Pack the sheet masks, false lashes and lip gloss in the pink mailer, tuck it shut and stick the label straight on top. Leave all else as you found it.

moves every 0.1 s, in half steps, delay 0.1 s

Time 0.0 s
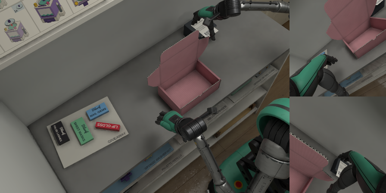C559 R549737475501600500442501581096t515488623i521606624m504606625r487607622l472604602e644714471 L512762375500600499559499419096t515512623i521394624m504394625r487393622l472396602e564761298

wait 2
Li501500500r500511501l500502501
Li502500500m501500500r500542494l502524507
Lm502500500r502564467l506554496
Li502500500m502500500r503552448l507561468
Lr502524456l504538454
Ll502512463
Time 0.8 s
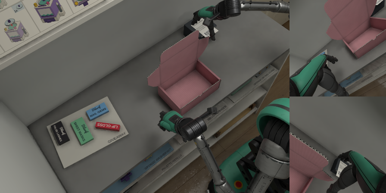C559 R549737475501600500442501581096t515488623i521606624m504606625r487607622l472604602e644714471 L512762375500600499559499419096t515512623i523395624m506394625r489457591l477450598e564761298

Lr500500495l500500483
Lr500499495l501500494
Lr500499496
Ri501500500r500489501l500498501
Ri502500500m501500500r500458494l502476507
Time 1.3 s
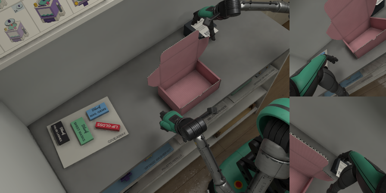C559 R549737475501600500442501581096t515488623i521606624m504606625r487607622l472604602e644714471 L512762375500600499559499419096t515512623i524395624m506394625r490460567l479461560e564761298

Rm502500500r502436467l506446496
Rm502500500r503449447l507439468
Ri501500500r502476456l505460455
Rl501489465
Rl500501483
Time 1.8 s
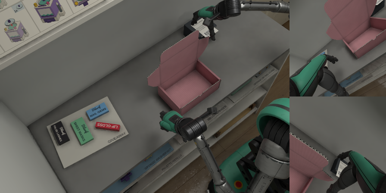C559 R549737475501600500442501581096t515488623i523605624m506606625r490540574l479538577e644714471 L512762375500600499559499419096t515512623i524395624m506394625r490460567l479461559e564761298

Rr500500498l500501494
Rr500501496l501500497
R502500501 B500501500
R503500503r500500498 B500502500
R505500504r500500499 B500503499
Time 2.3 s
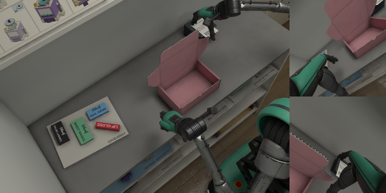C559 R549737475501600500442501581096t515488623i524605624m506606625r490540567l479539560e644714471 L512762375500600499559499419096t515512623i524395624m506394625r490460567l479461559e564761298

R505498504 B499504499
R507498504 B499506499
R507498504 B499507499
R508500507 B500507498
R510500509500498500500 B499508498
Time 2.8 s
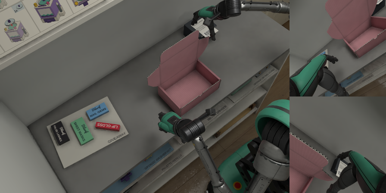C559 R549737474501600500442501581096t515488623i524605624m506606625r490540566l479539560e644714470 L510762373500600499559499419096t515512623i524395624m506394625r490460567l479461559e562761296

R513500512 B499509498
R513498511 B499510498
R512498508 B499511497
R513500512 B499512497
R514500515500498500500 B499513497
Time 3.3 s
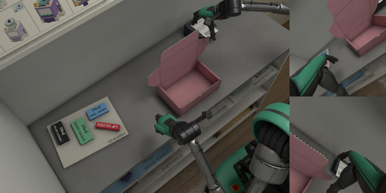C559 R549737475501600500442501581096t515488623i524605624m506606625r490540566l479539560e644715468 L507762371500600499558499419096t515512623i524395624m506394625r490460567l479461559e558761294

R517498514 B499514497
R518500516 B499515497
R519500514 B499515497
R518500516 B498515497
R520500517500498500500 B498516496
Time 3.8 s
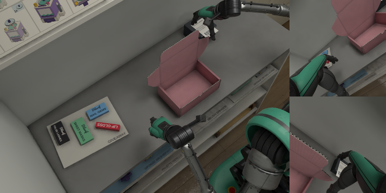C559 R549737475501600500442501581096t515488623i524605624m506606625r490540566l479539560e644716465 L502762368500600499557499418096t515512623i524395624m506394625r490460567l479461559e552761291

R522498517 B498517496
R522498517 B499517496
R519500519501498498500 B498517496
R521500519 B498518496
R523500520500498500500 B498519496
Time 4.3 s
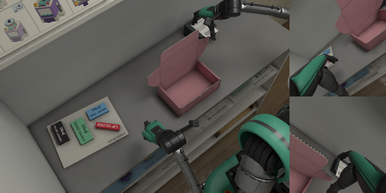C559 R549737475501600500442501581096t515488623i524605624m506606625r490540566l479539560e645717461 L496762365500600499556499417096t515512623i524395624m506394625r490460567l479461559e545761286

R522498517 L501498498 B499519496
R521498519500498500500 B499519496
R522500522e525496506 B498519496
R523500520 B498519496
R524498518500498500500 B498518496
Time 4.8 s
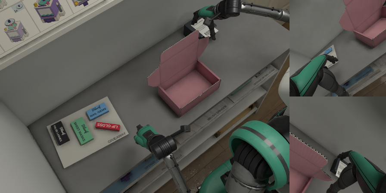C559 R549737475501600500441501581096t515488623i524605624m506606625r490540566l479539560e644717456 L488762361500600499555499416096t515512623i524395624m506394625r490460567l479461559e537761281

R524496518 B498518496
R523500520 B498518496
R523502520 B498519496
R521500519500498500500 B499518496
R521500519 B499518496
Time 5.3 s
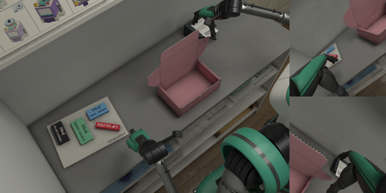C559 R550737475501600500442501581096t515488623i524605624m506606625r490540566l479539560e644717451 L482762357500600499554499416096t515512623i524395624m506394625r490460567l479461559e528761277

R522498517500498500500 B499517496
R521500519 B498517496
R520498517500498500500 B498516497
R520500517 B498516497
R519500514 B499516497
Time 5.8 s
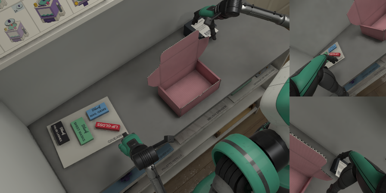C559 R550737475501600500442501581096t515488623i524605624m506606625r490540566l479539560e644718445 L475762353500600499553499415096t515512623i524395624m506394625r490460567l479461559e521761273

R517500514 B499515496
R516498516500498500500 B499514497
R515498513 B498513497
R517498514 B499512497
R515500511 B499511497
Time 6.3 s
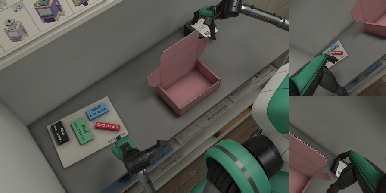C559 R549737475501600500441501581096t515488623i524605624m506606625r490540566l479539560e643718440 L469762350500600499552499414096t515512623i524395624m506394625r490460567l479461559e514761269

R513500512 B499510498
R512502510500498500500 B499510498
R510498507 B499509498
R510498507 B499508498
R508500507 B499506499
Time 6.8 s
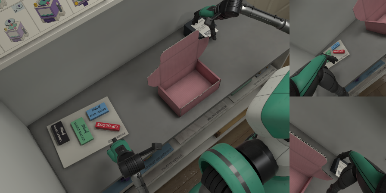C559 R550737475501600500441501581096t515488623i524605624m506606625r490540566l479539560e642718437 L466762348500600499551499414096t515512623i524395624m506394625r490460567l479461559e510761267

R508500507 B500506499
R506500506 B500505499
B500504499
R502498501
R504498501
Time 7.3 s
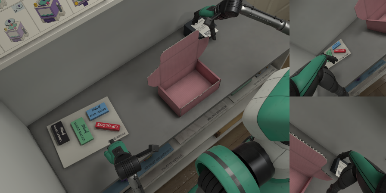C559 R549737475501600500442501581096t515488623i524605624m506606625r490540566l479539560e641718435 L463762347500600499551499414096t515512623i524395624m506394625r490460567l479461559e507761266

hold
hold
hold
hold
R522498497496500505500t500505501i500491501m500494500 L492502506500492500500t500495501i500509501m500506500
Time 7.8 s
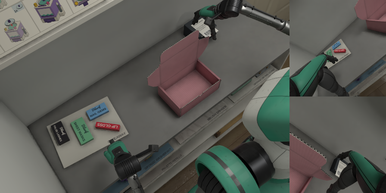C559 R550737475501600500442501581096t515488623i524605624m506606625r490540566l479539560e641718435 L463762347500600499551499414096t515512623i524395624m506394625r490460567l479461559e507761266

R549500492493500510500t500511501i500486501m500489500 L483504515500484500500t500489501i500514501m500511500
R585500489488500517500t500511501i500486500m500488500 L471506526500472500500t500489501i500514500m500512500
R605500485485500522500t500512500i500489500m500488500 L462508534500464500500t500487500i500505500m500512500
R621500484481500526500t500512500i500488500m500488500 L457510537500460500500t500495500i500505500m500505500
R621502482479498527500t500513500i500487500m500488500 L454510538500460500500t500494500i500503500m500505500
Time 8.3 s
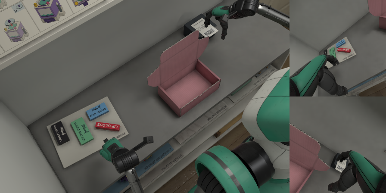C559 R561737474492600494442500581079t515499624i524590625m506595625r490540566l479539560e658721430 L459763351501600499562499421079t515501624i524410625m506405625r490460567l479461559e502760268

R621500482479498527500t500513500i500489500m500488500 L452510537501458503500t500496500m500502500r500500499
R617500482481498526500t500511500i500495500m500489500 L452510537501458503500t500488500i500505500m500506499r500500497l500499498
R597500485485500520500t500503500i500497500m500495500 L454510538502458501500t500498500i500501500m500501500r500500499l500499500
R571500489489500515500t500502500m500496500 L454510538500460500500t500502500i500499500l500500501
R537498495493500508500i500498500 L454510538500460500500m500499501r500500501
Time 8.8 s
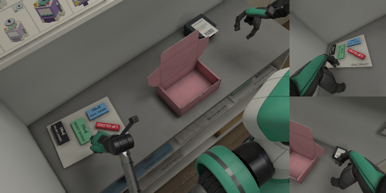C559 R591737469470593478441500581044t515517624i524575625m506576625r490540566l479539560e688713411 L446766361501600500587499451059t515489624i524415625m506414625r490460565l479461558e491757277

Rt500510499i500495500m500494499r500500498l500500498 L452512537499460502500r500500501
Rt500501500i500499500m500499500r500500499l500500499 L454512540500460500500
Rt500501500i500501500m500501500 L454510540500460500500
Rt500497500r500500501l500500501 L454508538502458501500
R501500498t500499500 L455510536501458503500
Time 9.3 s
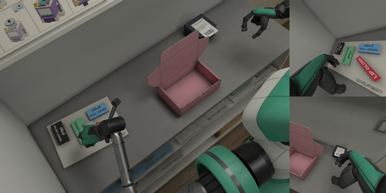C559 R595737468466591475441500581038t515520624i524573625m506573625r490540565l479539559e691709407 L434769370501600499599499484066t515494624i524413625m506413626r490460566l479461560e482754292

L456510539501460503500
L454510538499460502500
L454510538500460500500
L454512538500460500500
L454512538502460501500
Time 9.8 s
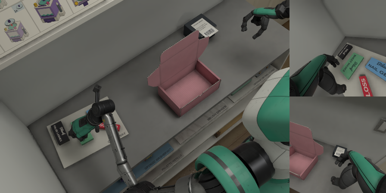C559 R595737468466591475441500581040t515519624i524574625m506574625r490540566l478539560e691709407 L423772380501600500598499519066t515494624i524413625m506413626r490460566l479461560e479753311

L455510536501460503500
L463508530501466503500
L474506523500476500500
L488504511500488500500
L495500503
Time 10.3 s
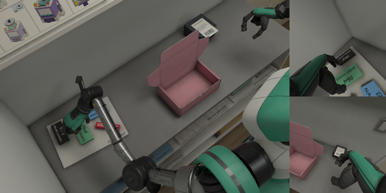C559 R595737468466591475441500581040t515519624i524574625m506574625r490540566l478539560e691709407 L413774388501600500588500548066t515494624i524413625m506413626r490460566l479461560e480747330

hold
hold
hold
L503520499
L503540497
L501556496
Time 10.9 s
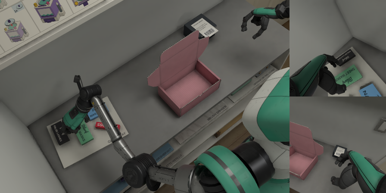C559 R596737468466591475441500581040t515519624i524574625m506574625r490540566l478539560e691709407 L413775388500600500587500549066t515494624i524413625m506413626r490460566l479461560e480747331

L499554497t500497500i500503500m500503500
L501544498500498500500t500495500i500505500m500505500
L500528500t500495500i500505500
L500514500t500495500i500505500m500505499
Lt500501500i500505500m500505499
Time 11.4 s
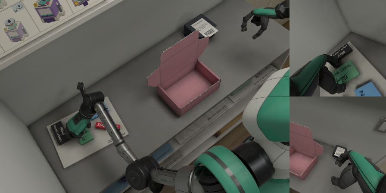C559 R595737468466591475441500581040t515519624i524574625m506574625r490540566l478539560e691709407 L413787388500600500587500550058t515491624i524417625m506417626r490460566l479461560e482751330

Li500505500m500505500
Li500501500m500505500
Li500499500m500505500
hold
Lm500502500
Lt500492500i500504500m500503500r500500499l500500499
Lt501484499i499508500m500507499r500500497l501500497
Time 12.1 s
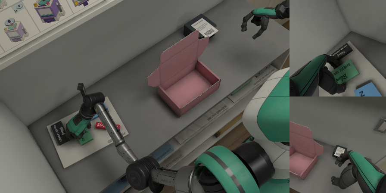C559 R596737468466591475441500581040t515519624i524574625m506574625r490540566l478539560e691709407 L413788388500600500587500550056t515492624i524420625m506421625r490460566l479461560e482751330

Lt501478498i499511499m500510498
Lm500511497r500500497
L500490500t501479497i499512498m500513497r500500497l501500497
L500470500
L504446501500504500500r500500497
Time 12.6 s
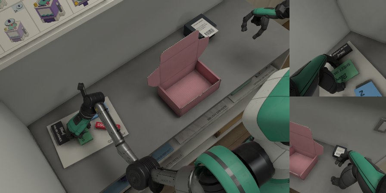C559 R595737468466591475441500581040t515519624i524574625m506574625r490540566l478539560e691709407 L413787388500600500587500550050t515488625i524422625m506422625r490460562l479461556e482751330

L513434500500512500500r500500497l500500498
L539438502500520500500e490502472
L574458505500528500500e500518460
L602478509500532500500m499511497r500499498l500499498e510532455
L612484510500534500500
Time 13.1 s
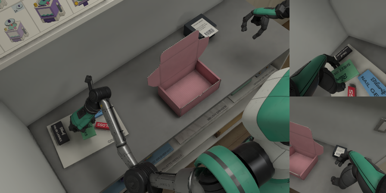C559 R595737468466591475441500581040t515519624i524574625m506574625r490540566l478539560e691709407 L423774389500600500593500536050t515488625i524423625m506423625r490460559l479461553e480751325

L615486509500534500500
L616486512499536497500r500499499l500499499
L616486512499536497500e496504472
L616486512501536498500e466466462
L614488511501534498500r499498499l500499500e452446466
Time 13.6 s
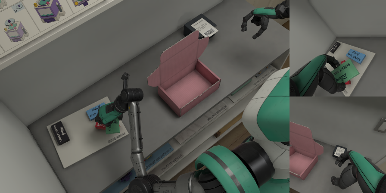C559 R596737468466591475441500581040t515519624i524574625m506574625r490540566l478539560e691709407 L451770392499600500600501507050t515488625i524423625m506423625r490459557l478459551e484758317

L614488511499534497500e459446483
L614490517499536497500e475460505
L614488526499538497500e486474523
L612490536499538497500e498488539
L608492543499538497500e508502553
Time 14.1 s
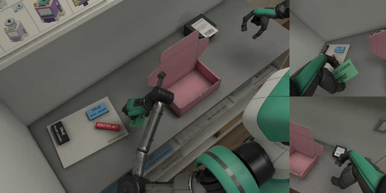C559 R596737468466591475441500581040t515519624i524574625m506574625r490540566l478539560e691709407 L479767396499600500597501476050t515488625i524423625m506423625r490457556l478458551e475747314

L603492554501540498500e519508560
L598496561501540498500e524512564
L596494566501540498500e529508568
L594498568501540498500e531504568
L591498571500540500500
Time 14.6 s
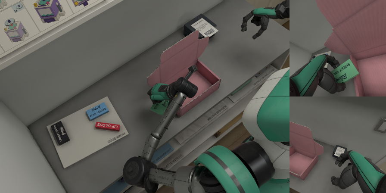C559 R595737468466591475441500581040t515519624i524574625m506574625r490540566l478539560e691709407 L504766411500600499584500445050t515488625i524423625m506423625r490457556l478458551e480748329

L590502573502540501500
L589508570503536499500
L588520568503532499500
L576528558501524498500
L559528544503514499500e533502534
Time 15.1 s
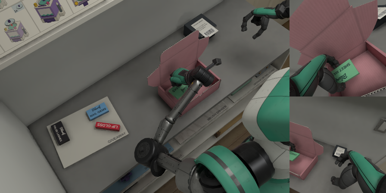C559 R596737468466591475441500581040t515519624i524574625m506574625r490540566l478539560e691709407 L526769428500600500563500422050t515488625i524423625m506423625r490457556l478458551e490749345

L536520526503506499500
L515510511
hold
hold
hold
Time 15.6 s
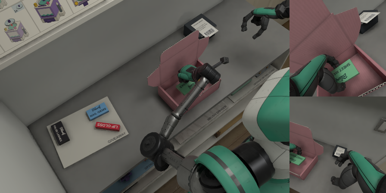C559 R595737468466591475441500581040t515519624i524574625m506574625r490540566l478539560e691709407 L533772433500600500559500420050t515488625i524423625m506423625r490457556l478458551e495749350

L497514501
L497530501
L497554503
L496566505
L496562505t500478497m500511498
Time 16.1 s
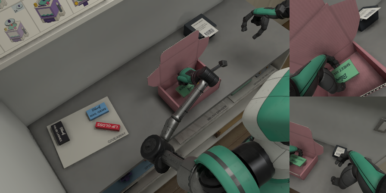C559 R596737468466591475441500581040t515519624i524574625m506574625r490540566l478539560e691709407 L532780434500600500559500420050t515488625i524423625m506423625r490457556l478458551e495751349

L499544504t500484498i500508499m500508498
L499524502t500494500i500503500m500503500
L500512500t501501500i500499500m500499500
Lt501501500
Lt500501500i500498500m500498500
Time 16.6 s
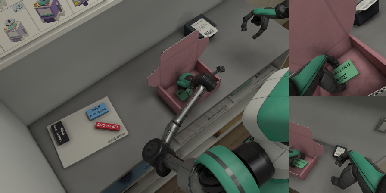C559 R596737468466591475441500581040t515519624i524574625m506574625r490540566l478539560e691709407 L532788434500600500559500420053t515490625i524422626m506421626r490457556l478458551e496754346

Lt500502500i500498500m500498500
Lt500505500i500493500m500493500r500501501l500501501
Lt500504500r500501502l500500503
Lt500501500r500502506l501502505
L501484498r500501504l501501503
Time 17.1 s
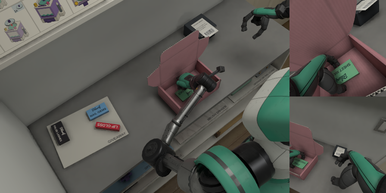C559 R596737468466591475441500581040t515519624i524574625m506574625r490540566l478539560e691709407 L532788434500600500559500420065t515495625i524415626m506415626r490458558l478459553e496755346

L501464498t500498500r501503504l501502505e493484510
L495432494500498500500r500502503
L490408486500494500500i500501500m500501500r500500505l500501504
L471406472503486499500l500500502
L448420458506478500500t500494500i500503500m500503500r500499501l501500500
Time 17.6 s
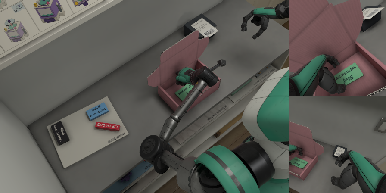C559 R596737468466591475441500581040t515519624i524574625m506574625r490540566l478539560e691709407 L531774433500600501562501421063t515493625i524415625m506414626r490461565l478461559e494751348

L425450447509470499500t500498500i500502500m500502500r500500501l501500500
L410476440509466497500t500496500i500503500m500503500r500499500e454500439
L403496436509462497500t500501500i499500500m501500500r500500501e452502426
L401502435509462499500t500500499i500499500
L405502436509462499500i500499500m500499500
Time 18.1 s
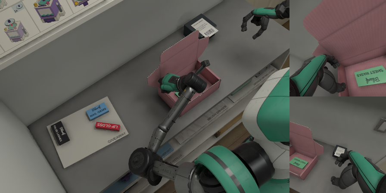C559 R595737468466591475441500581040t515519624i524574625m506574625r490540566l478539560e691709407 L511765419501600510581505441057t515490625i523417625m506417626r490460566l479461560e485749337

L405502436509462499500
L403502436509462497500
L402502439509462497500t500500501e472484418
L400504445509464499500e472478422
L398504451509466499500
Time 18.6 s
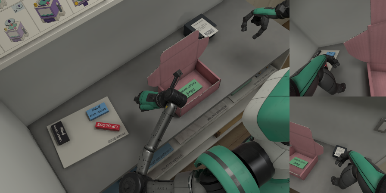C559 R596737468466591475441500581040t515519624i524574625m506574625r490540566l478539560e691709407 L487766404499598518595507471058t515490624i524416625m506416626r490460566l479461560e477749316

L395506454509468499500
L393504462509468499500
L391508467507470498500
L391510474507472498500e491474462
L389510479506474500500
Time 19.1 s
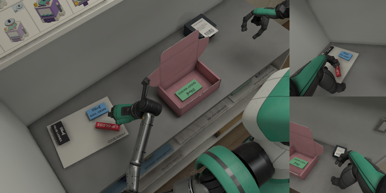C559 R596737468466591475441500581040t515519624i524574625m506574625r490540566l478539560e691709407 L460768394495597525600506497058t515490625i524416625m506416626r490460566l479461560e473743301

L388508481508476501500
L388510481508476501500
L388510481509476499500
L390510484507476498500
L390510484506476500500
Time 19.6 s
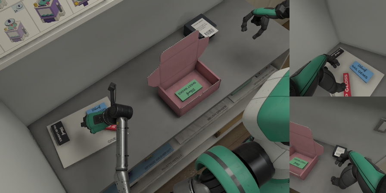C559 R596737468466591475441500581040t515519624i524574625m506574625r490540566l478539560e691709407 L432770389491595529598504519058t515490625i524416625m506416626r490460566l479461560e472739296

L390510484506476500500e496498520
L388512483508476501500e496498526
L388510483508476501500e497502535
L392510485506476500500e498502546
L408508486506478500500
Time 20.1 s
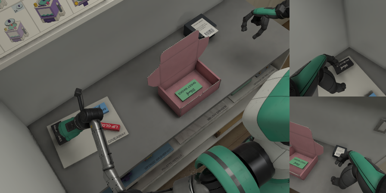C559 R595737468466591475441500581040t515519624i524574625m506574625r490540566l478539560e691709407 L404773385485594532592501539058t515490625i524416625m506416626r490460566l479461560e471739301

L430508490504484499500
L459504496502490501500
hold
hold
hold
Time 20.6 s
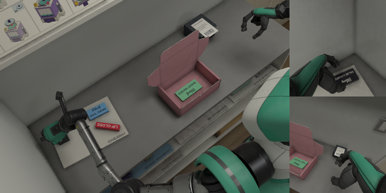C559 R595737468466591475441500581040t515519624i524574625m506574625r490540566l478539560e691709407 L391774383483593533588499548058t515490625i524416625m506416626r490460566l479461560e471739309

hold
L499518504
L498538508
L496554513
L495552515502502501500t500499500i500503500m500503500
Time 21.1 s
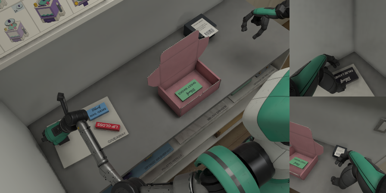C559 R596737468466591475441500581040t515519624i524574625m506574625r490540566l478539560e691709407 L391778383482593533588500548058t515490625i524416625m506416626r490460566l479461560e471740310

L494542513t500496500i500505500m500505500
L495528509m500505500
Lt500496500i500505500m500505500
Lt500496500i500505500m500505500
Li500505500m500505500
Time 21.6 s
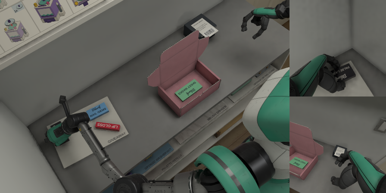C559 R595737468466591475441500581040t515519624i524574625m506574625r490540566l478539560e691709407 L390787386483593533588500547049t515486625i524422626m506421625r490460566l479461560e473743314

Lt499496500i500505500m500506500
Lt500501500i500500499m500506500
L502502501t500496499i500502499m500502499r500500499
Lt501488498i499505499m500505498r500500498l500499498
Lt501479496i499509499m499508497r500500497l500500497
Lt501479496i499511498m499510497r500500497
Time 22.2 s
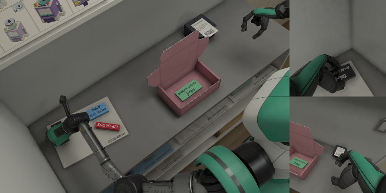C559 R596737468466591475441500581040t515519624i524574625m506574625r490540566l478539560e691709407 L390787386482593533588500547043t515484624i524425625m507425625r490460565l479461558e473743314

Lt501479496i499512498m499511497r500500497l501500497
Lr500500497
L501490496r500500497l501499498
L506470489r500500497l500500498
L514448481500504500500
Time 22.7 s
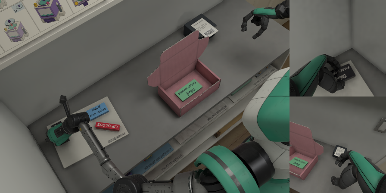C559 R595737468466591475441500581040t515519624i524574625m506574625r490540566l478539560e691709407 L390786386483593533588500547042t515483624i524426625m506426625r490460561l479460555e473743314

L529436480500512500500t502479496r500499497l500500498
L556444490500518500500e491480436
L587462504500524500500e493482435
L608480515498528499500m500509498r499499499l500499499
L617484520499530497500
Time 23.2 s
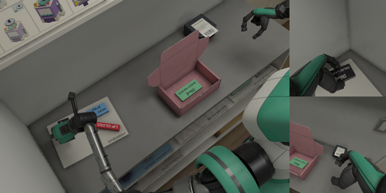C559 R595737468466591475441500581040t515519624i524574625m506574625r490540566l478539560e691709407 L403774384486592535594501535042t515483624i524426625m506426625r490459557l479460552e471739301

L619484523501530498500
L619484521501528498500r500499499l500499499
L619486521500528500500
L619486523499530497500e500488481
L619486523499530497500
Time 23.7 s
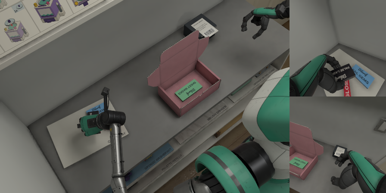C559 R596737468466591475441500581040t515519624i524574625m506574625r490540566l478539560e691709407 L433770390495593538599501512042t515483624i524426625m506426625r490458556l478458551e472737291

L617484522501530498500
L619486521501528498500
L619486523500528500500
L617486527500530500500
L616488531500532500500
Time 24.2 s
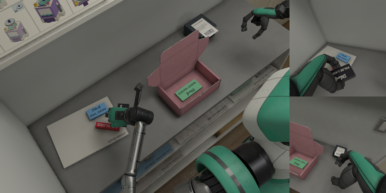C559 R596737468466591475441500581040t515519624i524574625m506574625r490540566l478539560e691709407 L462767395504593537599501487042t515483624i524426625m506426625r490458556l478458551e472738290

L612490536499534497500e506528542
L611492541499536497500e506530552
L608496549500538500500e512532561
L608498555500538500500e517536566
L603500560500538500500e521532572
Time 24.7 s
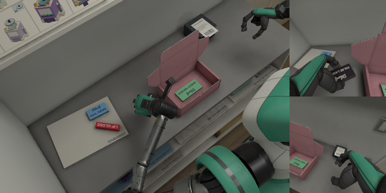C559 R595737468466591475441500581040t515519624i524574625m506574625r490540566l478539560e691709407 L490765406515593534591501458042t515483624i524426625m506426625r490458556l478458551e474746302

L602502564501540498500e523528572
L598504567501542498500e525524573
L598504567503542499500e527518574
L598512567502538501500e531518573
L596522566502532501500e538518571
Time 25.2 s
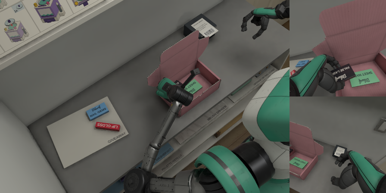C559 R595737468466591475441500581040t515519624i524574625m506574625r490540566l478539560e691709407 L516766422526593526571500430042t515483624i524426625m506426625r490458556l478458551e480752321

L584530558501524498500e538516558
L563532545501514498500
L537524529501508498500
hold
L501504503
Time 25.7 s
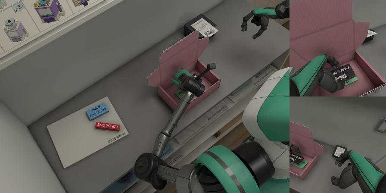C559 R596737468466591475441500581040t515519624i524574625m506574625r490540566l478539560e691709407 L532772433530593522559500419042t515483624i524426625m506426625r490458556l478458551e489756334

hold
hold
L498520499
L496542499
L496558499
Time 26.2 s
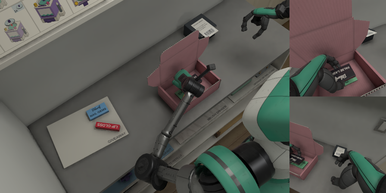C559 R596737468466591475441500581040t515519624i524574625m506574625r490540566l478539560e691709407 L532775433530593522559500419042t515483624i524426625m506426625r490458556l478458551e489756334

L496554501t502484497i499508498m500507498r500499500
L496536501t501495500i500503500m500502500
L498518499t500501500i500499500m500499500r500501500
Li500499500m500499500r500501500
Lt500501500i500498500m500498500
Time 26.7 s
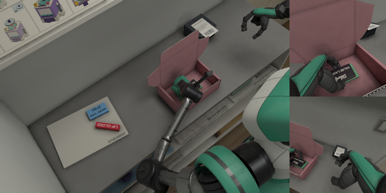C559 R596737468466591475441500581040t515519624i524574625m506574625r490540566l478539560e691709407 L532784433530593522559500419045t515485625i524425625m506425626r490458556l478458551e490759330

L500498500t500502500i500498500m500498500
Lt500505500i500494500m500493500r500500501l500501501
Lm500494500r500502503
Lt500502500r500501506l501502505
L500496500r500501504l501501504
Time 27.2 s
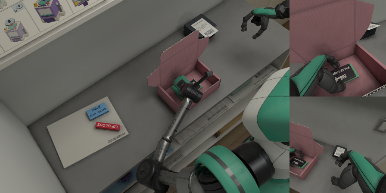C559 R596737468466591475441500581040t515519624i524574625m506574625r490540566l478539560e691709407 L532784434530593522559500419056t515490625i524419625m506418626r490460558l478459552e490760330

L500478500t500499500r500500503
L499454497r500500502l500499503
L490424486501504503500r500500502l500500503e478474510
L477410474501508504500t500497500i500503500m500503500r500500504l500501504e466464502
L454424454498512506500t500492500i500508500m500509500e453462470
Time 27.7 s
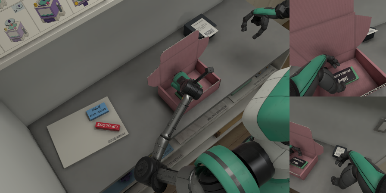C559 R596737468466591475441500581040t515519624i524574625m506574625r490540566l478539560e691709407 L531776433530593522559500419056t515489624i524418625m506417626r490460563l479460557e488757332

L434452437498518508500t500498500i500501500m500501500e447462437
L419480424496522511500t500492499i500504500m500504499r500500499l500500499
L411496424496524511500t500497500i500503500m500504500r499500500l501500500
L407502431496524511500t500496500i500505500
L402506439496526511500t500497500i500504500m500505500r500500501
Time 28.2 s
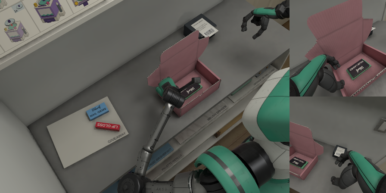C559 R595737468466591475441500581040t515519624i524574625m506574625r490540566l478539560e691709407 L512766416525596516544503410040t515481624i524425625m506425625r490460565l479461559e476748315

L397508448496526511500t500494499i500503500r500499500l500500499
L392510457496526513500t500499500l500499500
L389510465498526514500t500497500i500502500m500502500
L388510469498526514500t500491498i499505499m500505498r500500498l500500498
L388512471498526514500t499500500i500499500m500499500r500501500l500501500
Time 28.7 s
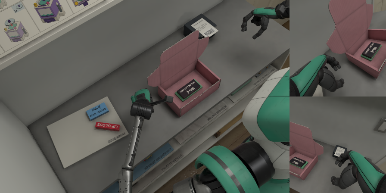C559 R596737468466591475441500581040t515519624i524574625m506574625r490540566l478539560e691709407 L486768404517598508522504403032t515477624i524429625m506430625r490459566l479460560e470733294

L387510473498528514500i500498500
L388512471496528513500m500497501
L388512471496528513500
L390512471498528514500t500501500
L393512474498526514500
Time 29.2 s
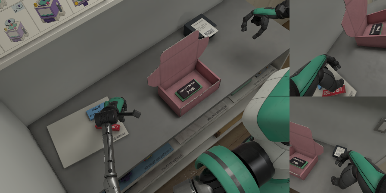C559 R596737468466591475441500581040t515519624i524574625m506574625r490540566l478539560e691709407 L458771396507600502498502400033t514477624i523428625m506429625r490460566l478462559e469727289

L410510478498522512500
L436508484497516510500e497502516
L467504492
hold
hold
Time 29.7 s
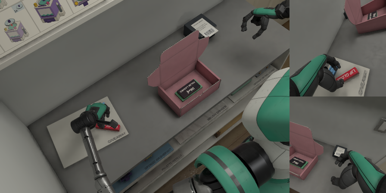C559 R595737468466591475441500581040t515519624i524574625m506574625r490540566l478539560e691709407 L441773392501600500484500401034t514477624i523428625m506429625r490460566l478462559e468729292

hold
L500520500500502500500
L502540501500504500500
L502556501500504500500
L502556501t501498500i500502500m500502500
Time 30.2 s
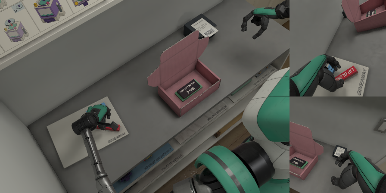C559 R596737468466591475441500581040t515519624i524574625m506574625r490540566l478539560e691709407 L441777392500600500483500401034t514477624i523428625m506429625r490460566l478462559e469730293

L502546501t501496500i500504500m500505500
L500530500
Lt500497500i500504500m500505500
L500504500t500497500i500504500m500505500
Li500504500m500505500
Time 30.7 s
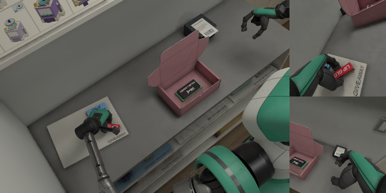C559 R595737468466591475441500581040t515519624i524574625m506574625r490540566l478539560e691709407 L441787392500600500482500402024t515473624i523433625m506434625r490460566l478462559e470733294

Lt500497500i500504500m500505500
Lt500502500i500504500m500499500
Li500502500
Lt500492498i500502499m500504498r500499500l501499499
Lt501483496i499505498m500509497r500499498l501499498
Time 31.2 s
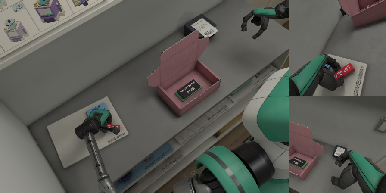C559 R596737468466591475441500581040t515519624i524574625m506574625r490540566l478539560e691709407 L441787392500600500482500402023t515475624i524437625m506436625r490460566l478461559e470733294

Lt502479494i499509497m499511496r500500497l501500497
Lr500500497l501500497
Li499510497m499511496r500500497
L500488500m500510496r500500497l501500498
L500466500i498509497l500500498
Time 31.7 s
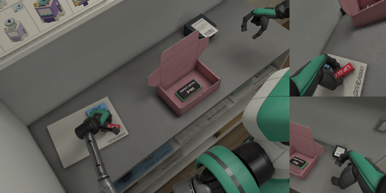C559 R595737468466591475441500581040t515519624i524574625m506574625r490540566l478539560e691709407 L441787392500600500482500402018t515471624i524438625m506438625r490460562l479461556e470733294

L507444498500498500500r500500497l500500498
L520430498500492500500
L547434498500486500500r500499497l500499498
L580448498500480500500
L607464500500476500500
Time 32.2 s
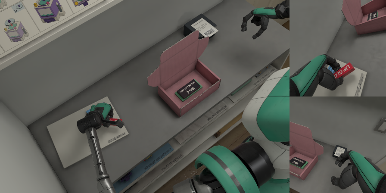C559 R595737468466591475441500581040t515519624i524574625m506574625r490540566l478539560e691709407 L447773392500600500489500401018t515471624i523438625m507438625r490460558l479460553e469728290

L618472506501474498500r500499499l500499499
L620478519499474497500
L616484532499472497500
L611488546499472497500t501482494r499499499l500499499
L606492555501470498500
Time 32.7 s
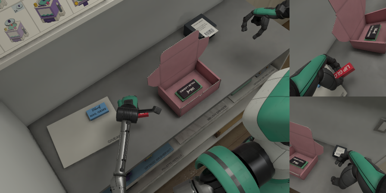C559 R596737468466591475441500581040t515519624i524574625m506574625r490540566l478539560e691709407 L473767395500600500509500400018t515471624i523438625m507438625r490459557l478459552e469725287

L605494560500470500500e509568604
L602496564500470500500
L601496566500470500500
L601500566500470500500
L600498567500472500500
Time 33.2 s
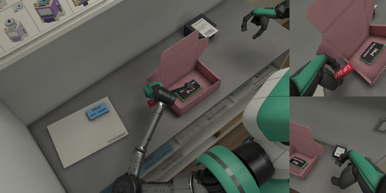C559 R595737468466591475441500581040t515519624i524574625m506574625r490540566l478539560e691709407 L498766410500600500534500406018t515471624i523438625m507438625r490458556l478458551e472741312

L600500567500472500500
L600506567500474500500
L599520565499478502500
L585528556499484502500e567508580
L564530543500490500500e550504554
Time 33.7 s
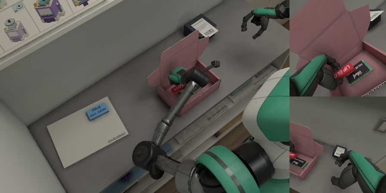C559 R596737468466591475441500581040t515519624i524574625m506574625r490540566l478539560e691709407 L525768429500600499556500417018t515471624i523438625m507438625r490458556l478458551e488749343

L538522527
L517512512
L504502501502500501500
hold
hold
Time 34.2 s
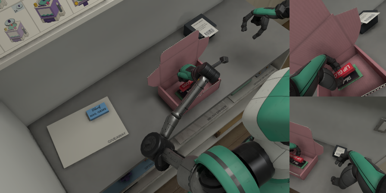C559 R595737468466591475441500581040t515519624i524574625m506574625r490540566l478539560e691709407 L532772434500600500559500419018t515471624i523438625m507438625r490458556l478458551e495750351

L497516501
L497532503500498500500
L497542503
L497538501t500486496i499506498m499508497r500499500
L500526500t500495499i500502499m500503499
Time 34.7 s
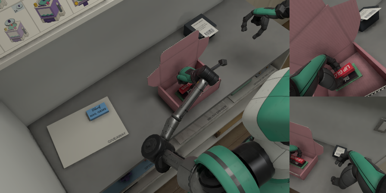C559 R596737468466591475441500581040t515519624i524574625m506574625r490540566l478539560e691709407 L532778434500600500560500420018t515471624i523438625m507438625r490458556l478458551e496751349

L500512500t500501500i500499500m500499500r500501500
Lt500501500i500499500m500499500r500501500
Lt500501500i500498500m500498500
Lt500502500i500497500m500497500
Lt500504500i500495500m500494500r500500501l500501501
Lt500504500m500494500r500501504
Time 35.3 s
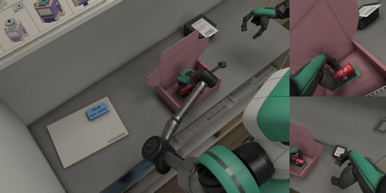C559 R596737468466591475441500581040t515519624i524574625m506574625r490540566l478539560e691709407 L532781434500600500560500420024t515474624i523435625m506435625r490458556l478458551e496753348

Ri500499500 Lt500502500i500497500l501502505
R491500503497500503500t500505500i500495500m500495500 L500496500i500498500r500501507l501501503
R477500507494500506500 L500492500t500499500l501501506
R453502515489500513500i500495500m500495500 L497474497r500500504
R430502522487500521500t500501500i500499500m500499500 L494450492r500500502l500501504
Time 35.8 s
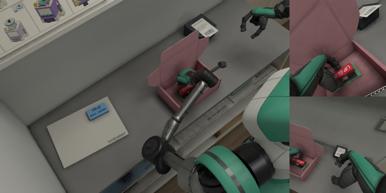C559 R594737468464590473441501581033t515523624i524570625m506571625r490540566l478539560e690710409 L532780434500600500560500420032t515477624i523430625m506429625r490460563l478460555e496752348

R412504525483500526500t500508499i500496499m500496499r500500499l501500499e446546550 L481428481504500495500r500500502l500500502e476478497
R408504525481500527500t500501500i500499500m500498500r500501500l501500500 L464418470507500490500
R408502525481500527500t500505499i500497499m500497499r500500499 L439420455512500481500
R408504525483500528500t501512497i499493499m500493498r500500497l500500498 L419432445519500473500
R420502521486500525500t500499500i500501500m500501500r500500501l500500501 L406444439523500467500
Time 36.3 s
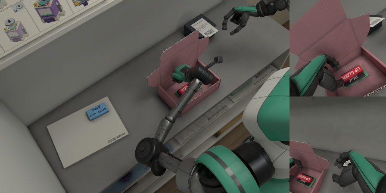C559 R573738474448576461441501581024t515527624i524567625m506567625r490540566l479539559e676722420 L525764429506600505560500420032t515477624i523430625m506429625r490460566l478461559e489749344

R441502515488500517500t500496501r500500501l500500501 L400448437524500465500
R468500509494502511500t499492502 L402448438524500465500e451488363
R488500505 L404450440524500465500
L410452453525500466500
R501500498500500500500 L415454471525500466500i500499501m500501500
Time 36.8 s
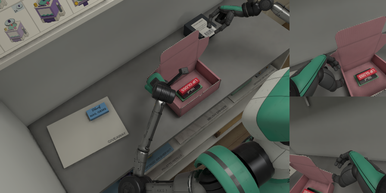C559 R559738477438564455441500581026t515527624i524567625m506568625r490540566l479539560e666728425 L503750415534591525560500420032t515477624i523430625m506429625r490460566l478461560e476748312

R500500500 L420458500525500466500i500499500
L428462528525500466500t500495499i500502500m500503499r500500499l501500499
L446470546522500469500t500498500i500503500m500503500r501500500l501500500
L463480549516500476500t500497500i500502500m500502500r500500499
L480488536511500485500t501490498i500505499m500505499r500500498l500500498
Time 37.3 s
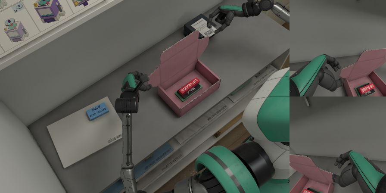C559 R559738477438564455441500581026t515526624i524567625m506568625r490540566l479539560e666728425 L485740416557570542559500420027t515474624i523431625m506432625r490460566l479461559e476748302

L493494517t500499500i500502500m500501500r499500500l500501500
Lt500494499i500505499m500504499r500500499l500500499
Lt499505502i500499501m500498501r500500502l500500501
Lr500500501l500500501
R499502497t500502500i500498500m500498500 L504504501t500504501m500499501
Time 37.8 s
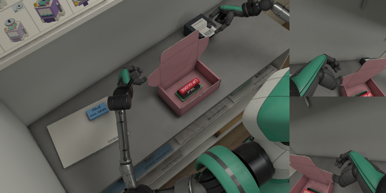C559 R559738477438564455441500581026t515526624i524567625m506568625r490540566l479539560e666728425 L483738421562564546559500420018t515469623i523435625m506436625r490460565l479461558e477750306

R488512490t500505499i500499500m500499500l500500499 L512514508t500501500i500501500
R477524480t501512497i499496499m500496499r500500498l500500498 L524524516500498500500t500499500
R465536472t500502500i500499500m500499500r500501500l501500500 L535534522
R461538471t501506499i500497500m500497500r500501498l500500499 L538538525t500496500i500504500m500504500
R467530477t499496502i501500501m500499501r500500501l500500501 L529532520t500495500i500506500m500506500
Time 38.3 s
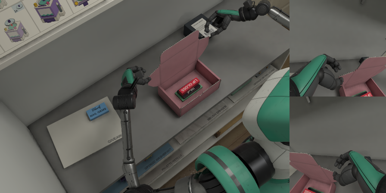C559 R555742473438564455441500581015t516534623i523565624m506565624r490540565l479539559e666730425 L487742424561564546560500420022t515472624i523435626m506435626r490460566l479461559e478752307

R480518485t500500501i500497501m500496501 L519520514t500495500
R492508493t500500501i500496500m500496500 L509510505t500495500i500506500m500506500
R499502497500502500500t500504500i500495500m500495500 Lt500495500i500506500m500506500
Rt500504500i500494500m500495500 Lt500495500i500506500m500506500
R501500498500504500500t500504500i500495500m500495500 L501498498500496500500t500495500i500506500m500506500
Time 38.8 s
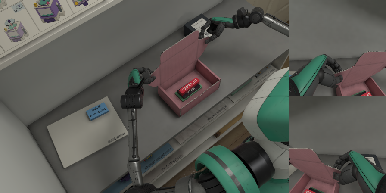C559 R551747470438564455441500581011t515534624i524560625m506560625r490540566l478539560e664732425 L491747427561564546560500420007t515465625i523443626m506443626r490460566l479461560e480755308

R504500493500512500500t500504500i500494500m500495500 L504500495500486500500t500495500i500505500
R508500488500524500500t500504500i500494500m500495500 L509500490498474499500t500498499i500502499m500502499
R510498482500534500500t500504500i500495500m500495500 L515500486498466499500t501489496i499506497m499506496r500499499l500500499
R509498478500538500500t500503499i499497499m500498499 L519500485500462500500t502479491i497510495m499510494r500500497l501500497
R506500475500540500500t501513495i498495497m500494496r500500498l501500498 L521500486500460500500t503473488i497509495m499512493
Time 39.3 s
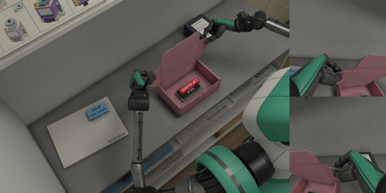C559 R552747469432565465454500589001t515538625i524553626m506554626r490540566l478539560e670729423 L492747425554564555572500430000t515463625i523449626m506447626r490460566l479461559e482756306

R502500473499542502500t503522490i498492495m499489493r500500497 L523500488500458500500i498508495r500500497l501499497
R500500473499542502500t504524489i498490495m499487492l501500497 L524500491500456500500t505474488r500500497l501499497
R498500472497542501500m499486492r500500497e496510499 L525500493500458500500t505475489m497513493
R495500471498542499500t505521491i497489496m499485492r500500497l501500497 L528500496500458500500t505477490i497510495m496515492r500500497l500500498
R490498472500540500500t505520491r500500497 L530500499500458500500
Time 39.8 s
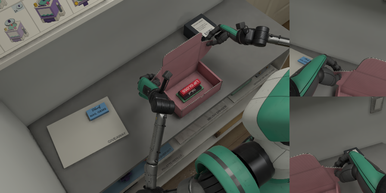C559 R554747465424565491489500599000t514542623i524552625m508556625r490540563l479539557e674729420 L495747423530564570592500460000t514459623i524449625m509445626r490460561l479460555e488763308

R486500470499540502500m495484492r500500497l500500498 L533500502500458500500t506479491m495517491r500499497l500500498
R482500469499540502500t506519492i496488495r500500497l500500498 L534500505501460498500
R482502469499542502500 L534500506501460498500t505479491i497514494m496515492r500499498l500499498e535512568
R482502471498540499500t508519491r500501498l500501498 L534502506500460500500t504478490m497512493r500499498
R477504472498538499500 L532502510500464500500
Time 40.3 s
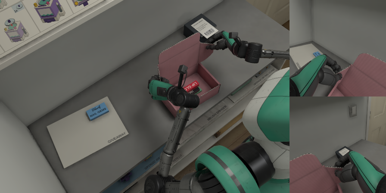C559 R553746460425564516521499598000t512542623i523553625m503556626r490540559l479539553e665736422 L500747422506564577600500492000t516460624i523446626m508448625r490459558l479460552e497768322

R474504475498534499500e417528518 L532500512498468499500m500509495r499499499l500499499
R475504479498530499500t508521491i498487494m503488493r499501499l500501499 L529500515498472499500t501476489m502507496r499498499e546502559
R476504482498528499500i498486494m503490495 L528500517498474499500e548500553
R478504485498522499500 L524500516500480500500e546502542
R479502487498516499500t503523490i498484493r500501499l500501499 L520500515500486500500t499477490i495517493m500509496e536500530
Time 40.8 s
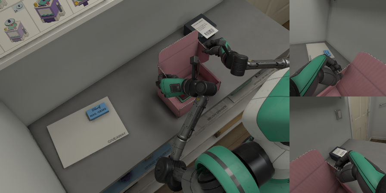C559 R549746456434564540552500586000t516540624i522555626m506552624r490541557l478541551e647743426 L505747424481564574597500525000t519460624i525445626m506449624r490457556l478458551e507768337

L515500511500494500500e524502518
R488500492
L509500505
Lt497477489m498511494
R492502493
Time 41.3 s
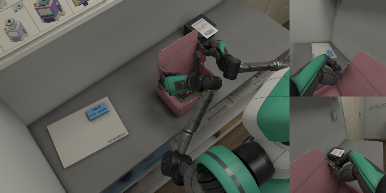C559 R547746455438564546559500580000t517540624i524556626m508553625r490542556l478542551e640745426 L507747426474564572594501534000t519460624i524444627m507447625r490457556l478458551e511768341

R495504488500496500500t501520492i497486495m498491495r500501500 L512502502503506499500t497480492i497515494m499509496
R497506482503496503500t500518493i497487495m498492496 L516506495504506501500t497483493i498514494m500508496
R505514472507496504500t500516493i497488495 L524516484509504505500t497484494i498513495m500507497
R514524462512494508500t500515494i497488495m499493496 L531524474514504509500t496485494
R520534456515494511500t500514495m499494497 L536534467517506512500t496486494m499506497
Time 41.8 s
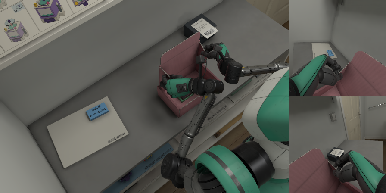C559 R549748452437560549560498580000t517540624i524557626m507553625r490543556l478542551e642746425 L509748423472560575594502534000t517461624i524444626m507447625r490457556l478458551e511770338

R524544457517496512500i498488496 L534542465517506514500i498512496e510532430
R523550461515496511500t500513495i498489496 L532550466517504514500t496487495e521534421
R520556464515496511500m500495498e543530465 L528556471515504511500m499505498e528532419
R515560471515496511500t499512495m500496498e539538456 L524558476515504511500t496487495m499504498e525524422
R512562476515498511500e534542452 L521560481515504511500e523518428
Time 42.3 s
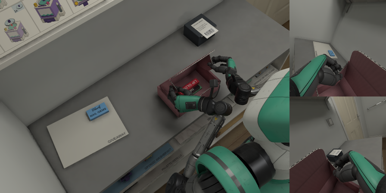C559 R556756443430543557560492580000t517540624i525557626m506552625r490543556l478542551e653750419 L515757414466543583594507534000t517461624i526443627m506448625r490457556l478458551e514777322

R508556482514498509500e527536454 L517556486515504513500e515510440
R505554485512498508500e522534457 L514552490513504512500
R502546488511498506500e515526465 L512542495510504509500
R501536492507498504500t498512496i498490497 L508534501506504506500t497488495m500502499
R497522495504498501500t499506498i499495498m500499499 L505520504t499494498i498506498m500501500
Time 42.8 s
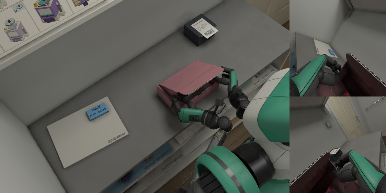C559 R558767440426529561560488579000t517539624i525557626m506552624r490543556l478542551e660759409 L518767410463529588593512535000t516461624i526443627m506449625r490457556l478458551e517779308

R496512499t500499500i500499500m500501500 Lt501500500i500501500m500499500
Ri500501500 L503502505496502499500t500501500i500499500
Rt500498500i499501500m500502500 Lt500502500i500499500m500498500
Rt500498500i499501499m500502500 Lt499502500i499499499m500498500
Rt500496500i499501499m500504500 Lt499503500i499498499m500497500
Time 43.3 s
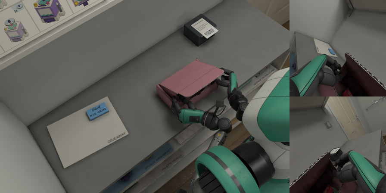C559 R558768439426528561560488579005t517538624i525561627m506554625r490543556l478542551e660760407 L518769410464529589593512534004t516463624i526439627m506447625r490457556l478458551e517779307

Rt499492500i499506499m500511500r500498503l500499501 Lt499508500i500493498m500490500r500501502l500501501
Rt498493500i499505498m500512500r500498507l501498505 Lt499507500i499493498m500488500r500502506l501502505
Rm500510500l500498504 Li498496498m500489500r500502504l500501504
Rm500504500r500500503l501499506 Li497499499m500494500r501503504l501501506
Ri499499500m500498501r500500502 Li498502499m500499500r500501505
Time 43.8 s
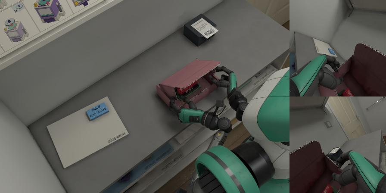C559 R558769439426529561560487579022t516530624i524567625m507568625r490541562l478540555e660760408 L518769411464529589593512534023t515471624i524431625m506433625r490459560l478460555e517779307

R507500498i500498500r500500502l501499504 L502498492499500502500i499503499m500502500l501501504
R517500493l500500502 L506498481497502503500i500504500m500503500l500500502
R528498490i500498501r500500502 L512492470493504508500t500503500i500501500m500499500r500500502
R535496490500498500500l500500501 L516484469489506513500i500499501r500500501
R548488507499492497500 L522470478484508518500i501498501m500498500
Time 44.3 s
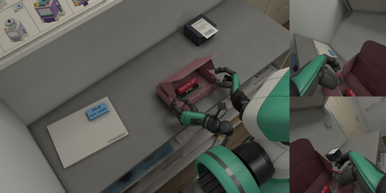C559 R562769438426529560560487579021t515529624i524565625m506565626r490541565l479539559e663759407 L520768407465531588593517531023t515472624i523434625m506434625r490460566l478461559e516779305

R566476531498484493500i500499500 L528456490481510521500
R565468552499476491500t500504501i500494500m500494500 L534444500478512524500
R547468557499468489500t500504501 L534440505476514528500e494500532
R520474555497464489500t500505500i500494500m500494500 L532442504476514528500
R501480551495462488500i500497499m500498499 L531442501476514528500e514504523
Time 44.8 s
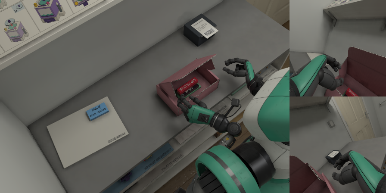C559 R574763447418534545543485589012t515532625i523560626m506560626r490541565l479539560e682737408 L527756405466540585590540517026t515474624i524432626m506432625r490460566l478461559e515778307

R489484549496462486500t500508497i500495498m500496498r500500499l500500499 L530442503477514526500e528506517
R485486548498462487500t500502499i500499499m500499499r500500501l501500500 L530444505476514528500
R484486550498462487500t500505499i500498500m500497500r500500499l500500499 L529446509476514528500
R484486550496460486500t501508498i499496499m499496499r500500497l500500497 L527450513476514528500
R480488548496460486500t501511496i499494498m499495498l501500497 L524452516476514528500
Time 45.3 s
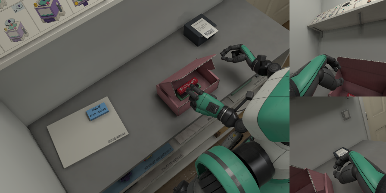C559 R571760458412545516510485598002t515539623i523556625m506556625r490541565l479539559e689721408 L535743406465550580579561496026t515474624i524432626m506432625r490460566l478461559e519779314

R475490547497462489500t499496502i500503501m500502501r500500502l500500501 L521454519476514528500
R468494540497464489500r500500502l500500502 L518458523478512524500
R464496533499468491500 L514466523481512521500
R462498528500472494500r500500501l500500501 L512474523483510520500e492486546
R464502522500478494500m500501500 L509478519486508517500e485484541
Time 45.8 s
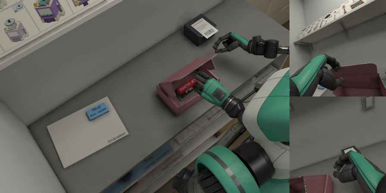C559 R564759467416553488478488597005t515537625i523557625m506557625r490541565l479539559e685720413 L539733411462557573563574475026t515474624i524432626m506432625r490460566l478461559e521778326

R469502518500482494500 L506482514489506513500e490486532
R472504508497484495500 L505486512491506510500
R475504507497486495500e466452535 L505488510491506508500
R481502515500492494500 L505488512491506508500
R483504520502492494500 L503488511493504508500
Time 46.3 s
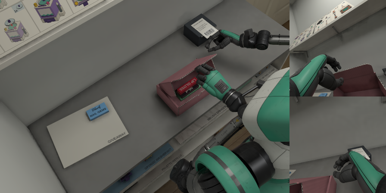C559 R556760469421556474463491593006t515536625i523557626m506557625r490540566l479539560e676713422 L541730415460560570554577465026t515474624i524432626m506432625r490460566l478461559e520775333

R471508520501484492500 L505482516489506513500
R448510524499470491500 L511474525483510520500
R429516517495462490500 L512470529481512521500
R410522505497462491500e399540539 L507478523484510518500
R399528487499468489500 L504486514490506512500
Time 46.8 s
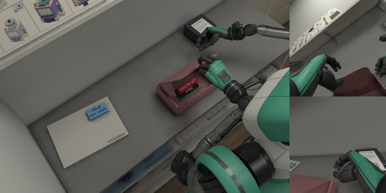C559 R545763473433561458444496583006t515536625i523557626m506557625r490540566l479539560e664719428 L543725420456563565540578452026t515474624i524432626m506432625r490460566l478461559e521772340

R396532469501474492500
R410532461500482494500
R431526467499488496500 L501498498
R456514480501494496500
R482506492501498498500
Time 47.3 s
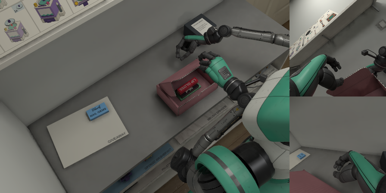C559 R525770466445564446430500571006t515536625i523557626m506557625r490540566l479539560e641725433 L543723421455563564536578449026t515474624i524432626m506432625r490460566l478461559e521770343

hold
hold
hold
R497506491 L496516507t500498500i500502500m500502500
R493514481 L491530514t500495499
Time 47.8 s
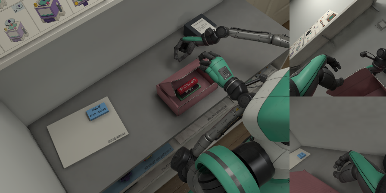C559 R523771465446564446429500571006t515536625i523557626m506557625r490540566l479539560e639726434 L543723421455563564536578449026t515474624i524432626m506432625r490460566l478461559e521770343

R490522472500498500500 L487542521t500498500i500502500
R491524468e500502500 L485542522t500496499i499502499e477506480
R491524470 L486534519t501491498i499505499m500504499r500499498l501500498
R493518475 L490522512t500497500i500505500m500505500r500499500l501500500
R497510484 L496510505t500499501i500503501r500500501
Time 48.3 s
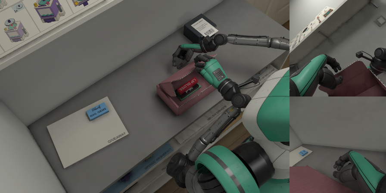C559 R521776459446564445429500570006t515536625i523557626m506557625r490540566l479539560e639726433 L540732426455563564536578449017t515468623i523436625m506435625r490460565l478461559e517772338

Lt499501502i500503501m500504501
Lt500498500i500505500m500504500
Rt500499499 L501500498501500503500t500495500i500506500m500505500
L504506493508500507500t500494500i500506500m500505500
L508514488519500512500i500506500m500505500
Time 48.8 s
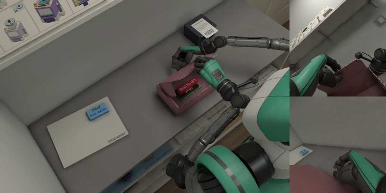C559 R520777457446564445429500570005t515537624i523557626m506557625r490540566l479539560e639727433 L539734426455562564536579449005t515464624i524444626m506443625r490460566l479461559e516772337

Rt500498500 L512524483527500519500t500495500i500505500m500505500
L512530481531500522500t500498499i500503499m500501499
Rt500498501 L512536483533500523500t501491496i498507497m500504497r500500498l500500499e463498465
Rt500497501 L508540488535500524500t502483493i497511495m500506496r500500497l500500497e464494474
L504542493535500524500t503478491i497511495m499508496e470492482
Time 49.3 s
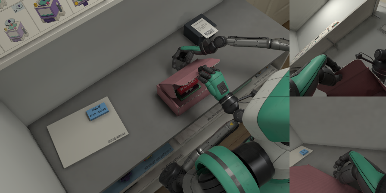C559 R520777457446564445429500570005t515538623i523557626m506557625r490540566l479539560e639727433 L542738423447539575523592468001t515462625i524446627m506447625r490460566l479461559e510773329

L501544498534500525500i498510495m499506497r500500497e476492490
Rt500496501 L497546503534498525500i498508496r500500497l501499498e482492498
Rt501495502 L493546508534498525500i498508496m500506497l501499498
Rt500494502 L491546514534500525500i498508496r500500497l501499498
Rt500493502 L489544515531500522500t503485495i499503499m500505498
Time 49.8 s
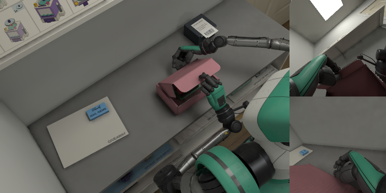C559 R521777457446564445429500570003t515540624i523557626m506557625r490540566l479539560e639727433 L543746421442500582500600500000t514461624i523448626m506448624r490460561l479460555e505771327

Rt501492502 L489534513515500511500t501495498i500502499m500502499r500500501l500500501
Rt501492502 L493522510496498499500t499500500i500499500m500499500
Rt501492501 L496522507481498488500t500501499m500498500
L497528503474498483500t500500499i500496501m500498500
L499532504469500480500t500500499i500498500m499498500
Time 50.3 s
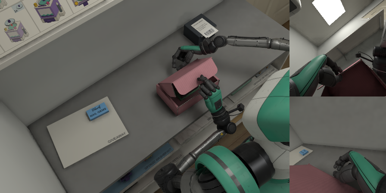C559 R520777457446564445429500570005t515537624i523557626m506557625r490540566l479539560e639727433 L542753422442495582498600504005t514466625i524446627m506445624r490460562l479460556e505771328

L499532504465500476500t500501499i499498499m499496500r500500501
L496524507464500474500t501506499i500489497m500490500r500500502l500500502
L493518510464500476500t501508498i500484495m500486499l500501503e507506490
L491510510464498476500t501509499i499483496m501489500r500500502e506504494
Rt500493502 L493504508465500476500t500503500i499489497m501495501r500500502l500501502
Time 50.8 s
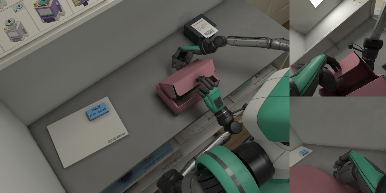C559 R520777457446564445429500570006t516537624i523557626m506557625r490540566l479539560e639727433 L542760423445528579516596477030t515476624i524429624m506431624r490460563l479460558e507774323

L501490496473500481500t500498501i500497500r500500502
L512478483478500485500i500505501m500502501
L522458469480500485500i501508502m500502501
Rt499496500 L525440466476500484500t500506500i500500502m500494501
L515416478476500484500t500510500i500494501m500488501e541504536
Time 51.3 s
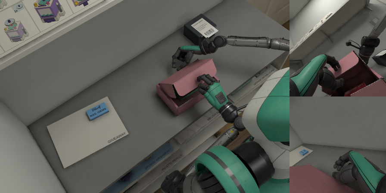C559 R520777457446564445429500570009t516533625i523557626m506557625r490540566l479539560e639727433 L544755419451553569531585457032t515476625i524428625m506430625r490460566l478461559e511775322

Rt499499500 L503400497476500484500e546496561
Rt499501500 L488402519478500485500m500496500
Rt499502500 L476422535478500485500m500501499
Rt500504499 L470452543481500486500
L470478541485500489500
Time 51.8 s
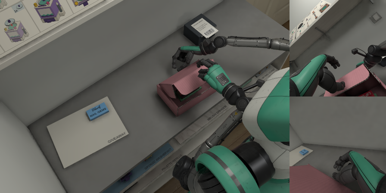C559 R520777457446564445429500570010t514533625i523557626m506557625r490540566l479539560e639727433 L543735422460572556542569441050t515486625i523421625m506420625r490460566l478461559e522774336

Rt501503499 L481496526
L493500510
Rt500501500
L498500499500500500500
hold
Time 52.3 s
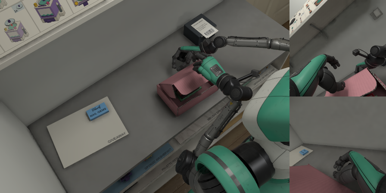C559 R520777457446564445429500570006t515536624i523557626m506557625r490540566l479539560e639727433 L540734426463577552544564438050t515486625i523421625m506421625r490460566l478461559e525772341

hold
R503500499500502500500 L501514492500504500500
R506500495500504500500 L499530483500508500500
R508500494500506500500 L500548479500508500500
R506498494 L501556484e475516452
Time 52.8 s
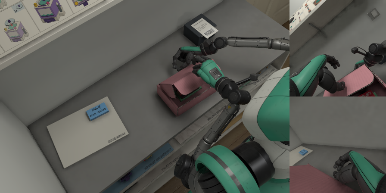C559 R521777456445564446430500571006t515536624i523557626m506557625r490540566l479539560e640726433 L539738424465577553542564436050t515486625i523421625m506421625r490460566l478461559e524774338

R503498497500502500500 L500560494497502497500e481512460
R501500498 L497560503491500495500e490508472
L492552512488500492500
L488542519486500491500
Rt500498500 L483536526479500487500
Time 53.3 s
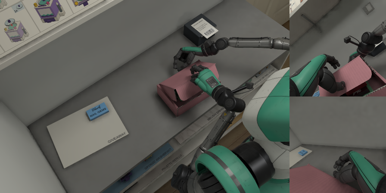C559 R522777456445564447431500572005t515537624i523557626m506557625r490540566l479539560e641725433 L539751423468580550543560433049t515485624i523421625m506421625r490460566l478461559e520776329

L482536530472500483500
L486534525471500480500t500501500
Rt500497501 L491534514474500483500
L497532503481500488500t500498500
Rt500496501 L501532498488500492500t501496500
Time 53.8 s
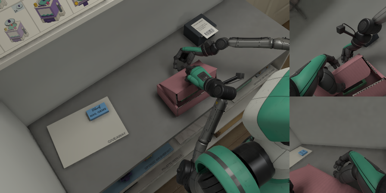C559 R522777456445564447431500572005t515538624i523557626m506557625r490540566l479539560e641725433 L537761428481594530551535421053t514489624i523421625m506421625r490460566l478461559e525776334

L504530493493500496500
L505528491493500496500t501499500i500496500m500496500
L508524488486500491500t501499500i500494500m500496501
R502498501t500496501 L509520486477500486500t501499500i500494500m500495501
R508486513 L512520481472500483500t500501500i500492500m500494501e515494519
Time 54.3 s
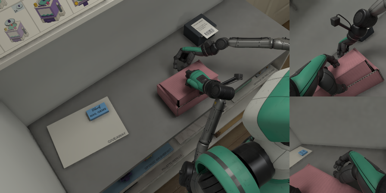C559 R522777456445564447431500572005t515537624i523557626m506557625r490540566l479539560e641725433 L538767425487597521553524419061t515492624i523416625m506415625r490460566l478461559e527776333

R518472529502502501500t500493501i500503500m500503500 L513520479472500483500t500503500i500495500m500494500e504492520
R542452541510506501500t500490500i500508500m500508500 L512518483475500486500t500504500i500498500e494492519
R566442542519508500500i501509500m500509500 L506516489481500488500t500502500i500501500m500502500e493492517
R589438537527512500500t500496499m500507500 L504512495488500492500m500505500
R599442525531514501500i500503500 Lm500506500
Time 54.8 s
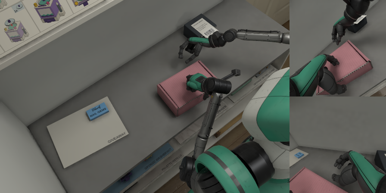C559 R529769463443567453433495574022t515527625i523564625m506564625r490540566l479539560e648720433 L541771421499600502554503416071t515494624i524411625m506405625r490460566l478461559e528775337

R601446517533514502500 Lm500508501
R598448516534512500500e590454459 Li500501500m500509501
R580458513527510500500e571466462 Lm500510501
R556470509519508500500 Lm500511501
R528486505 L501506498m500510501
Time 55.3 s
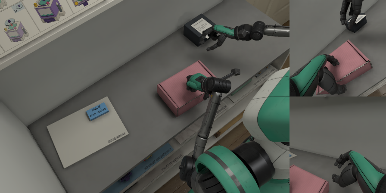C559 R553757470438576480442474577026t515527624i523567625m506567625r490540566l479539560e671709425 L541771421500600501554501416070t515494624i523412625m506407625r490460566l478461559e528774337

R510496501504500499500 Lm500508500
Lm500508500
R498500499500500500500
hold
hold
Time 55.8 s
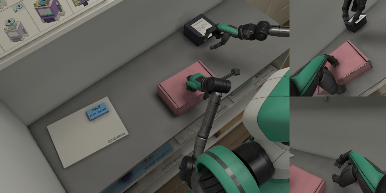C559 R556755471438577484444470577026t515527624i523567625m506567625r490540566l479539560e675708423 L541771421500600501554501416067t515495624i523412625m507412625r490460566l478461559e528774337

hold
R505502506506502500500 L501484498e487492515
R510504509515506500500 L501466498498502499500t500497500i500503500m500506500e474484528
R515506513521508500500 L493458502502506501500t500492500i500509500m500507500e471484524
R517508514525510500500 L487466502504512499500t500488500i500512500m500509500e471488512
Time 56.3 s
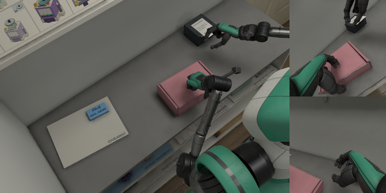C559 R558756472437577491446466577026t515527624i523567625m506567625r490540566l479539560e675708422 L541767421500600501553501415062t515493624i523413625m506418625r490460566l478461559e525773340

R520510517529512501500 L478476503507520498500t500488500i500512500m500512500e454490498
R523512520534514500500 L469486505509528499500t500489500i500512500m500512500e428488481
R526512525535516501500 L462494507513534500500t500490500i500512500m500512500e410482467
R524512524538516499500 L458498506513538500500t500490500i500512500m500512500e417486457
R524514524537516501500 L458498506513540498500t500490500i500512500m500505500e439494453
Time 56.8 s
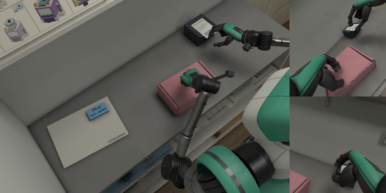C559 R563758479437576518455446571026t515527624i523567625m506567625r490540566l479539560e680719418 L534763423500600508534507406027t515476625i524433625m506436625r490460566l478461559e511769338

R524514524537516501500 L460498506513540498500t500489500i500505500m500505500e457498451
R523514526537516501500 L460498508515538499500t500496500i500505500
R523514526538516499500 L460498508515538499500t500495500i500502500
R523516526538516499500 L458502508513538498500t500496499i500504499m500502499
R521516526537516501500 L458500508513538498500t500498500i500501500m500501500
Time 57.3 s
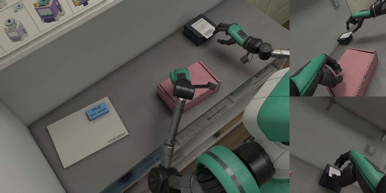C559 R569761486442565549464425555026t515527624i523567625m506567625r490540566l479539560e681729414 L524763425506598518501518402008t515466625i524442626m506442625r490460566l478461559e499768327

R520514523535514503500 L458500508513538500500t500499500
R515512517527510500500 L458498508515538500500
R511506512519508500500 L458498508515538499500
L458500508513538498500
L458500508513538498500
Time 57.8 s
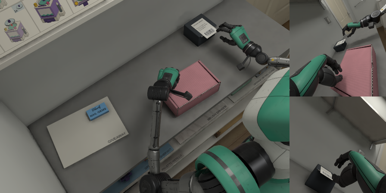C559 R573763491446551567469414540026t515527624i523567625m506567625r490540566l479539560e680737412 L515763427512596525472528408005t515464625i524443626m507443625r490460566l478461559e492764321

L459498510513538500500
L463498509513534500500
L471500505511528499500
L482500503506518500500
L491500501
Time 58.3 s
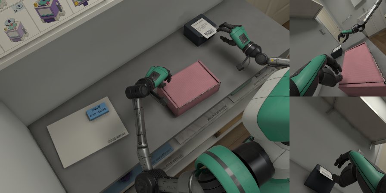C559 R573763491447550568469413540026t515527624i523567625m506567625r490540566l479539560e679737412 L506763429522593530445537425005t515464625i524443626m507443625r490460566l478461559e489761323

L497498501500502500500
hold
hold
R491512514t500501500i500499500
R483524528t500506499i500497499m500497499r500500499l500500499
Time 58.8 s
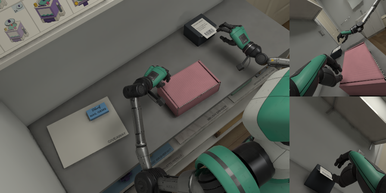C559 R573763491447550568469413540026t515527624i523567625m506567625r490540566l479539560e679737412 L505763429523593530444538426005t515464625i524443626m507443625r490460566l478461559e488760323

R476536536500502500500t500502500i500499500m500499500r499500500l501500500
R476536536t500506499i500497499m500497499r500500499l500500499
R478534531t500498501i500500501m500500501r500500501l500500501e462524513
R483526526t500502500i500499500m500499500r501500500l500501500
R485512522t500497501i500501501m500500501r500500501l500500501
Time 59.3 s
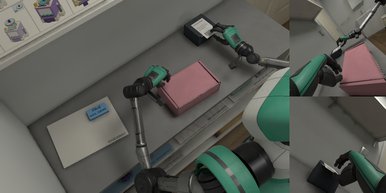C559 R568771500447550569470413540019t515531624i523564625m506565625r490540566l478539559e671745414 L505763429523593530444537426005t515464625i524443626m507443625r490460566l478461559e488760324

R485502520t500501500i500497500m500498500
R490496512t500503500i500495500m500495500
R499492504t500504500i500494500m500495500
R503490499t500504500i500494500m500495500
R503490499t500503500i500494500m500495500
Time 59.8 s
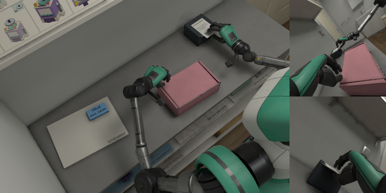C559 R565772503447550569470413540013t515533624i523560626m506561625r490540566l478539560e666747416 L505763429523593530444537426005t515464625i524443626m507443625r490460566l478461559e488761323

R501492498t500504500i500494500m500495500
R501494498i500494500m500495500
R501494498t500504500m500495500
Rt500504500i500497499m500495500
R501496498t500504500
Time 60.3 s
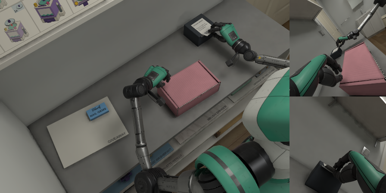C559 R565770503447550569470413540000t515538624i524552626m506553626r490540566l478539560e667746416 L505763429523593530444537426005t515464625i524443626m507443625r490460566l478461559e488761323

Rt500505500
Rt500504499i499497499m500498499l501500499
Rt501509497i498494498m500495497r500500498l501500498
Rt501513495i498491497m499492496r500500497l501500497
Rt501515494
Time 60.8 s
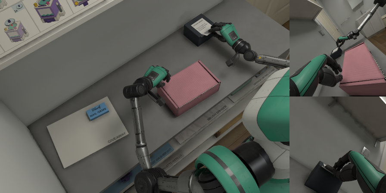C559 R565770503447550569470413540000t515539625i524551626m507551626r490540565l479539559e667746416 L505763429523593530444537426005t515464625i524443626m507443625r490460566l478461559e488761323

Rt501515494i498491497m499492496r500500497l501500497
Rr500500497
R503498499l501500497
R504488493r500500497
R510474488l500500498
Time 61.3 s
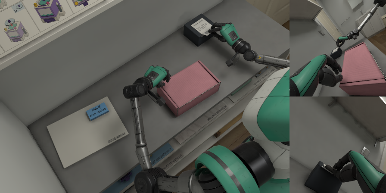C559 R565770503447550569470413540000t515539624i524550626m507550625r490540561l480539555e667746416 L505763429523593530444537426005t515464625i524443626m507443625r490460566l478461559e488761323

R515458478
R522448469r500501498l500501498
R527438460
R525432453
R507438437r499501498l500501499
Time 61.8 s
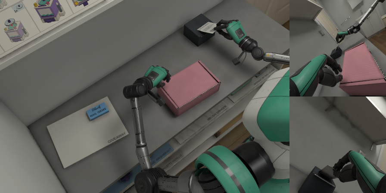C559 R571758496448550569470413540000t515539624i524549625m507550625r491541558l479540552e675739414 L505763429523593530444538426005t515464625i524443626m507443625r490460566l478461559e488761324

R481452421500502500500
R456472406500504500500e499498502
R442486400500504500500t502515494r500502499l500501499e481522507
R436496398502504501500e468540509
R434498397500504500500e456554507
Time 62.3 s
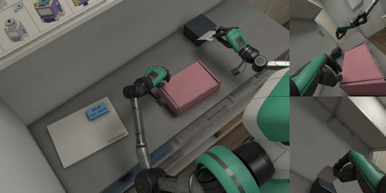C559 R563749474449550570471414541000t515539624i524549625m507550625r490542556l478541551e679735413 L505763429523593530444537426005t515464625i524443626m507443625r490460566l478461559e488760323

R433498399500504500500e446560506
R434500397500504500500e437566501
R436504398e430570497
R436506398500504500500e421570490
R435510400e415570484
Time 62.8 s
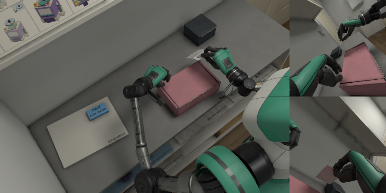C559 R548750449452550572472414542000t515539624i524549625m507550625r490543556l478542550e665750414 L505763429523593530444537426005t515464625i524443626m507443625r490460566l478461559e488761324

R437508400e412562479
R449510417500502500500e426550476
R462504440e443534480
R481502469e468518488
R493502489e489506496
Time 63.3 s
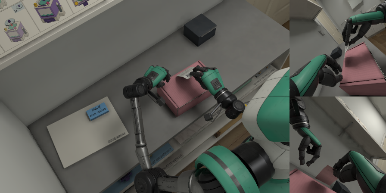C559 R535752429454550573473414542000t515539624i524549625m507550625r490543556l478542550e646764409 L505763429523593530444537426005t515464625i524443626m507443625r490460566l478461559e488760324

R500500500
hold
hold
R500510500499500504500 L501500498
R502520501496500507500
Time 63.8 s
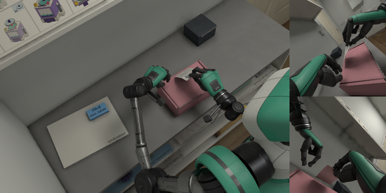C559 R535752428453550573473413542000t515539624i524549625m507550625r490543556l478542550e645765408 L505763429523593530444538426005t515464625i524443626m507443625r490460566l478461559e488761324

R503532497496500507500
R507536492 L502500501
R509542486 L514502509
R509544484 L533504521
R509546484e509504490 L559506538500502500500
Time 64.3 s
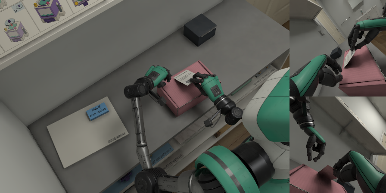C559 R536760426452550572476413544000t515539624i524549625m507550625r490543556l478542550e647766406 L507763430523593530444537426005t515464625i524443626m507443625r490460566l478461559e489761324

R508544488 L577510548
R507538492 L584512552
R504530493 L579516548
R501516496 L556522535
Rt502511497i498495498m499495498 L532528519
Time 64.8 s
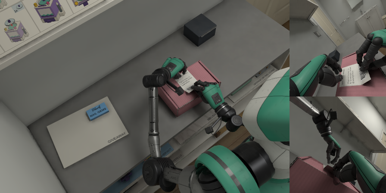C559 R538770424452550572476413544000t515539624i524549625m507550625r490543556l478542550e650767403 L525767442523593529443537427005t515464625i524443626m507443625r490460566l478461559e495762334

Rt501504499i499498499m500498499 L511528506
Rt500499500i500501500m500501500 L502520501
R500500500t500499500i500501500m500501500
Rt500498500i500502500m500502500 L500508500
Rt501498500i500503500m500503500 L503496497t499504501
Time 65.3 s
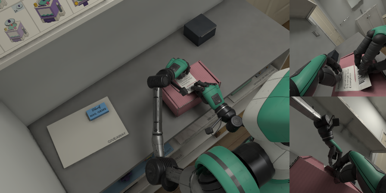C559 R538770424452550572476413544000t515537625i524551626m507551625r490543556l478542550e650768403 L527770443523593530443538427002t516461624i524443626m507443625r490460566l478461559e498763335

Rt501494500i500508501m500507500r500499501l500499501 L507484492
R499496502t501490500i500511501m500509500r500499502l501497503 L517482472t499505501
R497492503t500489500i500508500r500498506l500499504 L527490454t500501500
R496488505t500489500r500499504l500499503 L523508459500502500500
R496490505t500490501r500497504l500500506 L513518479t500499500
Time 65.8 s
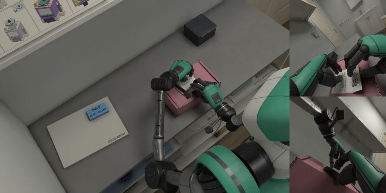C559 R537769424452550572476413544014t515532623i524561626m507561625r490541560l478540554e650767403 L531768437523593530443538427006t515465625i524443626m507443625r490460566l478461559e497765331

R499494504r500498503 L504522495
R499498502t500495501r500499503 L501522498
Rr500500502
Rt500497501r500500502
Rt500498501r500500502 Lt501506502
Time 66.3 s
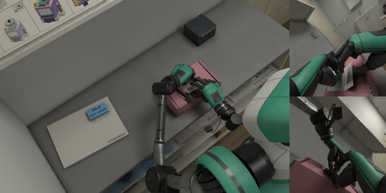C559 R537768425452550572476413544020t515527624i524562626m507561625r490539565l478539559e649767404 L532771435523593530443538427001t515459623i524443626m507443625r490460566l478461559e497766328

Rt500499501r500501501 Lt501507502
Rr500501501 Lt501508502
R499500502t500499501
Lt501509503
Rt501500500 Lt501510503
Lt501511503
R499500502t501501500 L503516503
R503498499 Lt501512503
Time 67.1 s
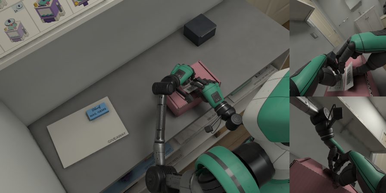C559 R537768425452550572476413544019t515528625i524562626m507561625r490540566l478539559e649767403 L532771435523593530443538427002t515460623i524443626m507443625r490460566l478461559e497766328

R504498495 L501518503t501512503
R504498493t500502500 Lt501513503
R507498490t500502499 L502518501t501514503
R509496484t500503499
R515496478 Lt500515503
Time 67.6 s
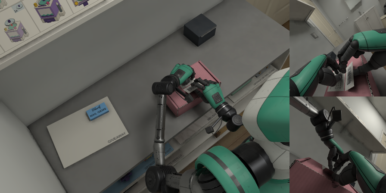C559 R538768424452550572476413544018t515528625i524562626m507561625r490540566l478539559e650767403 L532771435523592530443538427002t516461624i524443626m507443625r490460566l478461559e497766328

R514498475t500502500
R511500485t500503500 Lt501516504
hold
R499500502 Lt501517504
Lt501518503
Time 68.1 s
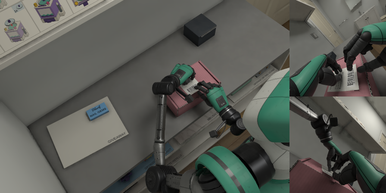C559 R541767419452550572476413544014t516532624i524562626m507561625r490540566l478539559e652768401 L532770435523592530443538427002t515461624i524443626m507443625r490460566l478461559e497766328

hold
Lt501519503
Lt501519503
hold
R499502504 Lt501520503
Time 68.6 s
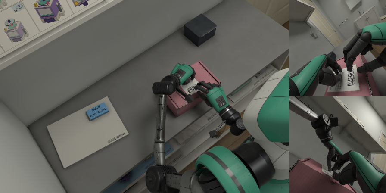C559 R541767419452550572476413544014t516533624i524562626m507561625r490540566l478539559e652768401 L532770435523592531443538427003t515462624i524443626m507443625r490460566l478461559e497766328

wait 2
Lt502520503
Lt502521503
R505492504
R517476507e515486513
R532464525e533472523 L501512498t501521503
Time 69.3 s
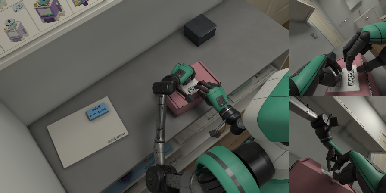C559 R541766420452550572476413544014t516533624i524562626m507561625r490540566l478539559e652768401 L532770436523592531443538427004t515462624i524443626m507443625r490460566l478461559e497766328

R548460553e555454530 L501500498t501522503
R561466578501500498500t499494500i500505500m500505500e574436532 L508492488
R566474590t499489500i500511500m500511500e581424528 L517490472
R567484593501500498500t500484500i500515500m500516500e579418521 L523498459t501510502
R569488593501500498500t500482500i500517500m500517500e575414513 L523508459t501503501
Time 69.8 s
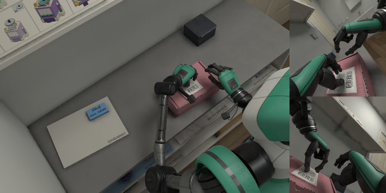C559 R554758436452550572475414544028t515525624i524569626m507569625r490540566l478539559e666755408 L534768432523593530443538427021t515479626i524443626m507443625r490460566l478461559e497766327

R569492593503502497500t500482500i500517500m499518500e569414507 L516518469t501498501
R569492593503502497500t500482500i500518500m499518500 L509526484t502497500
R561494584t500482500i500517500m500518500 L504526495t504496500
R548496566501500498500t500482499i500513500m500517500 L504526501t506496500
R530498543t500488498i499508499m500512499 Lt507496500
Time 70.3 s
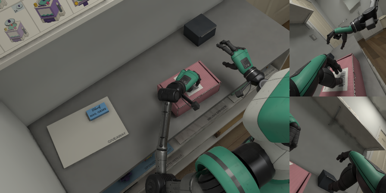C559 R569756456453550573474413542079t515500625i524594626m506594626r490540566l478539559e682735410 L536769427522593530443538427014t511472626i524443626m507443625r490460566l478461559e497768322

R514500523i500507498 Lt507498500
Ri500504499 L504504501t505500500
Rt500499500m500501500 L502482501t504502500
L487454496t502509501i500495500m500495500
L461434485t499511500i500489500m500489500e479484506
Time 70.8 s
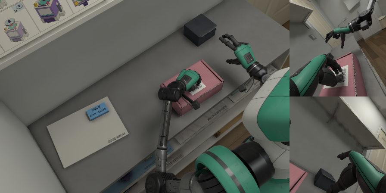C559 R573756462453550573473413542096t515488623i524605624m506607625r490540566l478539559e685731409 L537768427523593529443537427006t518465625i524443626m507443625r490460566l478461559e497768322

L432436470t497514500i500485500m500484500
L410448461t497516499i500482500m500483500
L398458459t498517500i500482500m500482500
L394460458t499518500i500482500m500482500
L407466462t499518500i500482500m500482500
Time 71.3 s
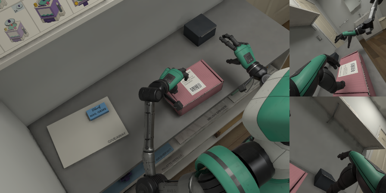C559 R573756462453550573473413542096t515488623i524606624m506607625r490540566l478539559e685731409 L518755419523593530443538427053t515487625i524419626m507419626r490460566l478461559e489763319

L427472471t500517500i500483500m500482500
L454484481t500517498i500488499m500483499
Li500493499
L494498498i500494498
Lm500499500
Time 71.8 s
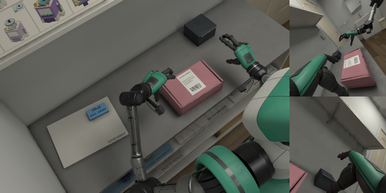C559 R573756462453550573473413542096t515488623i524606624m506607625r490540566l478539559e685731409 L504750414523593530443538427096t515511623i524397625m507394625r490460566l478461559e484758314

hold
hold
hold
R501500498
hold
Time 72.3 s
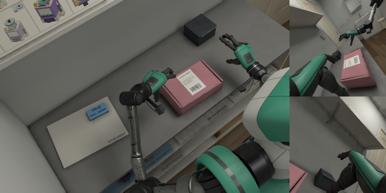C559 R573756462453550573473413542096t515488623i524606624m506607625r490540566l478539559e685731409 L504750414523593529443537427096t515512623i524394624m507394625r490460566l478461559e484758314

hold
hold
hold
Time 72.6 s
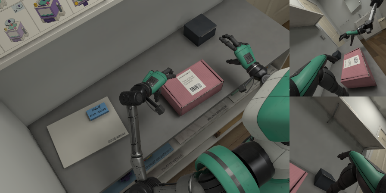C559 R573756462453550573473413542096t515488623i524606624m506607625r490540566l478539559e685731409 L504750414523593529443537427096t515512623i524394624m507394625r490460566l478461559e484758314

hold
hold
hold
hold
hold
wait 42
done
